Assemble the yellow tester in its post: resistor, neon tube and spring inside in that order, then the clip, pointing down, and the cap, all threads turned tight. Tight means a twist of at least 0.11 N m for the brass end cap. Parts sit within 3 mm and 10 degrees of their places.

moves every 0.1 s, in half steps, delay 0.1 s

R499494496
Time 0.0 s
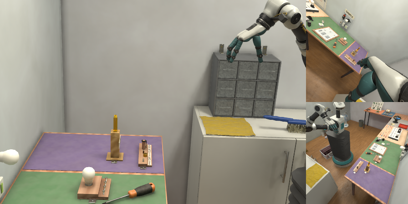C518 R590581632500600500401500488096t515488623i521606624m504606625r487607622l472604602e670583662

R501488496e493502503
R503474496e497488504
R505456497500500502500e501466504
R505440497e521432493
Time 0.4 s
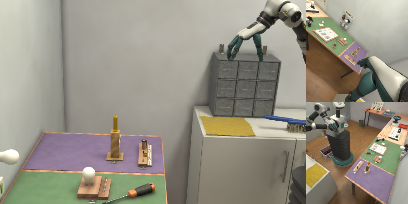C518 R590578632500600500401500488096t515488623i521606624m504606625r487607622l472604602e671581662

R503434496e530416486
R499438496e524420487
R497450493e504446501
R495456495e497456506
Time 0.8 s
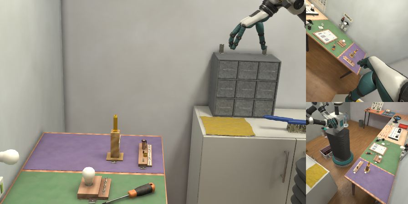C518 R591567632499600500401499488096t515488623i521606624m504606625r487607622l472604602e677565659

R492464497500500498500e485472516
Re474496522
hold
hold
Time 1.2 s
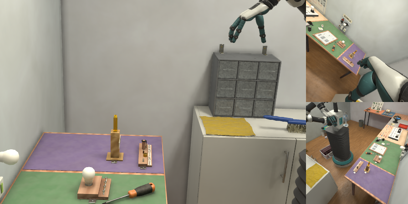C518 R590562632500600500401500488096t515488623i521606624m504606625r487607622l472604602e676558660

hold
R499494496
hold
B502499500
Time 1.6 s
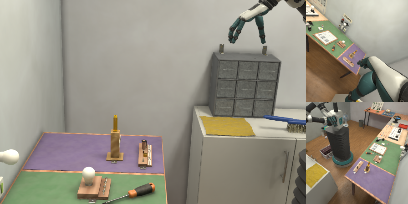C518 R590562632500600500401500488096t515488623i521606624m504606625r487607622l472604602e675559661

B509497500
B520493501
B531489501
B540486501
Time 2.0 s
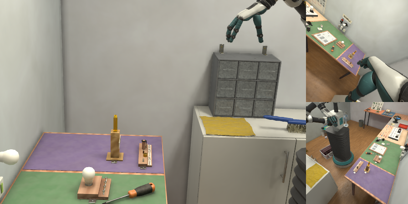C518 R586562633499600500401499488096t515488623i521606624m504606625r487607622l472604602e671559662

B546484501
B548483502
B545484502
R505492495 B538486501
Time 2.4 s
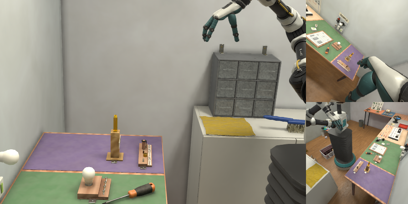C518 R563563637501600500401500488096t515488623i521606624m504606625r487607622l472604602e652559666

B530489501
B519493501
hold
hold
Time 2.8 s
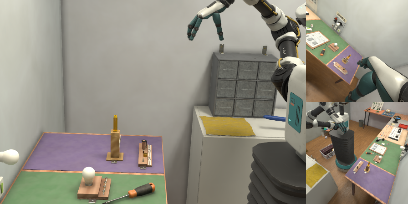C518 R551562640500600500401500487096t515488623i521606624m504606625r487607622l472604602e638558669

hold
hold
hold
hold
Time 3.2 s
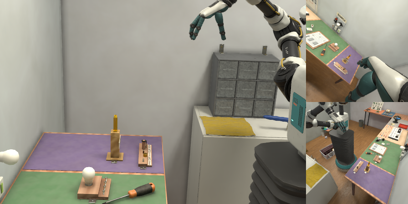C518 R554562639500600500401500487096t515488623i521606624m504606625r487607622l472604602e638558669

hold
hold
hold
hold
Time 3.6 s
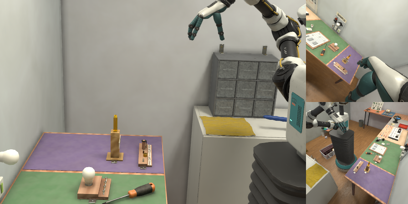C518 R553562639500600500401500487096t515488623i521606624m504606625r487607622l472604602e638559669

Ri499500500m500491500r500498500
Ri497500500m500470494r500475500l501490505
Ri495500500m501448474r501445484l504460505
Ri495500500m502450454r502441458l507438483
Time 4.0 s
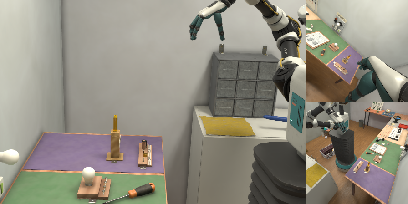C518 R553562639500600500401500487092t515488623i519606624m504584622r487590622l472598606e638559669

Rm502471458r502463448l506449456
Rr501488463l503477457
Rr501499484l500498474
Rm500500498l500500494
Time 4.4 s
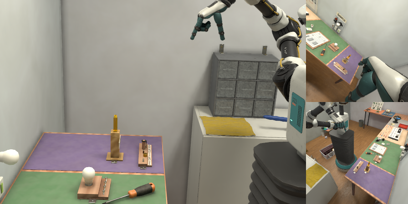C518 R553562639500600500401500487072t515488623i515605624m506544576r490540569l479538566e638559669

Rm500500499l501500498
Rl501500498
Rl501500498
Rl500500499
Rl500501499
hold
Rt500501501i500498501
R492498497t500512502i500483502
R486502498502498500500t500512501
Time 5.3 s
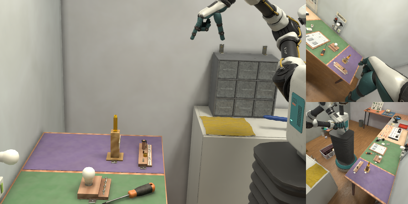C518 R553562639500600500401500487071t515488623i515605624m506544575r490540566l479539559e638559669

R472510498504492503500t500513501i500487500
R456520499508488503500i500491499
R433534500509484505500i500489500
R417546502511480508500t500503498i500488500
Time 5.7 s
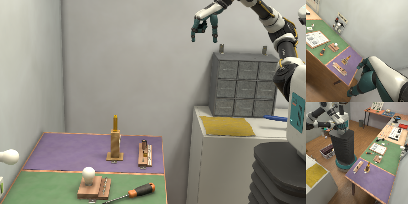C518 R548565640499600502401499483046t515504626i515586625m506544575r490540566l479539559e633561671

R401560501513476510500t500507499i500488500
R395572500515474510500t500510500i500488500
R394584494517474511500t500511500i500488500
R399590489516474513500t500511500i500495500e431572500
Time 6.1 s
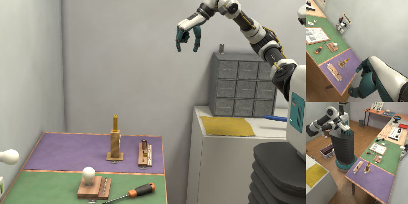C518 R531576641493599509405496469032t515510624i515571625m506544574r490540566l479539559e616574675

R411590487514478512500t500510500i500496500e464532499
R423586487512480512500t500511500i500498500e486504498
R437580489511482510500t500511500e484532498
R447582488511484510500t500509498i501490497m500500499r500500499e480550499
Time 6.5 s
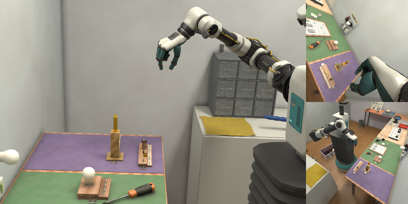C518 R513595640484597516412493454016t515523625i515564626m506544574r490540566l479539559e608583675

R451586489509486509500t500503500i500499500m500500499e470586496
R455592487511488510500t500508498i501492498l500500499e466616487
R458602484510486512500t500498501i500504501m500500501l500499500
R463622478513486510500t500499501
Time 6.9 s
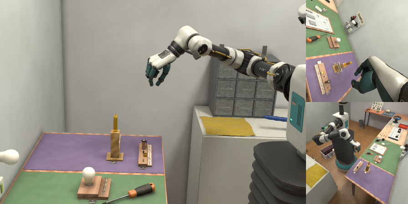C518 R503612639476595520417491445004t515532624i516559625m506544574r490540566l479539559e602597673

R473632478515486510500i499506501r500500501l500500501
R483636475515488510500
R499636478517490511500
R507632477517492509500
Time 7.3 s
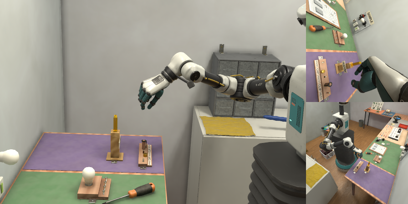C518 R497637635468591525423491437007t515531625i516562625m506544575r490540566l479539560e599624665

R509624481515494506500
R502614484512496504500
R495594491
R491572493504498503500
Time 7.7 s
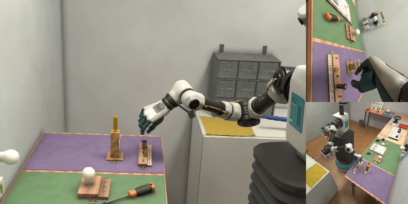C518 R498664632463587533427494432007t515531625i515562625m506544575r490540566l479539560e606649649

R492546497
R494526497
R498510498500500500500
hold
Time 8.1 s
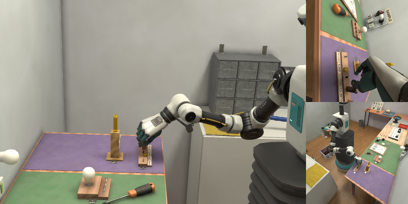C518 R496673632462586533427494432007t515531625i515562625m506544575r490540566l479539560e606653644

hold
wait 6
R502494498
R503492496
hold
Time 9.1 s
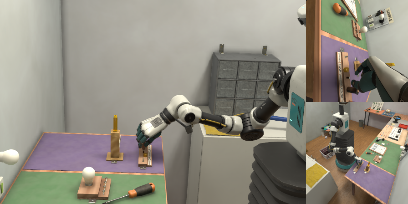C518 R496673632462586533427494432007t515531625i515562625m506544575r490540566l479539560e606653644

hold
hold
R502502498
R502508498
R504518501
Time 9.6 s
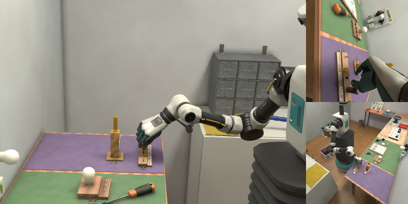C518 R496673631462586533427494432007t515531625i515562625m506544575r490540566l479539560e606653644

R504524501
R504524501
R504516499
R502506498
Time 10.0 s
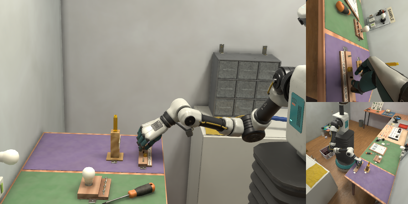C518 R497678632462586533427494432007t515531625i515562625m506544575r490540566l479539560e608655642

hold
hold
Rt500507499i501496500
hold
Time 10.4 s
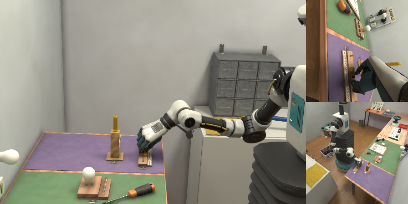C518 R497679632462586533427494432007t515531625i515562625m506544575r490540566l479539560e608655642

Ri500496500
Rt500501500
Rt500503499i500497499m500500498r500500498l500500499
Rt499501500i500498500m500500499r500500499
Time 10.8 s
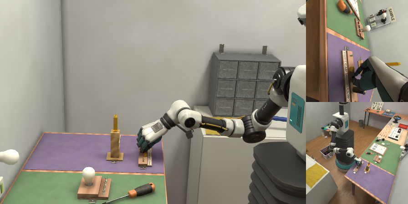C518 R497679632462586533427494432000t515537624i516558625m506544574r490540566l479539560e608655642

Rt500502499i500497499m500500499
Rm500500498r500501498l501500498
Rt501503499i501497499m500500497r500500497l501500497
Rm500500497
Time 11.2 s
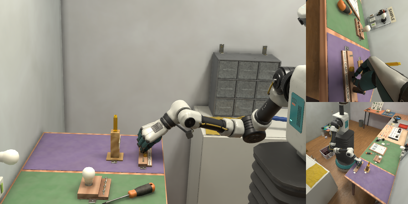C518 R497679632462586533427494432000t515538624i516556625m506544572r490540564l479539557e608655642

Rm500500497r500501498l500501498
hold
Rm500500498r499501498l500501499
hold
R502492498t500505499i500495499l500500499
R503484496m500500498r500501498l500500498
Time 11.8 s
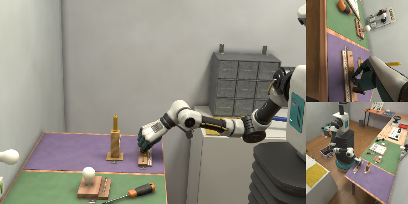C518 R497679632462586533427494432000t515538624i517556625m506544568r490541561l479540555e608655642

R501466496m500500497
R498444498t501506498i501494498r500501498l500501498
R490420497m500500498
R479404495r500500499
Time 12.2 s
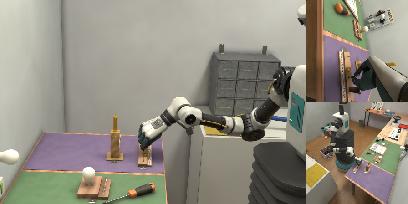C518 R497674632462586533427494432000t515538624i516556625m507544566r490542559l478541553e607653644

R461396490
R447394488
R437396487
R435398486
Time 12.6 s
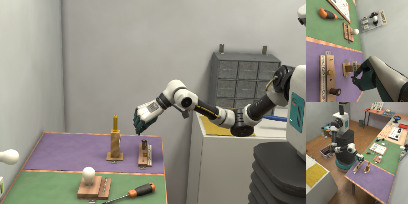C518 R490655630462586533427494432000t515538624i516555625m507544565r490542558l478541552e594650643

R437404487
R441414487
R449434488
R453458489
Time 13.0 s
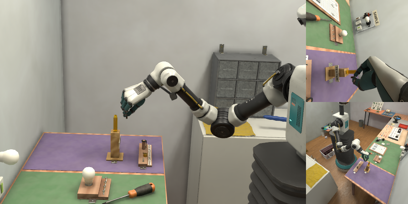C518 R477637628462586533427494432000t515538624i516555625m507544565r490542558l478541552e573645631

R461480490
R469496491
R481500495
R492500497
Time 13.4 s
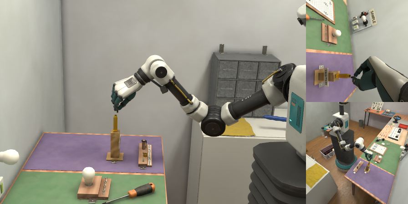C518 R469633627462586533427494432000t515538624i516555625m507544565r490542558l478541552e564640623

hold
hold
hold
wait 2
R504498499496500501500
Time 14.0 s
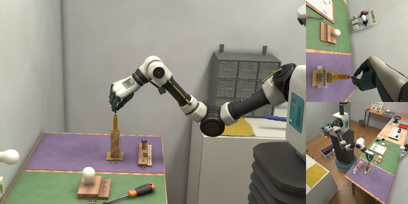C518 R468633627462586533427494432000t515538624i516555625m507544565r490542558l478541552e563640622

R504500499494500501500
R504502499493500503500
R504504499495500503500
R502506498
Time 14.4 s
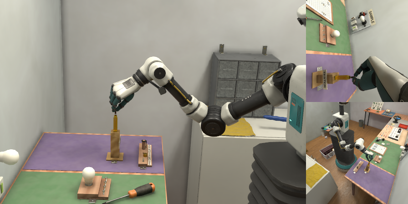C518 R468634626461587530427490432000t515538624i516555625m507544565r490542558l478541552e565641624

R502506498
R502506498
R502508498
R502506498
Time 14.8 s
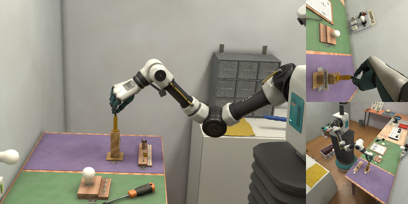C518 R468636627460587530427490432000t515538624i516555625m507544565r490542558l478541552e566642624

R503504496t501503499i500497499
Rt500501500i500499500
Rt500498500i500502500
R502496498t500496500i500504500
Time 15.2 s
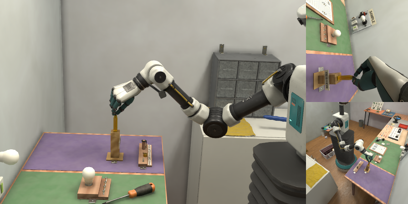C518 R468637626460587530427490432000t515537624i516556625m507544565r490542558l478541552e567642624

Rt500496500i500505500
Ri499504500m500500501r500500501l500500501
Rt500497500i499503500m500498503r500500503l501499504
Rm500497504r500500504l500499503
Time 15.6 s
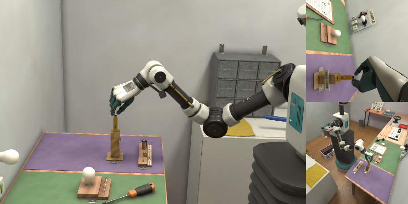C518 R468637626460587530427490432004t515533624i516561625m507544565r490542559l478541553e567642624

Rm500498504r500500504l500500503
Ri500501500m500500502r500500502l500500502
Rm500502505r500500502
Rr500500502l500500501
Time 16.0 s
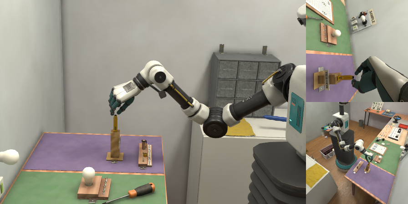C518 R468637626460587530427490432005t515532624i515562625m507542570r490542563l478540557e567642624

Rl500500501
Rr500499501
Rr500499501
hold
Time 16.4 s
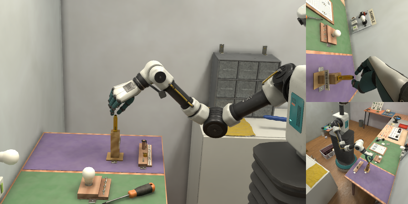C518 R468637626460587530427490432006t515532624i515563625m507543574r490541565l478540558e567642624

Rr500499501l501499501
hold
hold
hold
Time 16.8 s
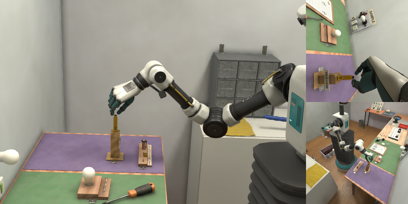C518 R468637626460587530427490432006t515532624i515563625m507543574r490540566l479539559e567642624

Rl500500501
hold
hold
hold
R504486499
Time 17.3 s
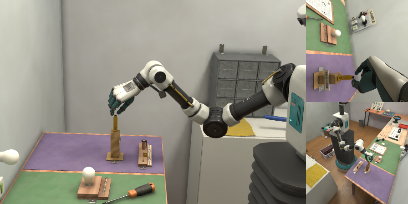C518 R468637626460587530427490432006t515532624i515563625m507543574r490540566l478539560e567642624

R508478503
R522468515500504500500
R538472530500510498500
R556494545502520498500
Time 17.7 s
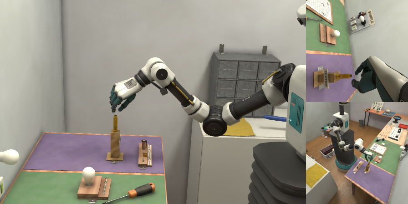C518 R471633629462587531425490434006t515532624i515563625m507543574r490540566l478539560e568641628

R567526550502528498500
R565558550504534499500
R558574545504538499500
R551582540504538499500
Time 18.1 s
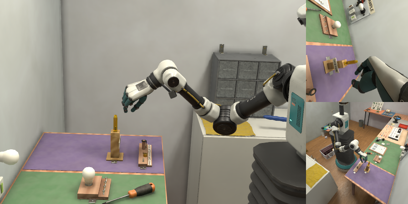C518 R482640639468587538415492448006t515532624i515563625m507543574r490540566l478539560e578645637

R551584538504538499500
R549586540504538499500
R545586537504534499500
R534580527502526498500
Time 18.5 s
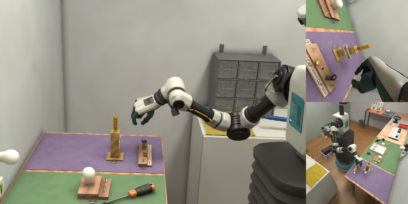C518 R492657647480586547404493471006t515532624i515563625m507543574r490540566l478539560e592652640

R526572518502518500500
R515552508502510500500
R508532501
R502512498
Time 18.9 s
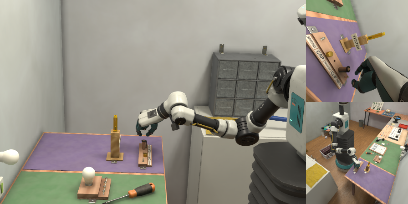C518 R496670651485586550402494482006t515532624i515563625m507543574r490540566l478539560e601656638

hold
hold
hold
R500496498
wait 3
R502502498
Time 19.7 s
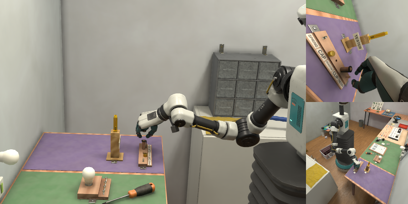C518 R496671650486585550402494482006t515532624i515563625m507543574r490540566l478539560e601657637

R502508498
R502520498
R500524500
R502524500
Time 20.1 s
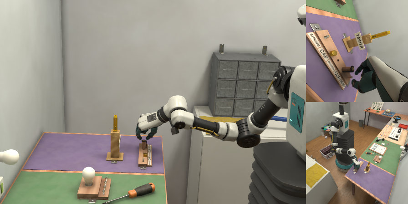C518 R496674650486585550402494482006t515532624i515563625m507543574r490540566l478539560e602658636

R500514498
R502506498
hold
R502496498
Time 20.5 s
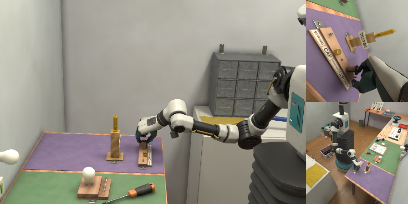C518 R496678651486585550402494482006t515532624i515563625m507543574r490540566l478539560e602659635

Rt500503500i500496500
hold
Rt500503500i500496500
Rt500503500i501496500
hold
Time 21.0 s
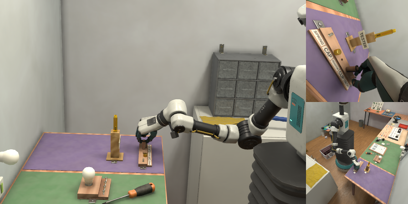C518 R496678651486585550402494482002t515535624i516559625m507543574r490540566l478539560e603659635

Rt500499500i500499500
Rt500503500i500496499m500500499r500500499l501500498
Rt500503499m500500497r500500497
Rl501500497
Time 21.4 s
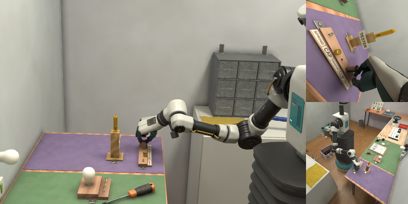C518 R496678651486585550402494482000t515536624i516556625m507544574r490540566l479539559e603659635

Rt500503499i500497499m500500497r500500497
Rm500500497r500501498l500500498
Rr500501498l500501498
hold
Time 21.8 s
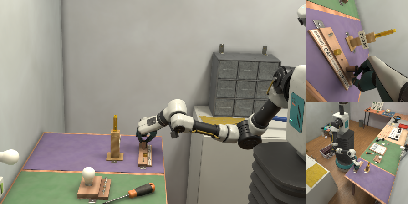C518 R496678651486585550402494482000t515537624i516555625m507544570r490540562l479539556e603659635

hold
R500488498t501505499i501495499m500500499r500501499l500500499
R500478498t501506498i501494498m500500498r500501498l500500498
R500458498m500500497
R501440496i501494498r500501498l500501498
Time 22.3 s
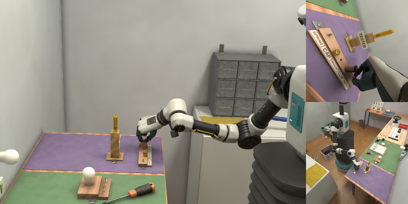C518 R496676651485585550402494482000t515537624i516555625m507544568r490541560l479540554e602658635

R492420489m500501498
R479408479500498500500r499501498
R463406464500494500500
R452408454500492500500
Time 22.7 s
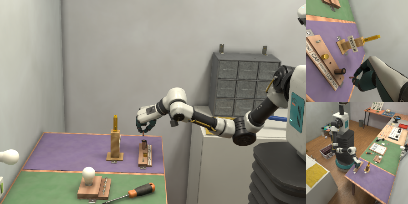C518 R493661648485586550402494481000t515537624i516554625m507545565r490543558l478541552e592655634

R445412449500492500500
R443412449500492500500
R445414449500490500500
R447416452500490500500
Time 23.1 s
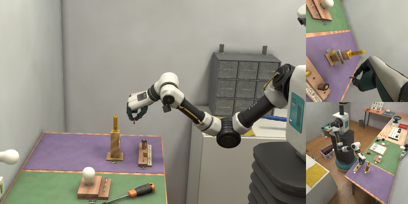C518 R484646640483586549403494476000t515537624i516554625m507545565r489543557l478541552e578653623

R452428454500492500500
R456444459502494500500
R463464464
R467480467
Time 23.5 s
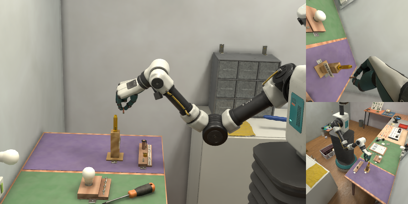C518 R474633632480586548404494471000t515537624i516554625m507545565r489543557l478541552e563644611

R476494474500498502500
R483500481
R493502491
hold
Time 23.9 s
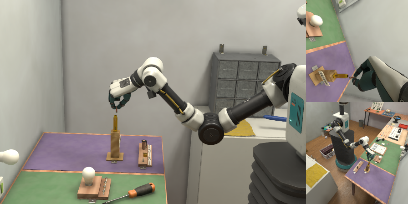C518 R468631626479585548405494470000t515537624i516554625m507545565r489543557l478541552e559641605

R502498498
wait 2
R502498498
R502500498498500502500
R502504498495500503500
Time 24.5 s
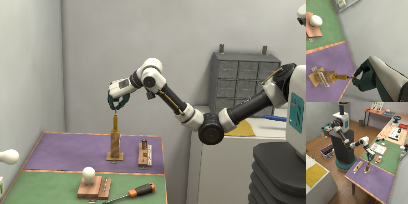C518 R467632626479585548405494470000t515537624i516554625m507545565r489543557l478541552e559641604

R504506499
R504508499
R502508498
R500508498
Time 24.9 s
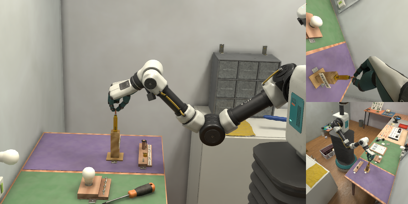C518 R467634626478586546405492470000t515537624i516554625m507545565r489543557l478541552e560643605

R502508498
R502508498
R502506498
R502504498t501503499i501497499
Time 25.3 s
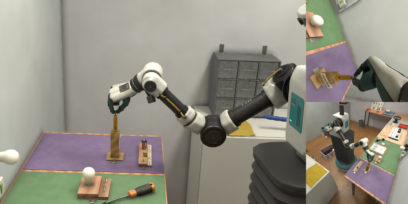C518 R467636626478586546405492470000t515537624i516554625m507545565r489543557l478541552e561644605

Rt500501500i500499500
Rt500498500i500502500
Rt500496500i499504500
Rt500496500i499504500
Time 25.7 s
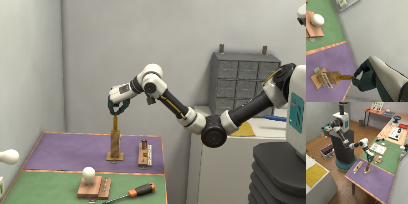C518 R467637626478586546405492470000t515535624i517556625m507545565r489543557l478541552e562644606

Ri499505500m500500501r500500501l500500501
Ri500504500m500499505r500500502
Ri500503500m500500504r501497504l501497503
Rt500499500m499501504r500499503l501498504
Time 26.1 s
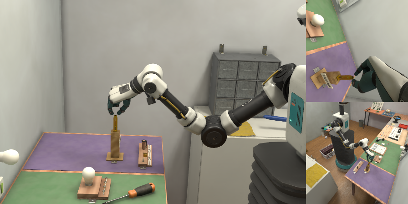C518 R467637626478586546405492470005t515532624i516560625m507544567r490543558l478541553e562644605

Rm499500502l500499502
Rm500500502r500500502l500500502
Rt500499501m500500502r500500502
Rm500500502r500500502l501500502
Rm500500502r500500502
R505488497i499501500r500500502l500500502
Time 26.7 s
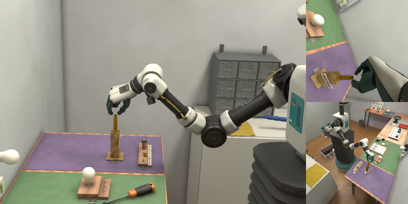C518 R467637626478586546405492470007t515531625i516562625m506544572r490541563l479539558e562644605

R509478495m500499501l500500502
R526468488500496500500m500499501r500499501
R546472478500490500500r500499501
R567496470500480498500
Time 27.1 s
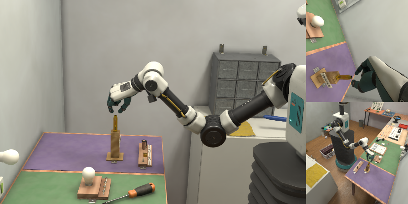C518 R469634625478586546405492469007t515531625i515563625m506544574r490541565l478539560e561644605

R578528465500472498500
R575560469500464498500
R565578473498462498500
R556588476499462496500
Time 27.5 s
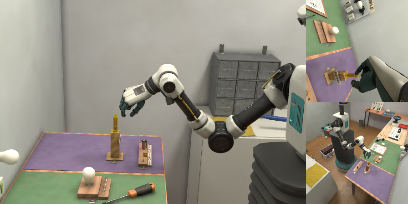C518 R482638620471586542412492454007t515531625i515563625m506544574r490540566l478539560e571653610

R554590476499462496500
R552594477498462498500
R548592479498464498500
R539586484498472498500
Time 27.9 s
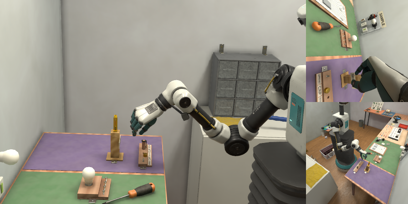C518 R492656615463587533426494433007t515531625i515563625m506544574r490540566l478539560e590660622

R526574488500480500500
R513552494500490500500
R507534497
R502514498
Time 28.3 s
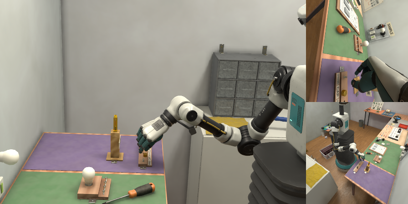C518 R497671613459587527437494423007t515531625i515563625m506544574r490540566l478539560e601662628

hold
hold
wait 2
R500502498
R500508498
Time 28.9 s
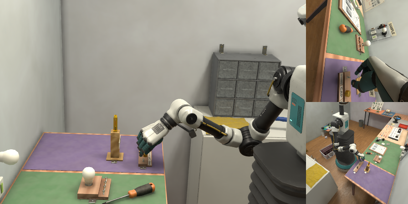C518 R497673613459587527437494423007t515531625i515563625m506544574r490540566l478539560e602663627

R502518498
R502524498
R502522498
R500516498
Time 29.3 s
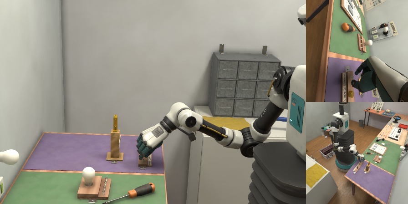C518 R497677613459587527437494423007t515531625i515563625m506544574r490540566l478539560e604663626

hold
hold
R502498498
Rt500506500i501495500
hold
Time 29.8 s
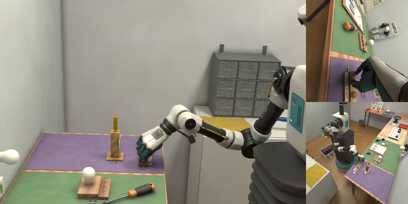C518 R497679613459587527437494423007t515531625i515563625m506544574r490540566l478539560e604664625

Rt500506500i500495500
Rt501504499i500497499
Rt501506498i501495499m500500498r500500498l501500498
Rm500500497r500500497
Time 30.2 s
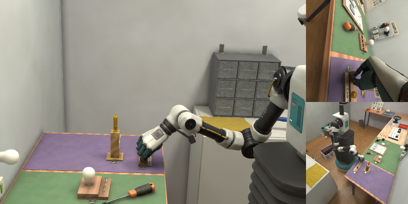C518 R497679613459587527437494423000t515537624i516557625m506543574r490540566l478539560e604664625

Rm500500497r500500497l501500497
Rm500500497r500500497
Rm500500497r500501498l500501498
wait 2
R502486498
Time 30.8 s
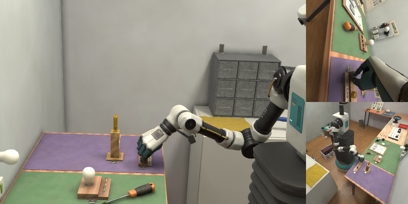C518 R497679613459587527437494423000t515538624i516557625m507544569r490541561l479540556e604664625

R502474498
R500452500i500495498m500500499r500501499l500500499
R496432501
R483410506
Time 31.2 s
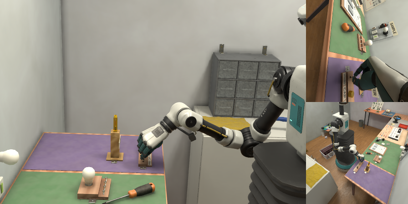C518 R497675613459587527437494423000t515538624i516556625m507544568r490541561l479540555e603663627

R468398513t501505499r500500499
R452394521m500500499l500500499
R441394528
R437398529t501506498r500500499
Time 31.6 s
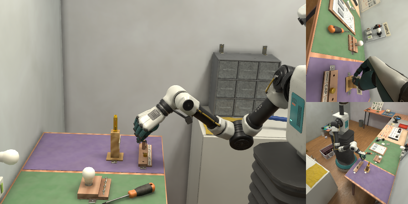C518 R491657616459587527437494423000t515538624i516555625m507544567r490541560l478540554e591657631

R435398529
R439408527m500500499
R446424524t501506498i501494498r500501499l501501499
R452448523m500501498
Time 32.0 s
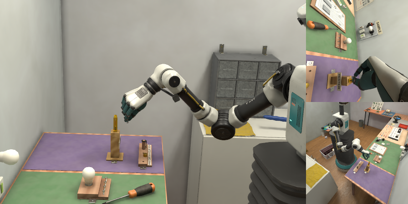C518 R479639621459587527437494423000t515538624i516556625m507544567r490541559l478540554e574646630

R457470520r499501499
R467490517l500500499
R476498511
R489500504
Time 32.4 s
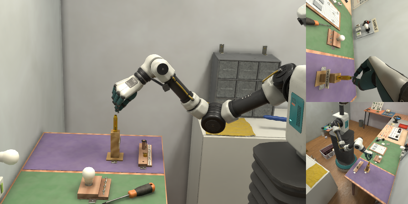C518 R470633626460587527437494423000t515538624i516555625m507545565r490542558l479541553e565639627

R496498499
hold
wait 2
R502496498500500502500
R504498499497500504500
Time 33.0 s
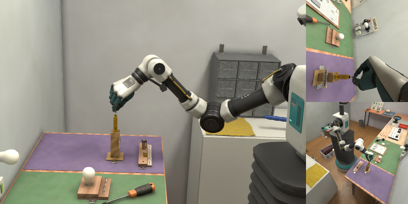C518 R468633627459587527437494423000t515538624i516555625m507545565r489542558l478541552e564638626

R504500499497500506500
R504502499497500506500
R504502499497500506500
R502504498
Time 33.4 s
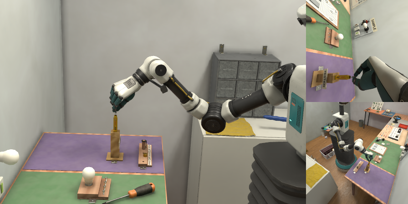C518 R468634627457587526437491423000t515538624i516555625m507545565r489542558l478541552e566639628

R502506498
R502508498500500502500
R502506498
R502504498
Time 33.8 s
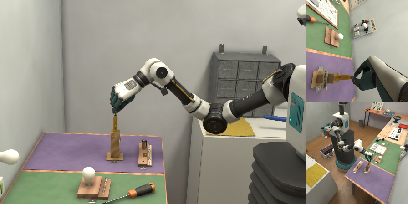C518 R468636627455586525437489423000t515538624i516555625m507545565r489542558l478541552e568640629

R502502498t500503499i500497499
Rt500501500i500499500
Rt500498500i500502500
Rt500496500i499504500
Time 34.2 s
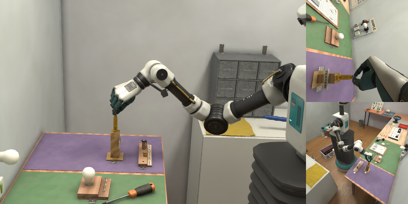C518 R468637627455586525437489423000t514538624i516556625m507545565r489542558l478541552e568641629

Rt500496500i499505500
Rt500496500m500500501r500500501l500500501
Rm500500502r500498503l501498503
Rt501498500i500502500m500497505r500498504l501497503
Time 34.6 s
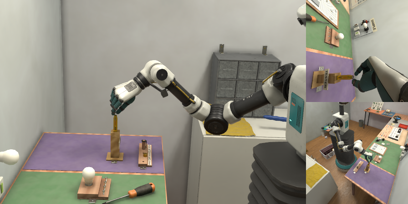C518 R468637627455586525437489423004t514533624i516560625m507545565r489542558l478541552e568641629

Rm500498505r500500502l501498503
Rm500500502r500500502
Rm500500502r500500502l500500502
Rm500500502
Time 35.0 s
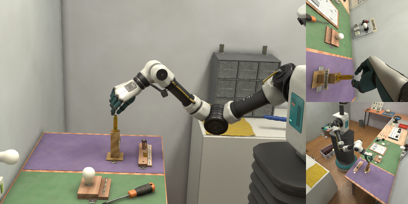C518 R468637627455586525437489423006t515532624i516562625m507543570r490541563l479538557e568641629

Rm500499503r500500502l500500502
Rm499500502r500500502
R504486499m499501502r500500502
R510476501t500493500i499507500l501501501
R528470512502496500500t500492500i499508500m500501501
R551476524502492498500t500493500
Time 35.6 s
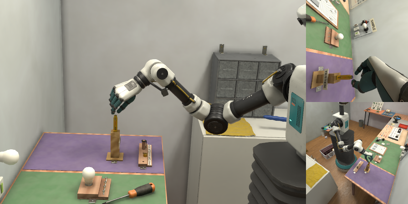C518 R469635627455586524437489423008t515530624i515564625m506543574r490541565l479538559e568640630

R572502535502486498500
R581534540504480499500
R581566538505476497500
R572582533507474495500
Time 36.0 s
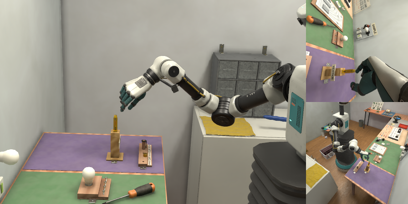C518 R480636633453585523443491418018t515524624i515570625m506544574r490541566l479539559e581637647

R564592530505472495500
R555592526505474497500
R545588523505480497500
R532576515502486498500
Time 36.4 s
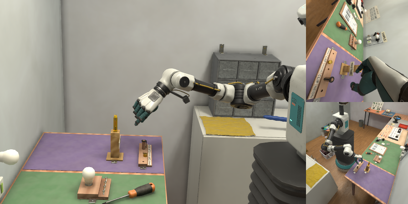C518 R493653639452586518459496409019t515523624i515570625m506544574r490541566l479539559e601626665

R519556507
R508536501500496500500
R502516498
hold
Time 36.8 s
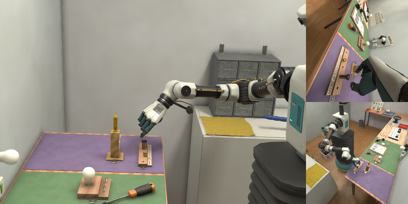C518 R497665641452586516464497407019t515523624i515570625m506544574r490541566l479539559e606625667

hold
R502496498
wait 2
R502502498
R502508498
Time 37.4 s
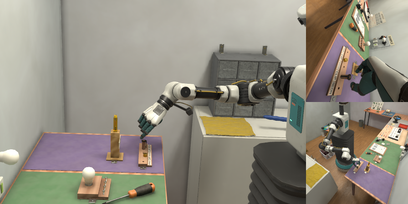C518 R497666641452586515465497406019t515523624i515570625m506544574r490541566l479539559e605625666

R500518498
R500524498
R500522498
R502516498
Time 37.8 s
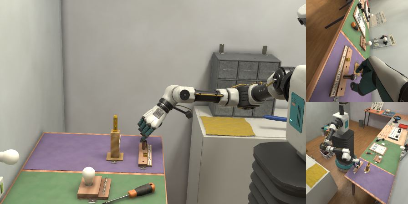C518 R497670642452586515465497406019t515523624i515570625m506544574r490541566l479539559e606629665

hold
hold
hold
Rt500505500i500496500
hold
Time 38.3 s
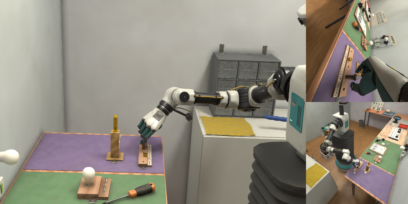C518 R497672642452586515465497406018t515523624i515570625m506544574r490541566l479539559e606630664

Rt500505500i500496500
Rt500504500i500495500
Rt500504500
Rt500504500i500495500
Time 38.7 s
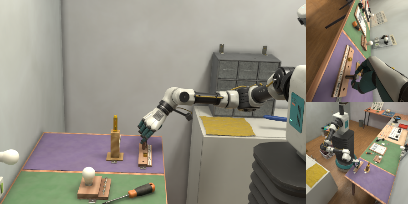C518 R497672642452586515465497406009t515530624i515565625m506544574r490541566l479539559e606630664

Rt500504500i501495500
Rt500501499i500498499
Rt500505498i501494498m500500498r500500499l500500499
Rt501508497i501492497m500500497r500500497l500500497
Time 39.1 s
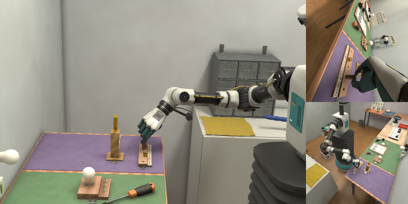C518 R497672642452586515465497406007t515531624i515563625m506544574r490541566l479539559e606630664

Ri501493498m500500497l501500497
Rm500500497r500500497
Rm500500497r500500497l501501498
Rm500500497l500500498
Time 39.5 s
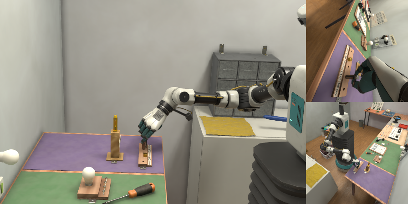C518 R497672642452586515465497406006t516532624i515562625m506544570r490541562l479539556e606630664

Rm500500497r500500497l500500498
Rm500500497l500500498
R500490498m500500497r500501497l500501498
R500478498
R500458498m500500497r500501498l500501498
R499438496
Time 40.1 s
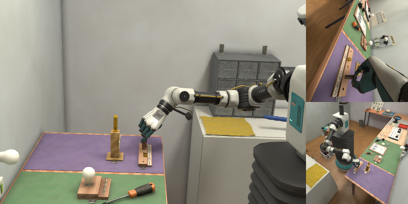C518 R497671642452586515465497406006t516532624i515562625m506544565r490541558l479540553e606629664

R487420490
R472408482500498500500m500501499r500501499l500501499
R452408473500496500500
R436412466500494500500
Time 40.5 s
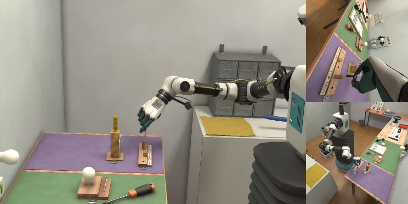C518 R493655640451586515466497406006t516532624i515562625m506545563r490542556l478541551e598627663

R429416461500492500500
R431418461
R439430465502494500500
R446446468
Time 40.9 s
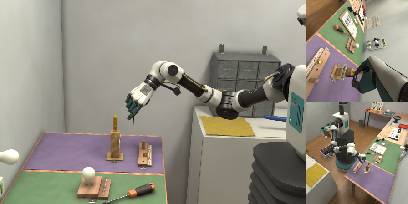C518 R481642634451586513469497405006t516532624i515562625m506545563r490543556l478542551e581634650

R453466473502496500500
R459480476
R470494481
R480502485
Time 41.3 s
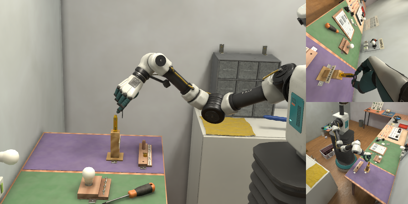C518 R470634628451586512472497404006t516532624i515562625m506545563r490543556l478542551e564632634

R491502491500500500500
R499498496
hold
hold
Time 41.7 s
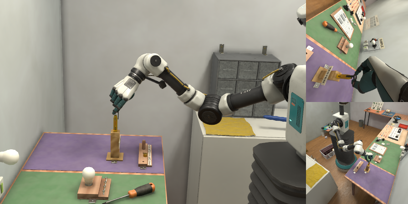C518 R468635627451586512472498404006t516532624i515562625m506545563r490543556l478542551e563632633

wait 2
R502498498500504500500
R502500500498506500500
R502502498498508500500
R502502500498506500500
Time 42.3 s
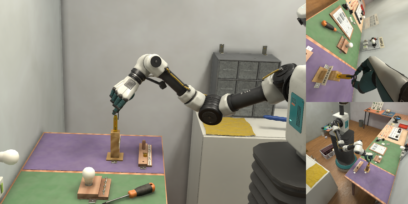C518 R468636627451587513470497405006t516532624i515562625m506545563r490543556l478542551e563632633

R502504498498504500500
R502504498498504500500
R502504498
R502504498
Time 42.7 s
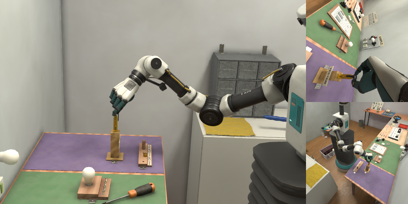C518 R468637627452587513466496406006t516532624i515562625m506545563r490543556l478542551e564633633

R502504498
R502504498
R502504498
R503504496
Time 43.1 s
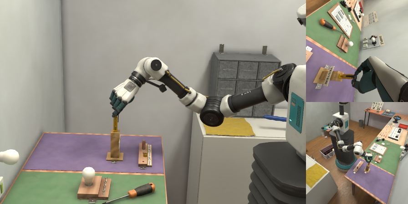C518 R468639627452587513466496406006t516532624i515562625m506545563r490543556l478542551e565634633

R503506496
R502504498
R502504498
Rt500503499i500496499
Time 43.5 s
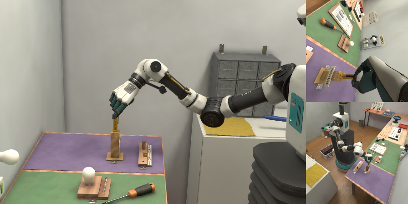C518 R468640627452587513466496406006t516532624i515562625m506545563r490543556l478542551e565635633

R502500498t501500500i500499500
Rt500498500i500502500
Rt500496500i500504500
Rt499494500i500507500m500500502r500499502l500499501
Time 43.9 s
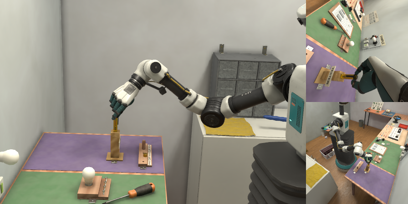C518 R468641627452587513466496406010t516529624i515564625m506545563r490543556l478542551e566635633

Rm500497504r500497503l501498505
Rt500496500m500498507r500498506l500499504
Rm500499507r500499504l501498504
Rm500500506r500500503l501499504
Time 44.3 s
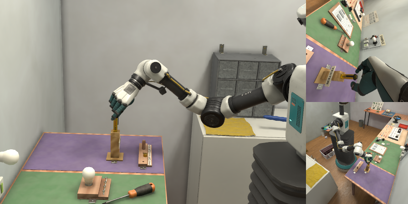C518 R468641627452587513466496406017t515524624i515570625m506543568r490540561l478540555e566635633

Rt500499501m500501504r500500502l501499504
Rm500500502r500500502
Rm500501502r500500502
Rr500500502
R502494498l500500501
R502488498r500500501
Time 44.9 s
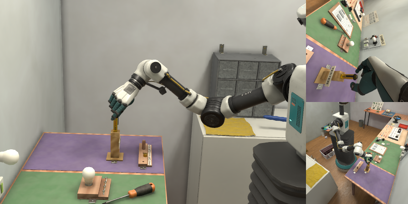C518 R468641627452587513466496406019t515523625i515570625m507544574r490540565l479539559e566635633

R504478499
R505462497
R503452496
R502454498
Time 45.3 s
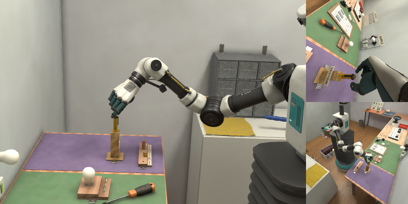C518 R468638627452587513466496406019t515523625i515570625m507544574r490540566l479539560e565634633

R502466498
R502480498
hold
hold
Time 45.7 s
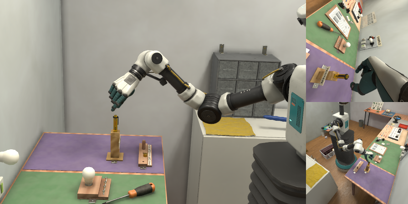C518 R468631627452587513466496406019t515523625i515570625m507544574r490540566l479539560e562631633

hold
Rt500499500i500502501m500500501
Rt500492501i501511502m499501510
Rt500479501i502522501m498513533
Rt500470499i505526499m498538546
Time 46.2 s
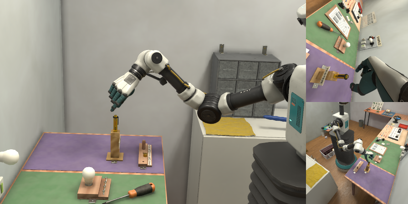C518 R468631627452587513466496406027t515519625i516578627m506544581r490540566l479539560e562631633

Rt500473497i507523497m499558537
Ri506514497m502544516
Rm502525502
Rm501510500
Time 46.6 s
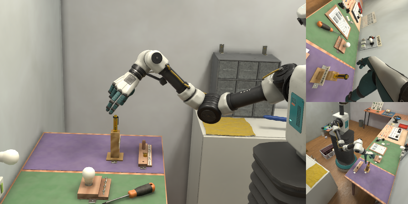C518 R468631627452587513466496406096t515489623i523605624m506599625r490540566l479539560e562631633

hold
Rm500503500
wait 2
R512496498500502498500t500506501i500496501m500496500
R525498496499502496500t500517501i500483501m500488500
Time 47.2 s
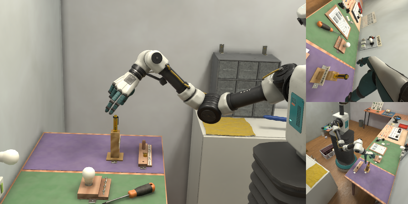C518 R468631627452587513466496406096t515488623i524606624m506606625r490540566l479539560e562631633

R545502495497506491500t500516501i500484501m500488500
R561508495494512487500t500513500i500487500m500488500
R570524494491518480500t500514500i500487500m500488500
R567542496487522476500t500515500i500487500m500488500
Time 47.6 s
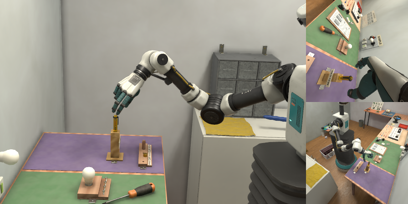C518 R475632626457589513462496408071t515505624i523589625m506593625r490540566l479539560e567633637

R557560496486524474500t500514500i500488500m500488500
R547568495484524473500t500511500i500489500m500488500
R541572496486524474500i500495500m500488500
R539574496486524474500t500501500i500495500m500495500
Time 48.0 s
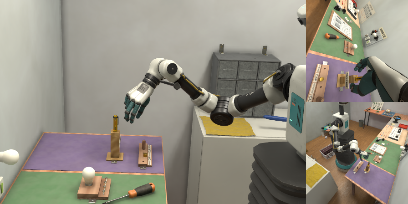C518 R487643626474596510448495415039t515521624i524573625m506578625r490540566l479539560e578638644

R539578496486524474500t500502500m500495500
R539580498485522476500m500499500l500500499
R533578499489518480500m500497500l500501500
R522572499492512485500t500503499i500498499m500498499l500500499
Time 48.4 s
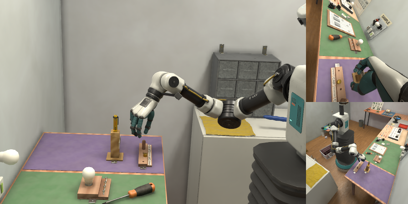C518 R495659625493600503435498424029t515525624i523568625m506570625r490540566l479539560e586642646

R512554498497506491500t500501500i501500500m500499500l501500500
R507534497499502496500t500499500i500501500
hold
R502502498t500499500
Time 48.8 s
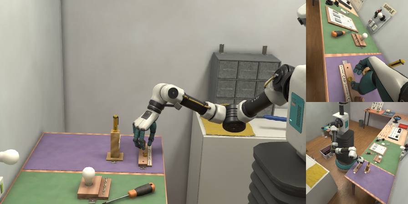C518 R498671625500600500430500428027t515526624i524568625m506569625r490540566l479539559e589645645

hold
hold
hold
R500502498
R502510498
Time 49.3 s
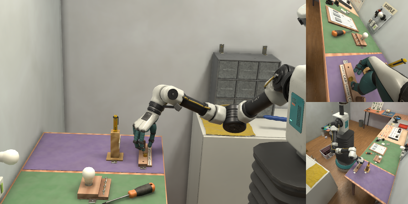C518 R498672625500600500430500428028t515525624i524569625m506569625r490540566l479539559e589646645

R502522498
R502530498
R502528498
R502520498
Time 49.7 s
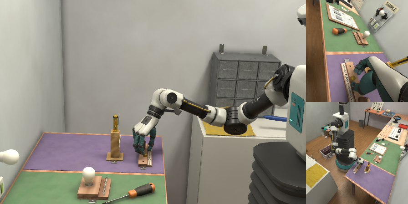C518 R498677625500600500430500428028t515525624i524569625m506569625r490540566l479539559e590647643

R502508498
hold
hold
Rt500505500i500495500m500494500
Rt500501500i500499500m500499500
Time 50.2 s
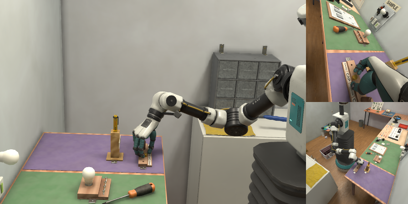C518 R498679625500600500430500428028t515525624i524568625m506569625r490540566l479539559e591648642

Rt500505499i500498500m500498499r500501499l500500499
Rt500504500i500496500m500495500r500500501l499500500
Rt500503500i500496500m500496500
Rt500502500i500496500m500496500l500500501
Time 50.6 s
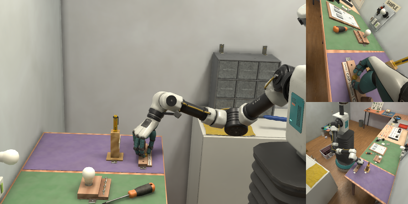C518 R498679625500600500430500428018t515531624i524564625m506563625r490540566l479539559e591648642

Rt500503500i500496500m500496500
Ri500496500
hold
Ri500499500r500500499
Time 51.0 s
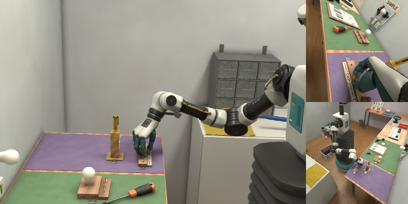C518 R498679625500600500430500428012t515532624i524560625m506559625r490540567l479539560e591648642

Rt500504499m500498499r500500497l500500498
hold
Rt500506499i500497499m500497499r500500497l501500497
Rt500505499r500500497
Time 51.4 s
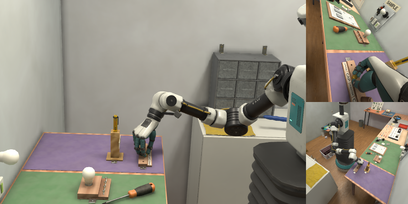C518 R498679625500600500430500428011t515533624i524559625m506559625r491540564l479539558e591648642

Rl501501497
Rm500496499r500501498
R500492498r499501498
R500482498m500497499l500501499
R500464498
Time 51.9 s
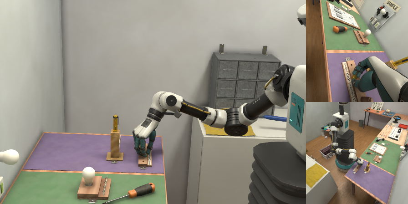C518 R498679625500600500430500428010t515534624i524559625m506558626r490541561l479540555e591648642

R500442498r500501499
R492420499500496500500
R478402501500490500500
R459392502500482500500
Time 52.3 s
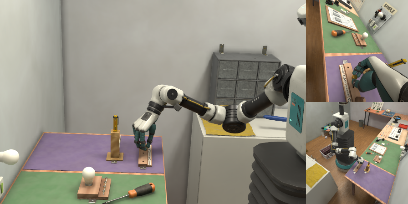C518 R498669625500600500431500428010t515534624i524559625m506558626r490541560l479541554e588645644

R443392502500476500500
R433392502500472500500
R431392502500470500500
R435398502502472500500
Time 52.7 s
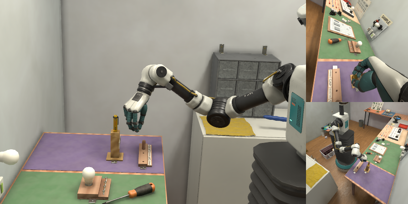C518 R487650626500600500442500419010t515534624i524559625m506558626r490541559l479541554e569636637

R441408501502474502500
R447430500502480502500
R451452501500486500500t501505498l500500499
R458478500500492500500
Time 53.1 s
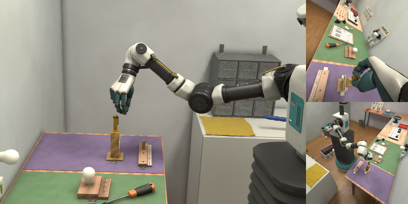C518 R475633627500600500457500410010t515534624i524559625m506558626r490541559l479541554e551616626

R468494499
R482502499502498502500
hold
hold
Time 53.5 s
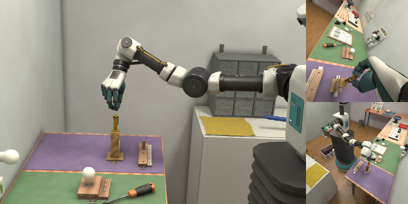C518 R468631627500600499460500408010t516534624i524559625m506558626r490541559l479541553e545600620

hold
hold
hold
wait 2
R509496497
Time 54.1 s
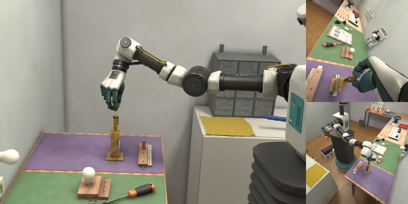C518 R467631627500600500461500408010t516534624i524559625m506558626r490541559l479541553e545600620

hold
R509498497
hold
hold
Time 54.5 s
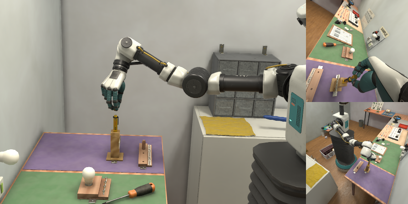C518 R468631627500600500461500408010t516534624i524559625m506558626r490541559l479541553e545601620

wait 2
R504500499
R502504498
R502506498
R503506496t500505499m500496498
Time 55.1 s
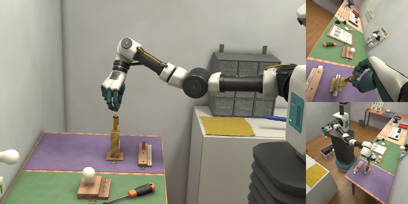C518 R468632627500600500461500408010t516534624i524559625m506558626r490541559l479541553e545602620

R505506497
R505506497
R505504497
R505504497
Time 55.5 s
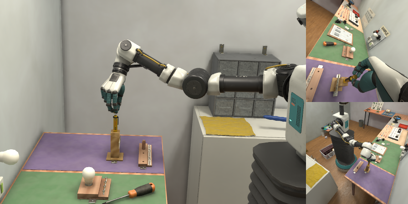C518 R467634627500600500461500408010t516533624i524559625m506558625r490541559l479541553e545602620

R505504497
R505504497
R505504497
R504502499
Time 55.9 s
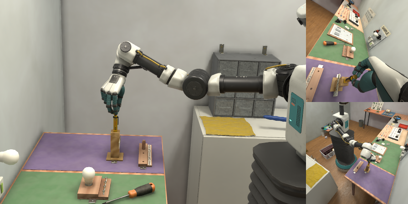C518 R467635627500600500461500408010t516533624i524559625m506558625r490541559l479541553e545603620

R504502499
R507502497
R507504497
hold
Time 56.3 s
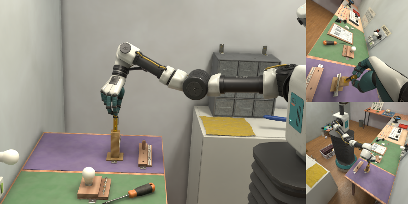C518 R467637627500600500461500408010t516533624i524559625m506558625r490541559l479541553e545604620

hold
R505496497
hold
hold
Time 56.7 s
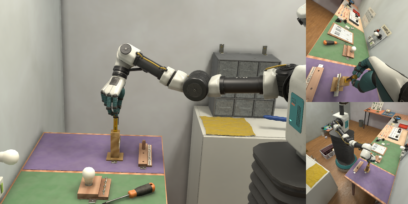C518 R468637627500600500461500408010t516533624i524558625m506558625r490541559l479541553e546604620

hold
hold
hold
R504498499500512500500t501507498i499497499
R504498501500524500500t501511497i498495499m500495498r500501499
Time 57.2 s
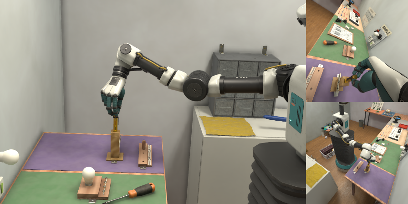C518 R467637627500600500461500408010t516533624i524558625m506558625r490541559l479541553e545604620

R504498501500538500500t501513496i498494498m500494497r500501498l500501499
R504498499500550500500r500501498l500501498
R505498497500570500500r500501498
R505498497500588500500
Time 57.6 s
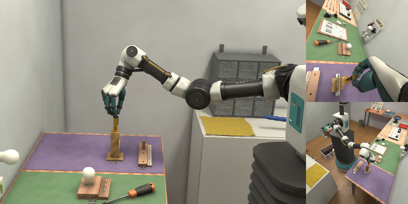C518 R467637627500600500441500419009t516534624i523558625m506558625r490542558l478542552e549615623

R505498497500604500500
R505498497500614500500
R503498496500620500500
R501498496500622500500
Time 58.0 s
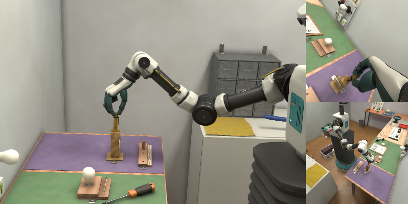C518 R468637627500600500404500471009t515534624i523558625m506558625r490543557l478542551e556631621

R501498496500624500500
R503498496502624498500
R503498496502624498500
R503498496502622498500
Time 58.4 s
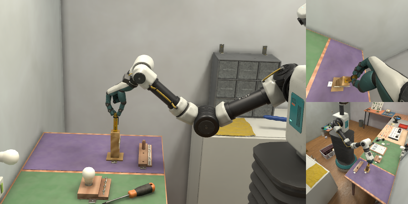C518 R468637627500600499413500549009t515534624i523558625m506558625r490543557l478542551e554634605

R501498496502616498500
R501496496502604498500
R502496498502594498500
R502496498502574500500
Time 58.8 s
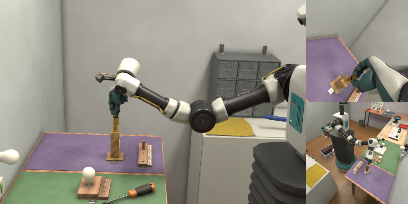C518 R467637627500600499471500596009t515534624i523558625m506558625r490543557l478542551e547623593

R502496498500554500500
R503496496500530500500
R504496499500514500500
hold
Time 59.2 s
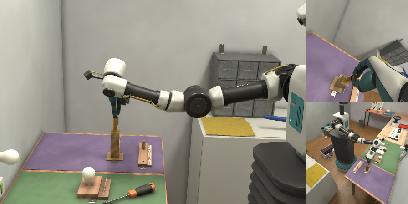C518 R467637627500600500510500599009t515534624i523558625m506558625r490543557l478542551e542610591

hold
hold
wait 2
R502496498
hold
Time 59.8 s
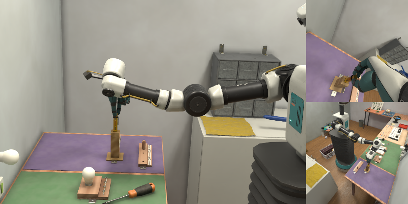C518 R467637627500600500512500599009t515534624i523558625m506558625r490543557l478542551e542609591

hold
hold
R502498498t500507498i500497499m500497499
R502498498500496500500t500501500i500499500m500499500
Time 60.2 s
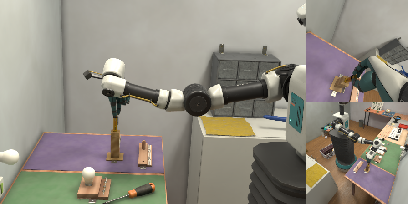C518 R467637627500600500512500599009t515534624i523558625m506558625r490543557l478542551e542609591

R502498498500476500500t500498500i500502500m500502500
R504498499500452500500t500496500i500504500m500504500
R504498499500426500500
R504496499500410500500i500502500m500502500
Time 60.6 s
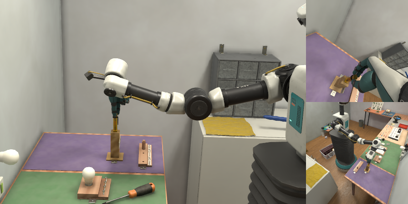C518 R467638627500600500498500600013t515532624i523560625m506560625r490543557l478542551e544615592

R504496499500398500500i500502500m500502500r500498503l500500502
R504496499500386502500m500502500r500499503l501498505
R504496499500378502500r500498507l500499503
R504494501500374502500i500501500l501497504
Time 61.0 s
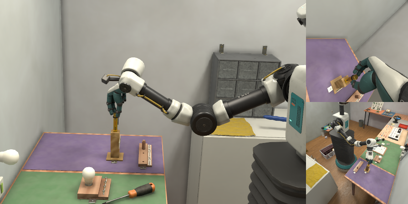C518 R467638627501600499437501578018t515530624i524563625m506563625r490542559l478541553e551631598

R504494501500374500500r500500503
R502494500500374500500r500500502l501499503
R502496498500374500500r500500502
R502494498498374500500
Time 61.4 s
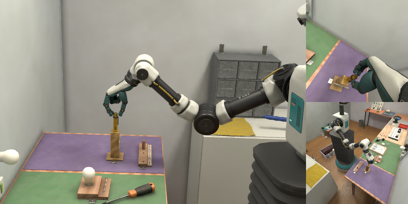C518 R468638627501600501400501496019t515530624i524564625m506564625r490541564l479538558e556632618

R502494500498384500500l500500501
R502492500498402502500
R502494498498418502500
R502496498498428500500t500504500i500496500m500495500
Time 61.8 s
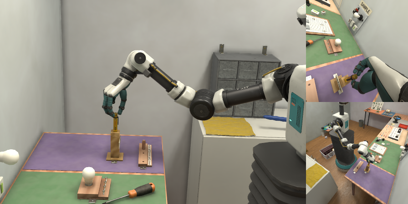C518 R467638627500600501424501435019t515530624i524564625m506564625r490541566l479539559e552622623

R502496498498440500500
R505494497500456500500i500496500
Rt500501500i500499500
R506494499502502500500t500505499i500498499m500498499r500500499
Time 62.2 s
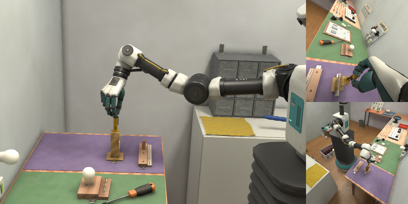C518 R467638627500600500456500410012t515533624i524561625m506559625r490541566l479539559e546606621

R506496501500530500500t501510497i499496498m500496498r500500497l500500498
R504496499500548500500t501512496i499495498m499495497l501500497
R505498497500566500500i499494499m499495498r500500497
R505496495500584500500r500500497l501501497
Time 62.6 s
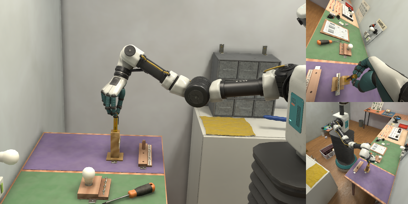C518 R467638628500600500445500417009t515535624i524560625m506558624r490541563l479539557e548613622

R505496497500598500500i499493498
R503496496500610502500r500500497l500500498
R501496494500618502500l500500498
R501496494500622500500r499500497l500500498
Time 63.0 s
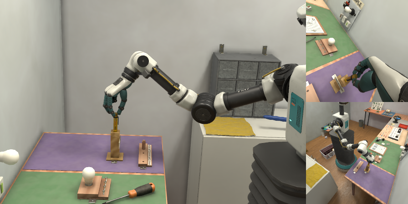C518 R468638628500600500407500464008t515535623i524560625m506558624r491541560l479539554e555629622

R501496496500622500500
R503496496500622498500
R503496496502622498500r500501499l500501499
R501496496502622498500
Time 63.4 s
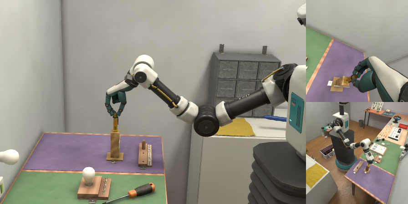C518 R468638627500600499414500551008t515535623i524559625m506558624r490540558l479539552e553634603

R501496496502620498500
R501496496502610498500r500501499l500501499
R501496496502598498500
R502496498500584498500
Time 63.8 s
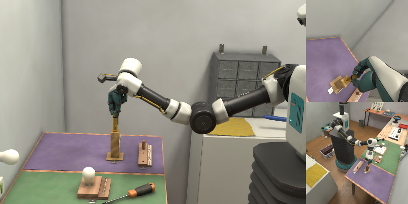C518 R467638627500600500465500594008t514535623i524559625m506557624r490541557l478541551e548625594

R502496498500564500500r500501499l500501500
R502496498500540500500
hold
R504496499500506500500
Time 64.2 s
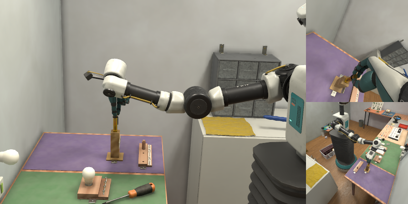C518 R467638627500600500509500600008t514535623i524559625m506558624r490542556l478542551e542610591

hold
hold
Rt502507498i499496499m500497499
R502496498500494500500t501503500i500499500m500499500
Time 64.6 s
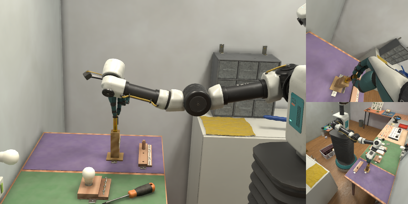C518 R467638627500600500512500599008t514535623i524559625m506558624r490543556l478542551e542609591

R502496498500476500500t500499500i500501500m500501500
R504496499500452500500t500497500i500503500m500503500
R505498497500428500500
R505498497500410500500
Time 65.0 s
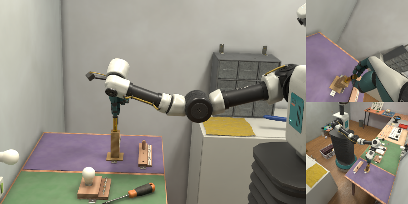C518 R467638627500600500484500599014t514532624i524562625m505560625r490543556l478542551e545619592

R504496499500396500500m500502500r500500501
R504496501500386502500t500499500i500501500m500502500r500498503l500499501
R504494501500380502500t500498500m500503500r500498506l501498505
R504496501500374500500i500501500r500499504l500499504
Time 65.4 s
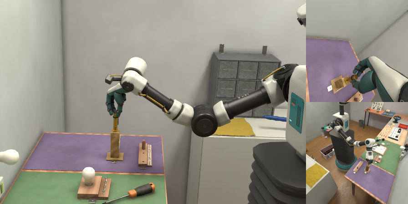C518 R467638627500600500430500571016t514531624i524563625m506562625r490541558l478541552e551631598

R504494499500374500500m501501500r500500503l501499506
R502496498500374500500t501499501r500500502
R502496498500374502500l501499503
R502494500498374500500r500500502
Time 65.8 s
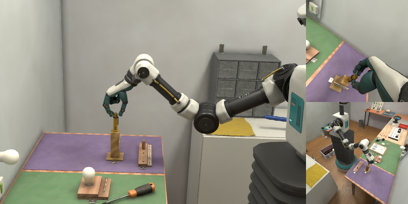C518 R468638627501600501400501495019t515529624i524564625m506564625r490541562l479540558e556634614

R502494500498386500500m500501501r500500502l500500501
R502492498496402499500r500500502l500500501
R502494498498416500500r500500502
R502494500498426500500t500506500i500496500m500495500
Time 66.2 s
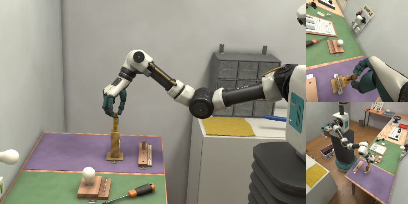C518 R467638627501600500428501430020t515529625i524564625m506565626r490541565l479539559e552622623

R502496498500438502500m500494500
R505496497500456502500i500496500
Rt500504499m500498499
R506496499500504500500t501509497i499496499m500497498r500500498l500500498
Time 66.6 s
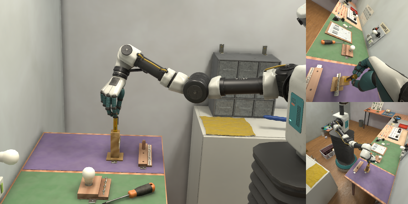C518 R467638627500600500458500409011t515533625i524561626m506559626r490541566l479539560e546606621

R504496499500530500500t501511496i498495498m499496497r500500497
R504496499500548500500l501500497
R505496497500564500500t501510496i499494497m500496498r500500497
R505496497500582500500t501510497i499493498r500500497l501501498
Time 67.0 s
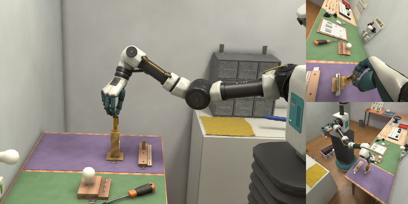C518 R467638627500600500441500420009t515536624i523561625m506559624r490540563l479539557e549613622

R505496497500598500500l500500498
R503494494500612500500r500500497l500500498
R503496494500618500500
R501496494500622500500i499494498r499501497l500501498
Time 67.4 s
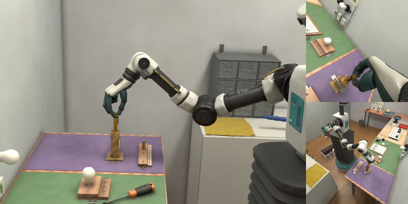C518 R468638627500600500404500473009t515535624i524560625m506559624r491540559l479540554e556629622

R503496496500622500500
R501496496502624500500
R501496496502624498500r500501498l500501498
R501496496502622498500
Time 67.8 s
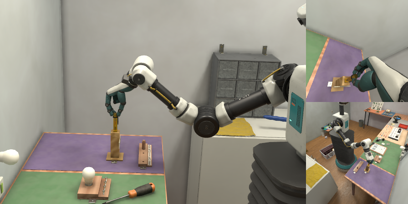C518 R468638627499600499414500551009t515535624i524560625m506559624r490541557l478541553e555635607

R501496496502620498500
R501494496502610498500
R502494498500598498500
R502494498500582500500
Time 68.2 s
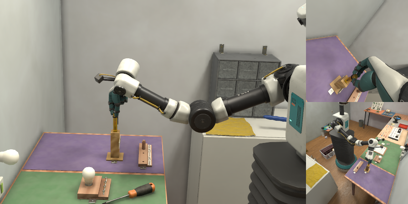C518 R467638627500600500473500596009t515535624i524560625m506559624r490542556l478542551e548625594

R502494498500564500500
R502496498502542500500
hold
hold
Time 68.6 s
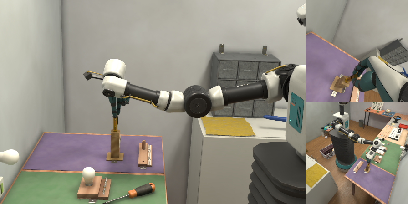C518 R467638627500600500511500599009t514535624i524560625m506559624r490542556l478542551e542610591

R504494499
Rm500497500r500501500
hold
hold
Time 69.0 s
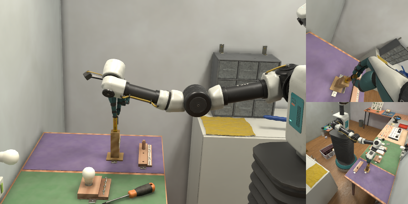C518 R467638627500600500512500599009t515535624i524560625m507559625r490543556l478542551e542609591

hold
Rt501505498i499497499m500498499
R502496498500496500500t500501500i500499500m500500499
R502496498500476500500t500498500i500502500m500502500
R505496497500452500500t500496500i500504500m500505500
R504498499500426500500m500504500
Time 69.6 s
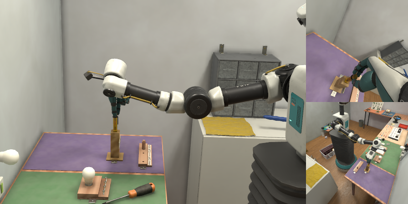C518 R467638627500600500502500600012t514533624i524561625m507560625r490543556l478542551e543611591

R504498499500412500500i500502500m500503500
R504498499500398500500r500498504l500500503
R504496499500386500500t501499500r500499504l500499503
R504494499500378500500r500498507l501498506
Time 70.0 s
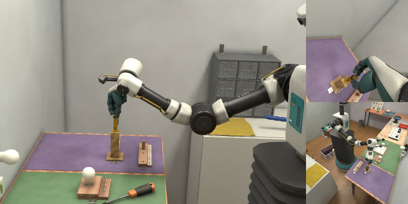C518 R467638627500600500445500584018t514531624i524564625m507564625r490541558l478541553e549628595

R504494501500376500500l500499503
R504496499500374500500r500499504l500500503
R502496498500372500500l500500502
R502496498498374500500r500500502
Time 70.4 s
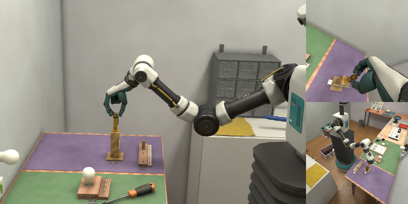C518 R468638627501600501401501516019t515530624i524564625m507564625r490540564l478540557e555635610

R502494500498374500500
R502494500498386502500l501500501
R502492500498402502500r500500501
R502494498498418500500l500499501
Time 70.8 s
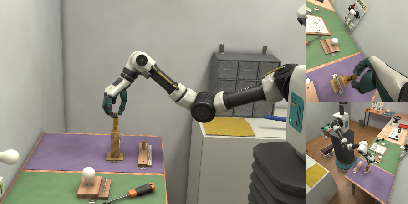C518 R467638627500600501419501441019t515530624i524564625m507564625r490540566l479540559e554626623

R502494498498428500500t500504500i500495500m500495500
R502496498498440500500
R504496499500456500500
Rt500499500i500499500m500499500
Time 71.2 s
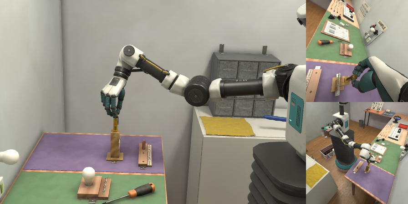C518 R467638628500600500454500411012t515533624i524560625m507560625r490540566l478539560e547610622

R507496497502504500500t500504499i499498499m500498499r500501499l501500499
R504496499500530500500t501509497i499496498m499496498r500500497l501500497
R506496499500546500500t501510497
R505496497500564500500t501509497i499495498m500496498r500500497l501500497
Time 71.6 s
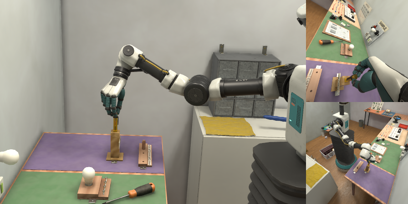C518 R467638628500600500448500414010t515534623i524560625m506559625r490540564l479539558e547609621

R505496495500582500500i499494499r500500497l501501497
R503496496500598502500t501509498r500500497
R503496496500610502500m500495498r500500497l500500498
R503496494500618500500t501510497i499494498r500500497l500500498
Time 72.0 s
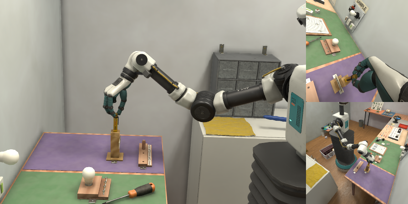C518 R468638627500600500411500455009t515535624i524559625m507558624r491540561l479540554e554626623

R503496494500622500500l500500498
R501496496500624500500r499501498l500501498
R501496496502622500500
R501496496502622498500
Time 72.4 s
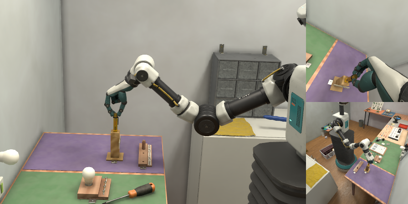C518 R468638627500600499406500533009t515535624i524559625m507558624r490540558l479540552e556635611

R501496496502622498500r500501499l500501499
R501496496500620498500
R503496496500610498500
R502494498502598498500t502511497r500501499l500501500
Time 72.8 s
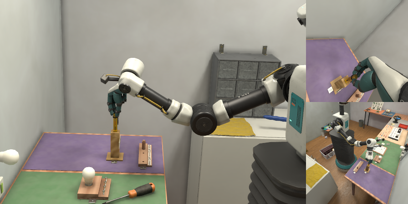C518 R467638627500600499457501590009t515535624i524559625m507558625r490541557l478541551e550629596

R502494498502584498500
R502496498502564500500
R502496498500542500500
hold
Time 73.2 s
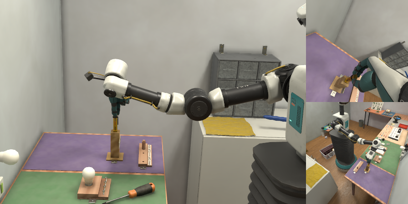C518 R467638627500600500507500600009t515535624i524559625m507558625r490542556l478542551e543613591

hold
hold
Rt502508498i499496499m499496499r500501500
R505496497500496500500t501503499i500499499m500499499
R505496497500476500500t500499500i500501500m500501500r500499500
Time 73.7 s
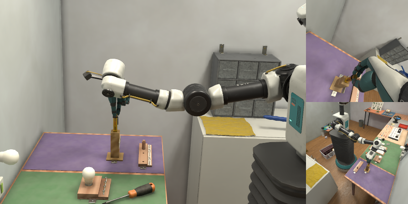C518 R467638627500600500512500599009t515534624i524559625m506559625r490543556l478542551e542609591

R504496499500452500500t500497500i500503500m501503500r500499500
R504496499500426500500t500497500i500503500m500503500
R504496499500412500500m500503500
R504496499500398500500i500502500m500502500r500500502l500499501
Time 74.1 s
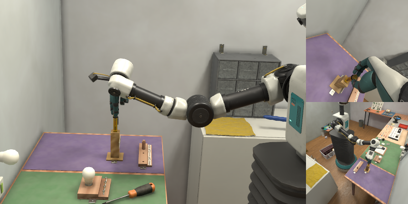C518 R467638627500600500477500597015t515531624i524562625m507562625r490542556l478542551e545620592

R504496501500386502500t500499500m500502500r500500504l500498503
R504496501500378502500r500499503l501498506
R504496501500376502500t500499500r500499506l500499504
R504494499500374500500l500500502
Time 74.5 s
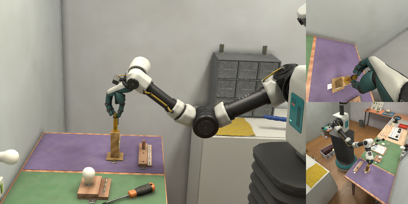C518 R468638627500600500417500555018t515530624i524564625m507564625r490541560l478540555e553633601

R502494498500372500500r500500504l500500502
R502496498500374500500
R502496500498374500500r500500502
R502494500498384500500l500500501
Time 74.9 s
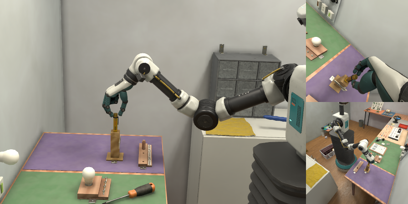C518 R468638627500600501403501475019t515530624i524564625m507564625r490541565l478540558e556632618

R502492500498400502500
R502494498498416502500
R502496498498428500500t500503500i500495500m500496500l501499501
R502494498498440500500
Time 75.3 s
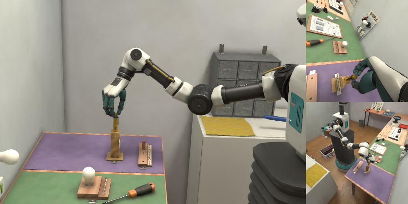C518 R467638627500600500438500422018t515530624i524564625m507564625r490540566l478540559e551619623

R505494497500456500500t500503500m500496500
Ri499499500m499500500
R506496499502504500500t501503499i499498499m499499499r500500499
R506496499500530500500t501504499i499497499r500500497l500500498
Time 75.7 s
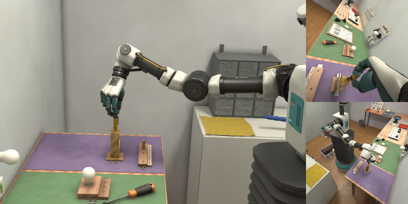C518 R467638627500600500459500409013t515532624i524560626m506560625r490540566l479539559e546605620

R506496499500548500500
R505496497500564500500i500497499m500499500r500500497l501500497
R503496496500582500500i500496499r500500497
R503498496500598500500t500504499m500498500l501501498
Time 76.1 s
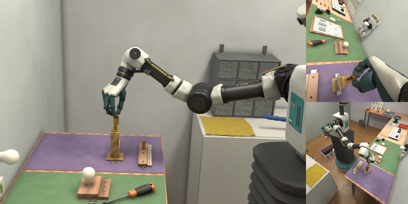C518 R468638627500600500431500428011t515533624i524559625m506559624r491540563l479539557e550618623

R503496494500610500500t501506499i499496499r500500497l500500498
R503496494500618500500t501507498i499496499m500498499l500500498
R503496494500620502500t502508498i499495499m500497499r499500497l500500498
R503498496500622500500t502509497i499494498l500501498
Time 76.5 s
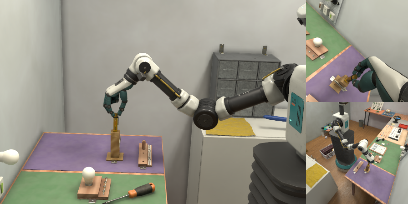C518 R468638627500600500400500493009t514534624i524559625m506559624r491540560l479539554e556632619

R501496496502622500500t502509497m500496498r500501498
R501496496502622498500l500501499
R501496496502622498500t502510497i498493498m500495498r500501499l500501499
R500496498500618498500r499501499l500501499
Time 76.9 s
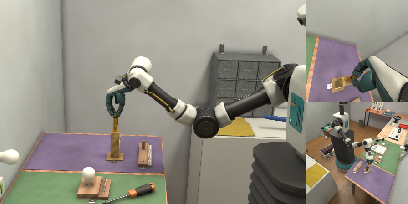C518 R468638627500600499433500574008t514535623i524558625m506558624r490541557l478541552e552632599

R500496498500610498500
R503496496502598498500
R503496496502582498500t502511497r500501499l500501499
R502496498500564500500
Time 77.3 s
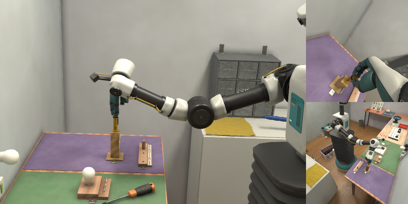C518 R467638627500600500488500599008t514534624i524558625m506558624r490542557l478541551e546621593

R502496498500540500500
R504496499500518500500t502509497i499494498m500497499r500501500
Rt502507498i499495498m500498499
hold
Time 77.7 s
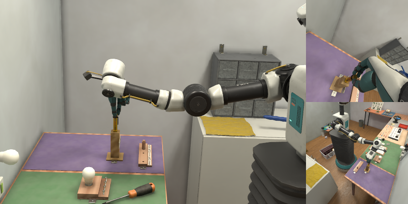C518 R467638627500600500512500599009t514534624i524558625m506558624r490543556l478542551e542609591

hold
Rt501504499i500498499m500499499
R502496498500496500500t499500500i500500501m500499500
R502496498500476500500t500498500i500502500m500502500
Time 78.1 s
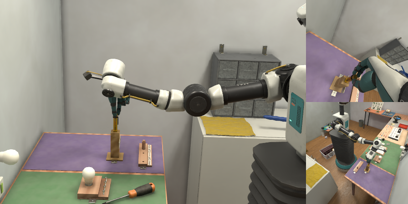C518 R467638627500600500511500599010t514534624i524559626m506559624r490543556l478542551e542609591

R504496499500452500500t500496500i500503500m500504500
R504498499500426502500
R504498499500410502500i500503500
R504496499500396500500t501499500i500503500m500501501r500500503l500499501
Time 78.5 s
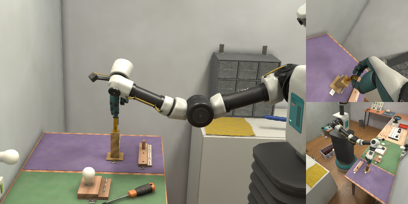C518 R467638627500600499476501597017t514530624i524562626m506562624r490543556l478542551e545619592

R504494499502388500500m500501501r500498506l500499504
R504494499502380500500m500501501r500499504l500498504
R504496499500376500500m500501500r500498505l501498506
R504496501500374500500r500499504
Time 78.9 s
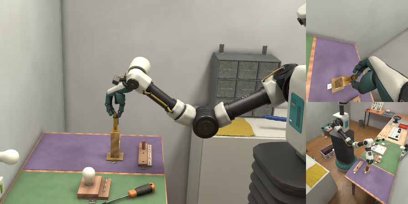C518 R468638627500600500416500555019t515530624i524564626m506563625r490542561l478540555e553633601

R502496500498374500500r500498503l501499504
R502496498498374500500r500500502
R502494498498374500500r500500502
R502494500498384502500
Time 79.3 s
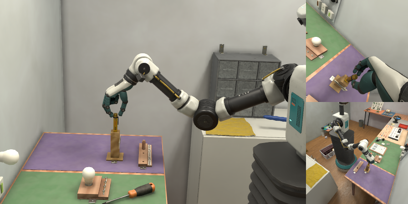C518 R468638627501600501403501475019t515530624i524564626m506564625r490540565l479539559e556632618

R502494500498402502500
R502494500498416500500
R502494498498426500500t500503501i499494500m500495500
R502494498498440500500
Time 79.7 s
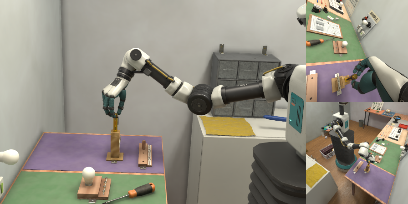C518 R467638627500600501438501422019t515530624i524564626m506564625r490540566l479539559e551619623

R505496497500456500500t500504500
R505496497502480500500i500498499
R507496497502504500500t501507498i500496499m500498499r500500498l500501499
R506496499500530500500t501505498m500499499r500500497l501500497
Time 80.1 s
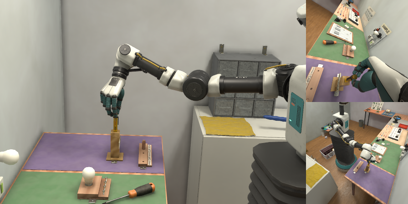C518 R467638627500600500457500410011t515533624i524560626m506559625r490540566l479539559e546605620

R506496499500546502500t501505499m500498500r500500497l501500497
R504496499500566502500t501505498i499495498m500498499r500500497l501500497
R505496497500582500500t501507498i499494498m500497499r500500497
R505496497500598500500t501509498r500500497l500500498
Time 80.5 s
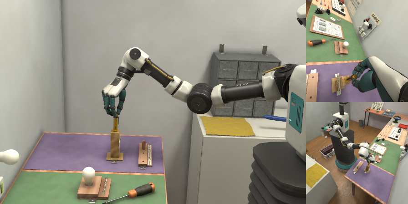C518 R467638627500600500431500428010t515534624i524559625m506558625r490540562l479539556e550618623

R503496494500610500500t502510498i498494498m500497499r500500497l500500498
R503496494500618500500t502511497i498493498m500496498l500501498
R501496494500622500500r500501497l500501498
R501496496500622500500t502509497l500501498
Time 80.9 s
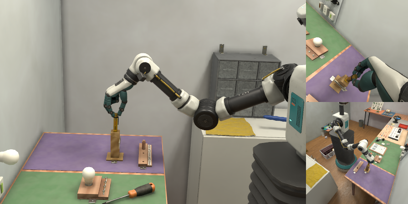C518 R468638627500600500400500493009t514535624i524559626m506558624r490540559l479540553e556632619

R501496496500624500500t502508498i499494498m500497499
R501496496502622500500t502507498m500498499r500501499l500501499
R501496496502622498500
R501496496502620498500r499501499l500501499
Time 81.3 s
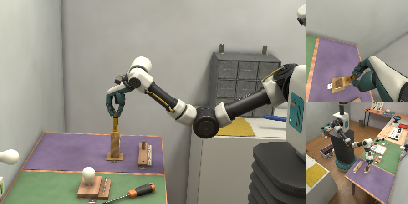C518 R468638627499600499426500568009t514534624i524559626m506558624r490541557l478541551e553634603

R501494496502608498500t503507498r499501499
R503494496502598498500
R502494498500582498500t503508498r500501499
R502496498500564500500
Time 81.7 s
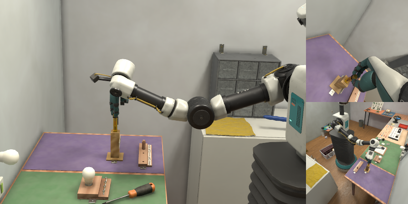C518 R467638627500600500487500599009t515534624i524558626m506558624r490542556l478542551e546621593

R502496498500540500500
R505494497500520500500t502507498
Rt502505499i499496499m500499500r500500501l500500501
hold
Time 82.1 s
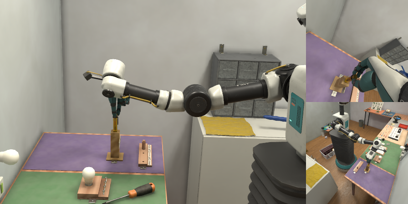C518 R467638627500600500512500599009t515534624i524558626m506558624r490543556l478542551e542609591

R502496498i499495498l501499501
Rr500500501l501499501
Rt502504499i499496499r500500501l501499501
Rr500499502l500500502
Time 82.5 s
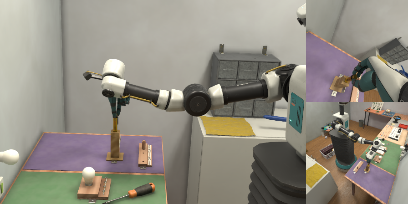C518 R467638627500600500512500599009t515534624i524559625m506558625r490542557l478541552e542609591

Rt502503499i499497499m500499500l500500501
Rt500501500i500499499m500499500r500500499
R504496499500494500500t500499500i500501500m500501500l500500499
R502496498500476500500t500497500i500503500m500504500
R504498499500452500500t500496500i500504500m500505500
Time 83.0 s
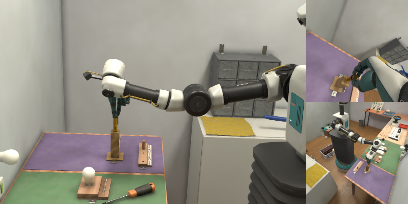C518 R467638627500600500511500599011t515533625i524560626m506558625r490542558l478541553e542609591

R504498499500426500500
R506498499500410500500i500503500m500502500r500500502l501499502
R504496499500398502500m500501500l501499504
R504496499500388502500m500501500r500499506
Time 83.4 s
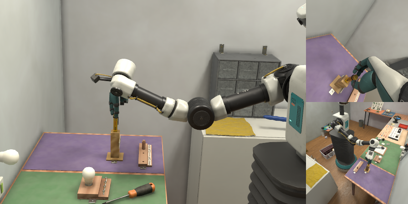C518 R467638627500600499469501595019t515529625i524564626m506563625r490542558l478541553e547624594

R504494499502378500500r500499504
R504494501502374500500r500500503l500500502
R502494500500374500500r500500502
R502496500498374500500r500500502l500500502
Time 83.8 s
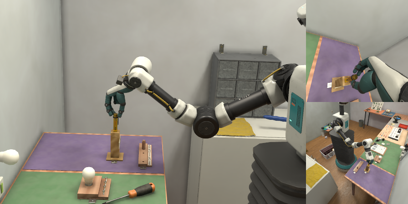C518 R468638627501600500411500546020t515529625i524565626m506564625r490541563l479540557e554635605

R502496498498374500500
R504494499498374502500r500500502
R502492498498384502500r500499501l500500501
R502494500498400502500r500499501
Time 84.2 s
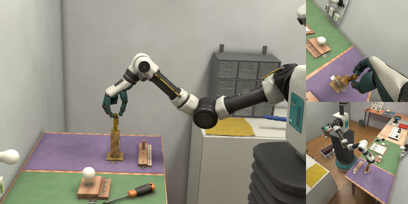C518 R468638627501600501406501465020t515529625i524565626m506564625r490541565l478540558e556630621

R502494500498416500500
R502496500500428500500t500506500i500494500m500496500l501499501
R502494498500440500500
R505496497500456500500m500496501
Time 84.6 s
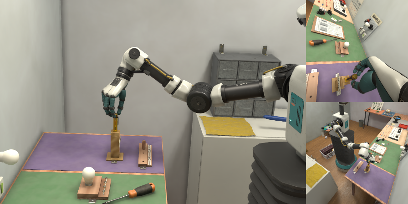C518 R467638628500600500442500418018t515530625i524564626m506563625r490540566l478539559e549615622

R505494497t501504499i499497499m500498500l500500499
R505496497500504500500t501508497i499495498m500497498r500500498l500500498
R504496499500530500500t501506498i499496499m500499499r500500497l501500497
R506496499500548500500t500506498i499495499m500498499r500500497
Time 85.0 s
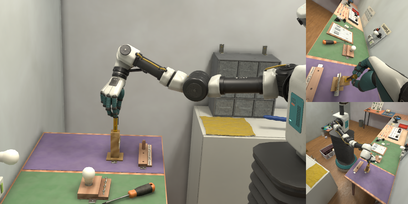C518 R467638627500600500458500409010t515534624i524560626m506559625r490540566l479539559e546605620

R507496497500566500500t501508498i499494498m500497499r500500497l501500497
R505496497500582500500t501509498m500496499r500500497
R503496496502598500500t502511497i499494498m500495498r500500497l500500498
R503496496500610500500t503512496i498494498r500500497l500500498
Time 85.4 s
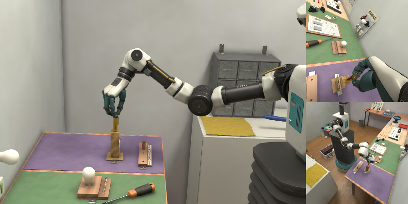C518 R468638627501600500425500433009t514535624i524559625m506559625r490540562l479539555e552622623

R503496494500616502500t502511497l500500498
R503496494500620502500t502509497m500496498r500501497l500501498
R501496496500622500500
R501496496500624498500t502508498i499495499m499497499l500501499
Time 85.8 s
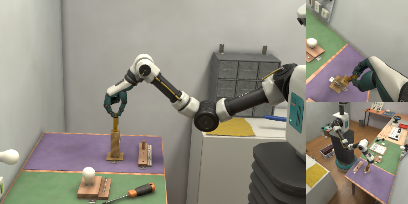C518 R468638627500600500400500503009t514535624i524559625m507559625r491540558l479539553e556634615

R501496496500624498500t502509497i499495498r499501499l500501499
R501496496502622498500t503510497i499494498
R501496496502618498500r499501499l500501499
R503494496502608498500m500496498r500502499l500501499
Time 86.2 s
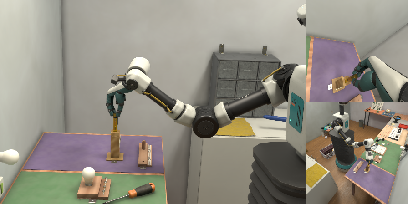C518 R467638627500600499433501574009t514535624i524559625m506559625r490541557l478541552e552632599

R502494498502598498500t502511497i499493498
R502494498502582498500
R502496498500564500500
R502496498500540500500
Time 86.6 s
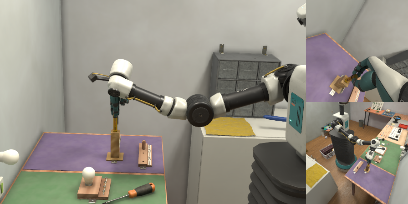C518 R467638627500600500499500600008t514535624i524559626m506559625r490543556l478542551e543613591

R504494499500520500500t502508498i499495498m500498499
Rt502505499i499496499m501499500l500500501
Ri499497499r500500502
Rt502505499m500499500r500499502l501499502
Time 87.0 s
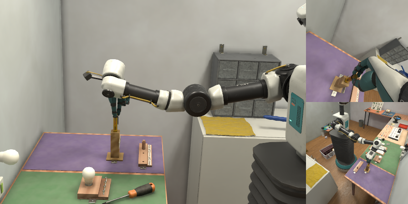C518 R467638627500600500512500599009t514535624i524559626m506559625r490543556l478542551e542609591

Rt502504499m500499500r500499503l501499502
Rl501499502
Rt501502499i500498499m500500499r500500501l500500501
Rt500501500i500499500m500500499r500500499l500500499
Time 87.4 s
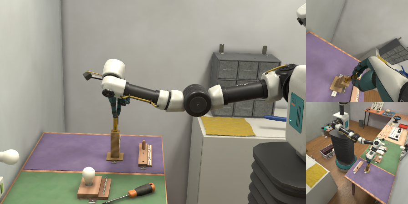C518 R467638627500600500512500599010t515534625i524559626m506560625r490542559l479541553e542609591

R502498498500490500500t500498500i500502500m500502500
R502496498500470500500t500496500i500504500m500504500
R504498499500444500500t500495500i500505500m500505501
R504496499500422500500m500503500r500500501l500500501
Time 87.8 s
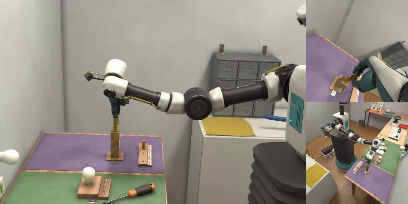C518 R467638627500600500494500600018t514530625i524563626m506563625r490542558l478541552e544616592

R506498499500406500500t500499500r500498503l500499504
R504496499500394502500t501500500i499500500r500497504
R504496499500384502500l500500503
R504494499500376500500r500500502l501500502
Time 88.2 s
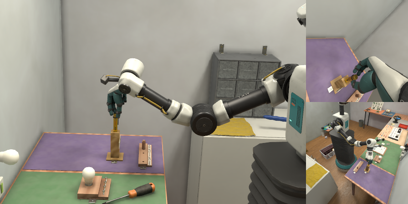C518 R468638627500600500433500574020t515529625i524565626m506564625r490539562l478540556e552632599

R504494501500374500500r500500502
R502494500500374500500r500500502l500500502
R502496498500374502500r500500502
R502494498498374502500l500500501
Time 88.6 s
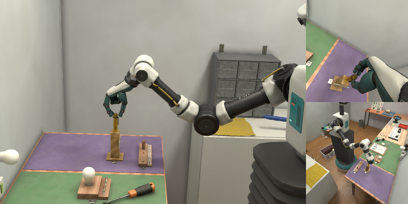C518 R468638627501600501401501510020t515529625i523565626m506564625r490539564l478540558e555635611

R502494500498376500500r500501501
R502492500498390500500r500501501l501499501
R502494498498406500500
R502496498498418500500
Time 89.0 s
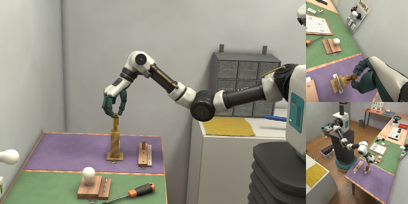C518 R468638627500600501422501438020t515529625i523565626m506564625r490540565l479539559e554625623

R502496500500430500500t500506500i500494500m500496501
R502494498500444502500
R505494497500464502500m500495500
R505494497500486500500t500504499i500497499m500498499
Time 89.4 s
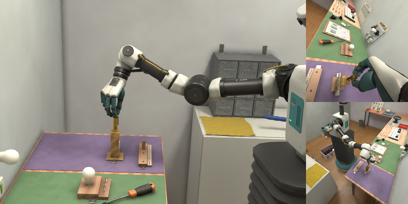C518 R467638627500600500457500409012t515533625i524560626m506560626r490540566l479539560e546606621

R506496499500512500500t501508497i499495498m500497498r500500498l500500498
R506496499500536500500t501505498i499496498m500499499r500500497l500500497
R506498499500552500500t501506498i499495498m500498499
R505496497500570500500t501508498i499494498m500497499r500500497l501500497
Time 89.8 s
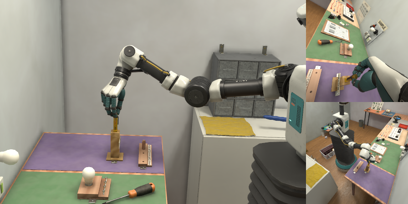C518 R467638627500600500442500418010t515534624i524560625m506559625r490540563l479539557e549615623

R505496497500588500500t501509498r500500497
R505496495500602500500t502510498i499493499m500496499l501501498
R503496494500612500500t502511497i499493498r500500497l500500498
R501496494500620500500t502512496i499492497m499495498l500500498
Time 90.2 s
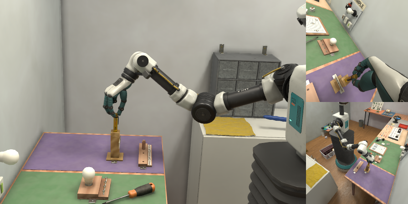C518 R468638627500600500408500460009t514535624i524559626m507559625r491540560l479540555e555627623

R501496496500622500500t502509497i499494498m499497499r499501497l500500498
R501496496502622500500t502507498i499495499m500498499l500501498
R503496496502622500500t502505499i499496499l500501499
R501496496502624498500r500502500l500501500
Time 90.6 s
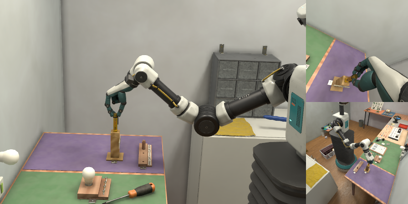C518 R468638627500600499412500547009t515535624i524559626m506559625r490541557l479540552e554635605

R501496496500624498500t502504499m500499500r500501501l500501501
R501496496500616498500t502504499i499497499r500501502l500500502
R503496496502604498500t502503499m499500500r500500503l501499503
R502496498502594498500i499498499m500500499r500499503
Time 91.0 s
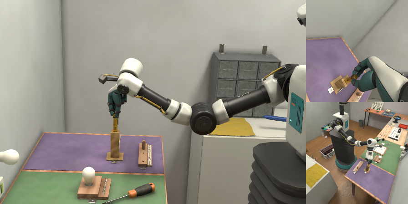C518 R467638627500600499470501595010t515534625i524559626m506559625r490542559l478540554e547624594

R502494498502576500500t501502499r500499503l501499502
R502494498500558500500t501505499i499497499m500499500
R502494498500534500500t502509497i499495498m500497499
Rt502514496i499493498m500495498r500501498l500501498
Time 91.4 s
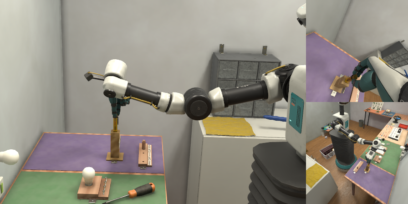C518 R467638627500600500509500600011t515534624i524559626m506559625r490541562l479539556e543612591

R504496499i499492498m500495498r500500497
Rr500500497
Rr500501497l500501498
Rt502510497i498493498m500496499r500501497l500501498
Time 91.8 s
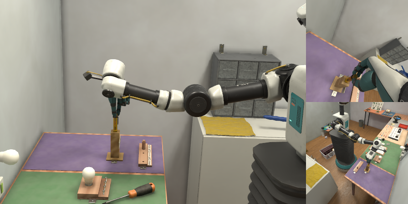C518 R467638627500600500512500599008t515535624i524559626m506559625r490541559l479540554e542609591

Rt501506498i499496498m500498499r500500499l500500499
Rt500501500i500499500m500499500r500499501l500499501
R503496496500490500500t500499500i500502500m500502500
R503496496500470500500t500497500i500504500m500504500r500500501
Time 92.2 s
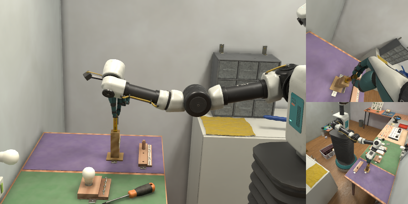C518 R467638627500600500511500599010t514534624i524559626m506559625r490541558l478540553e542609591

R505496497500444500500t500496500i500504500m500505500r500500501
R506496499500422500500i500503500
R506496499500406500500i500503500m500501500r500500502l500500502
R504496501500394500500r500499504l501499504
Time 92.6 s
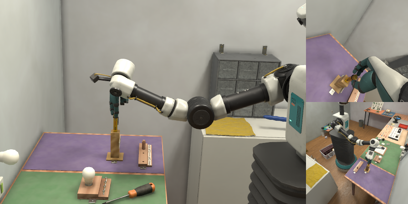C518 R467638627500600500472500596019t514530624i524564626m506564625r490541559l478540554e546621593

R504496501500384500500i499500499r500499504
R504496501500378502500t501500500r500500504l501499503
R502496498500374502500r500500502l500500502
R502494498500374502500m500501500r500500502
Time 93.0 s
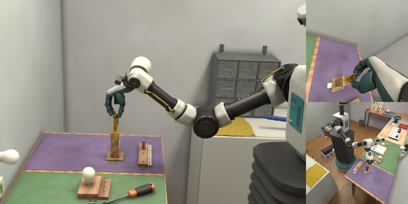C518 R468638627500600500408500540019t515530624i523564625m506564625r490540564l479539558e555635607

R502494498500374500500l500500501
R502494498500374500500
R502496500498376500500
R502496500498390500500
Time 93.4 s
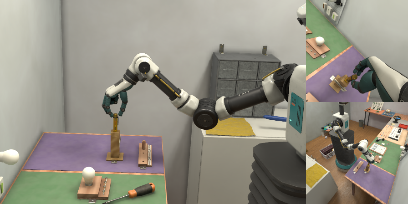C518 R468638627500600501405501469020t515530624i523564625m506565625r491540566l479539559e556632619

R502494500498408500500
R502494498498420500500
R504494499498430500500t500505500i500496500m500495500
R504494499498442500500
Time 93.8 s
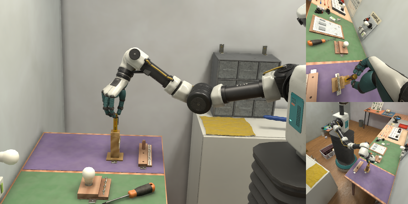C518 R467638627500600500445500416018t515531624i523563625m506564625r491540566l479539559e548613622

R505494497500464500500i500496500m500495500
R505496497500488502500t500503499i500499500m500499500
R504496499502512500500t500507498i500498499m500498499r500500499l500500499
R506496501502536500500t501509497i500497499m500497498r500500497l501500497
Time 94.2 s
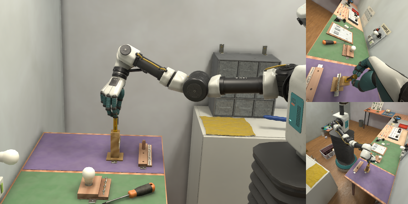C518 R467638627500600500458500409012t515534624i524561625m506560625r491540566l479539559e546605620

R507496497500552500500
R507498495500570500500t501508498i499495499m500496499r500500497l501501497
R503496494500586500500t501508497i499494498m500495498r500500497l501500497
R503496496500602500500t501509497l500500498
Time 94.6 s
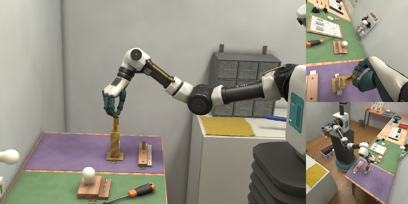C518 R468638627501600500428501431009t515536624i524560625m506560625r491540562l479539556e551619623

R503496496500612502500t501511497i499494498m499495498r499500497l500500498
R503496496500620502500l500500498
R503496496500622500500r500501497l500501498
R501496496500624500500t503511497r500501498l500501498
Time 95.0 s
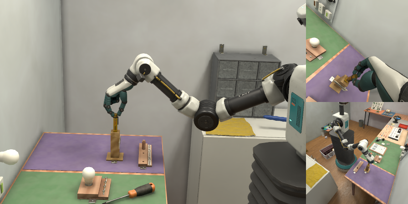C518 R468638627500600500400500499008t514536624i524560625m506559625r490540559l479539553e557633618

R501496496500622498500
R501496496502624498500
R501496496502624498500t506511497m500495498r500501499l500501499
R501496496502618498500
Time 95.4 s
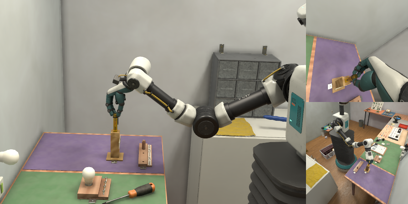C518 R468638627500600499430500571008t512536624i524559625m506559625r490541557l479540552e553633602

R500496498502606498500
R502496498502596498500t508509497r499502499l500501500
R502496498500578500500i498496499m500496498
R502496498500558500500t510508498
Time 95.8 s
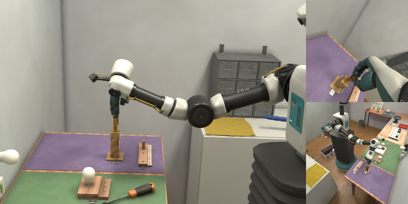C518 R467638627500600500491500600008t512536624i524559625m506559625r490542556l478542551e545620592

R504496499500534500500t508510497m500495498
R504496499t507511496
Rt503512496m500494497
Rt502511496
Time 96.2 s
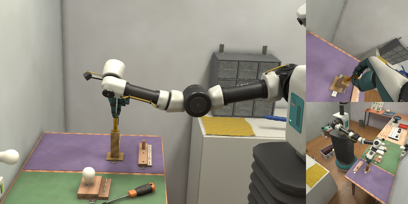C518 R467638627500600500512500599008t517536624i523558625m506560625r490543556l478542551e542610591

hold
Rt501507498i500498499m500496498
Rt500501500i500499500m500499500
Rt500498500i500502500m500502500
Rt501496500i500504500m500504500
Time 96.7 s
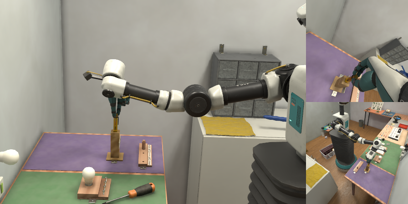C518 R467638627500600500512500599010t516535624i523558625m506561625r490543556l478542551e542609591

Rt501494500i500507500m500505500r500499501l500499501
Rt500494500i500506500m500505500r500499502l500500503
Rt499496500m500502500r500498506l500499504
Rt498498500r500499504l501498506
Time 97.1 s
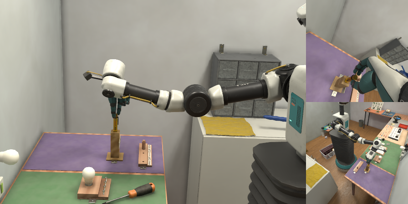C518 R467638627500600500512500599022t517528624i523565625m506567625r490542557l478542553e542609591

R504496499500496500500r501497504l501498503
R504494499500488500500r500498503l501500502
R504494499500474500500r500499503l500500502
R502494498500452500500l500500502
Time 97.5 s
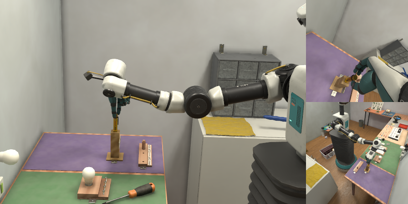C518 R467638627500600500507500600024t515527624i523566625m506566625r490539563l478540557e542611591

R502496498500432500500
R504496499500418500500r500501501
R504494499500410500500r500501501l501499501
R504494499502406500500r500501501
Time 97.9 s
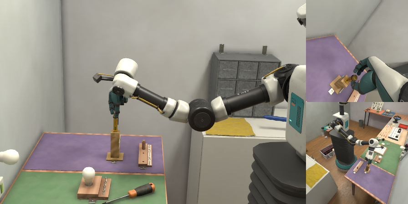C518 R467638627500600500462500593024t515527624i523566625m506566625r490540565l478540559e547624593

R502490498502406500500
R504484501500406500500r500500501
R504478501500406500500
R504482499500404500500
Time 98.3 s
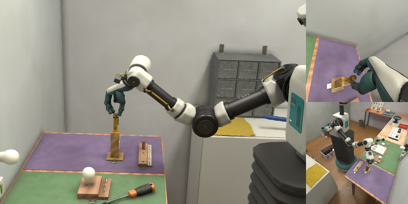C518 R467636627500600500415500553024t515527624i523566625m506566625r490540566l479539560e552633602

R502490498500404500500
R502492498498406500500
R502494498498410500500
R504492499498414500500
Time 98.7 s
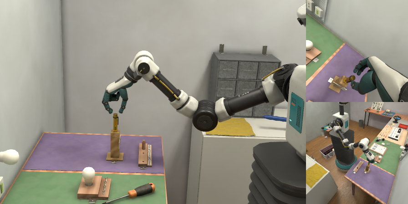C518 R468635627500600501400500493024t515527624i523566625m506566625r490540566l479539560e555632615

R504492499498428500500
R504486501498448500500
R502484500498470502500
R502486498500486502500
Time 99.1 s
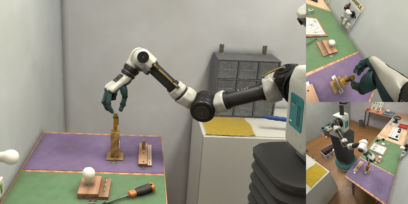C518 R468633627500600500413500451024t515527624i523566625m506566625r490540566l479539560e554625622

R504492499500496500500
hold
R502496498
hold
hold
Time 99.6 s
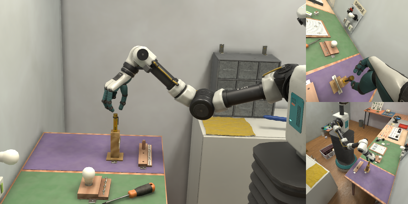C518 R468633627500600500415500448024t515527624i523566625m506566625r490540566l479539560e553624623

hold
Rt502501500i501503501
Rt523511499i502516502m500510503r500499503
Rt544530488i503545495m500531506r499505528l500499509
Rt547547472i503565478m499559496r495541553l494515536
Rt526557459i501557471m498567480r493587539l484555541
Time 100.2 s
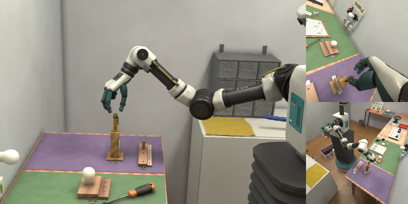C518 R468633627500600500415500448030t539538623i526586626m506579629r490538575l479538562e553624623

Rt496551459i500530479m498547478r492597501l479580515
Rt489529476i499510490r498559483l484565491
Rt493510491i500504496m500510491l495529485
Rt495504498m500508492r501508492l502508493
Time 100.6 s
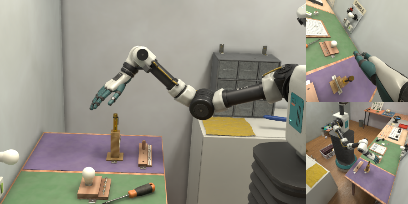C518 R468633627500600500415500448028t561600576i527641600m504646610r482637606l459613595e553624623

R502498498500500502500l502504496
R501506496497500506500t496502500l501504496
R497518491492500513500
R492534485486500524500t500499500
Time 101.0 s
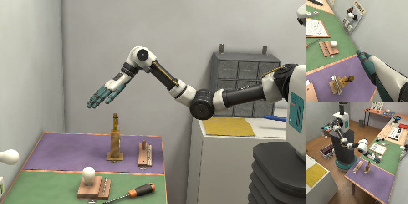C518 R467633627499600499415498448030t557604574i527644597m504653602r483644598l460622586e554624623

R489548478481500534500t501500500
R484564471475500543500t499500500
R484566471473500543500t499500500
R487562476476500537500
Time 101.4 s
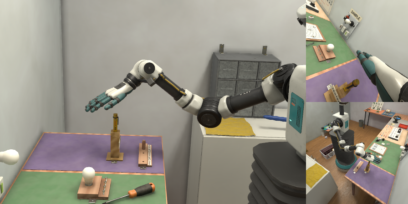C518 R464642623479597488417476449030t556604574i527644597m504654602r483645598l460623585e563635629

R492548485484500526500
R496538489490500515500
R499530494495500509500
R501524494
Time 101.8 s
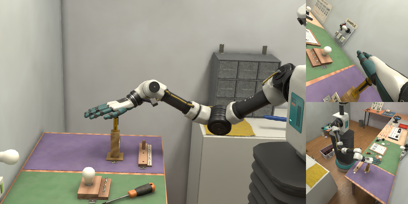C518 R461653619462589476424455453030t555604574i527644597m504654602r483645598l460623585e573643632

R503516496
hold
R502500498
hold
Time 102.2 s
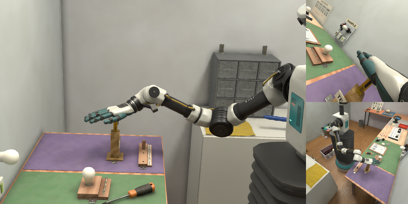C518 R461657619460588475425453454030t555604574i527644597m504654602r483645598l460623585e574645632

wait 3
R502498498
R502504498
R502508498
R502512498
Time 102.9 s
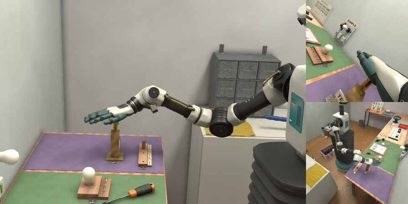C518 R461657619460588475425453454030t555604574i527644597m504654602r483645598l460623585e574645632

R502516498
R502522498
R502526498500502498500
R500532500498510498500
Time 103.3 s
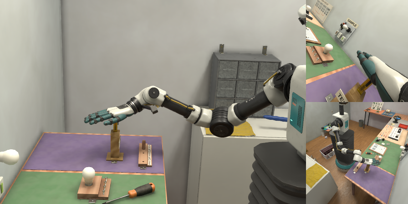C518 R461658619459588476425453454030t555604574i527644597m504654602r483645598l460623585e574645631

R498536502498520500500
R495540503498530500500
R493542505498538500500
R493544505496542499500
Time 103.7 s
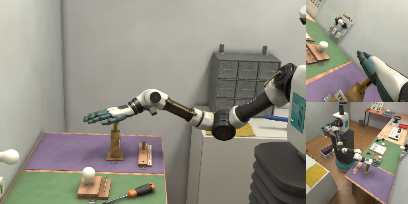C518 R460658620457588483419453464030t555604574i527644597m504654602r483645598l460623585e575647629

R493546505496542499500
R493548507496542501500
R493548507496542501500
R495550509496544501500
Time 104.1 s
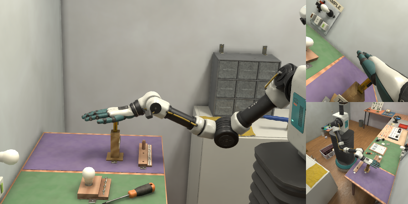C518 R458658623453588495413453487030t555604574i527644597m504654602r483645598l460623585e576652622

R495550509496544499500
R495550509498544500500
R497552510498542502500
R497552508498534502500
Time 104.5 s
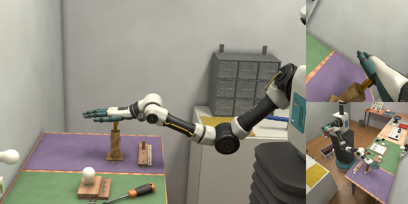C518 R458658625454588508412453512030t555604574i527644597m504654602r483645598l460623585e575654613

R497552506498526502500
hold
hold
hold
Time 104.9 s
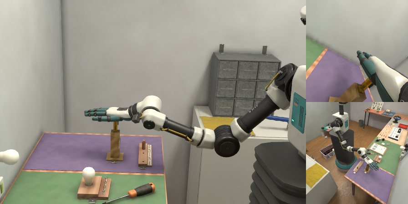C518 R457658626455588513415453523030t555604574i527644597m504654602r483645598l460623585e573655608

hold
hold
R498512500
R498518500
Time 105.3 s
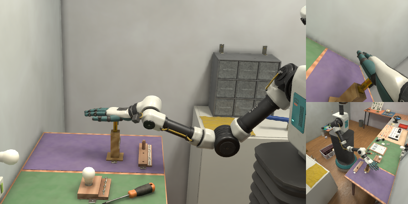C518 R457658626455588513415453523030t555604574i527644597m504654602r483645598l460623585e573655607

R498504502
R502484500
R500476500
R500472498
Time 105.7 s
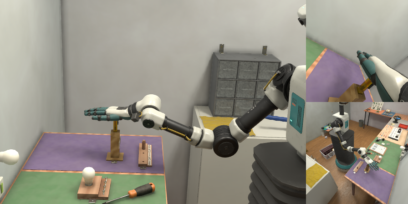C518 R457657626456589513415454525030t555604574i527644597m504654602r483645598l460623585e573655608

R505480497
R505486497
hold
hold
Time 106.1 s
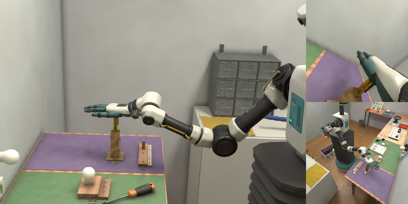C518 R457654626455588513415453525030t555604574i527644597m504654602r483645598l460623585e573654608

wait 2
R502490498
R504480499
R504462499
R508450503500498500500
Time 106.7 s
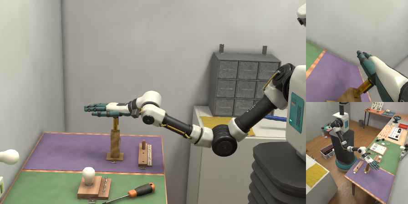C518 R457653626455588513415453525030t555604574i527644597m504654602r483645598l460623585e572654608

R520436517500492500500
R537434534500484500500
R553440550500476500500
R562454556500472500500
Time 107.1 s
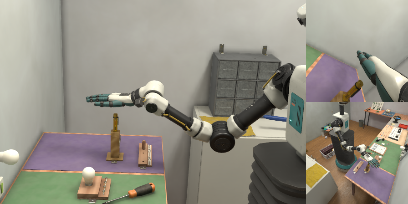C518 R460642629454588511414453521030t555604574i527644597m504654602r483645598l460623585e572652614

R557466549500474500500
R547472537500478500500
R531480523500484500500
R520486515500490500500
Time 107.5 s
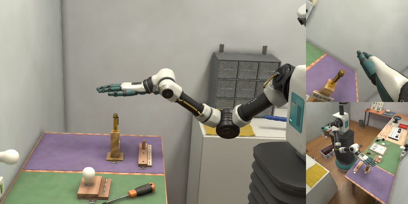C518 R470635639453588504412452506030t555604574i527644597m504654602r483645598l460623585e582647638

R509492505
hold
R502496498
hold
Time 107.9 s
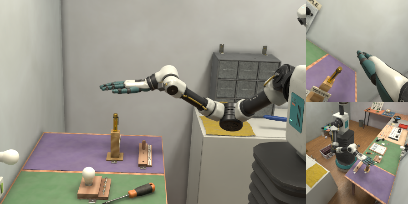C518 R473634641453588501412453502030t555604574i527644597m504654602r483645598l460623585e586644644

hold
hold
hold
hold
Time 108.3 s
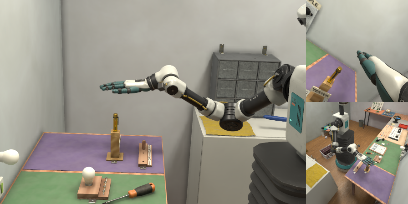C518 R473634641453588501412453502030t555604574i527644597m504654602r483645598l460623585e586644645

hold
hold
hold
hold
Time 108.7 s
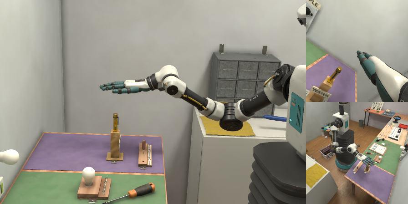C518 R473634641453588501412453502030t555604574i527644597m504654602r483645598l460623585e586644645

done
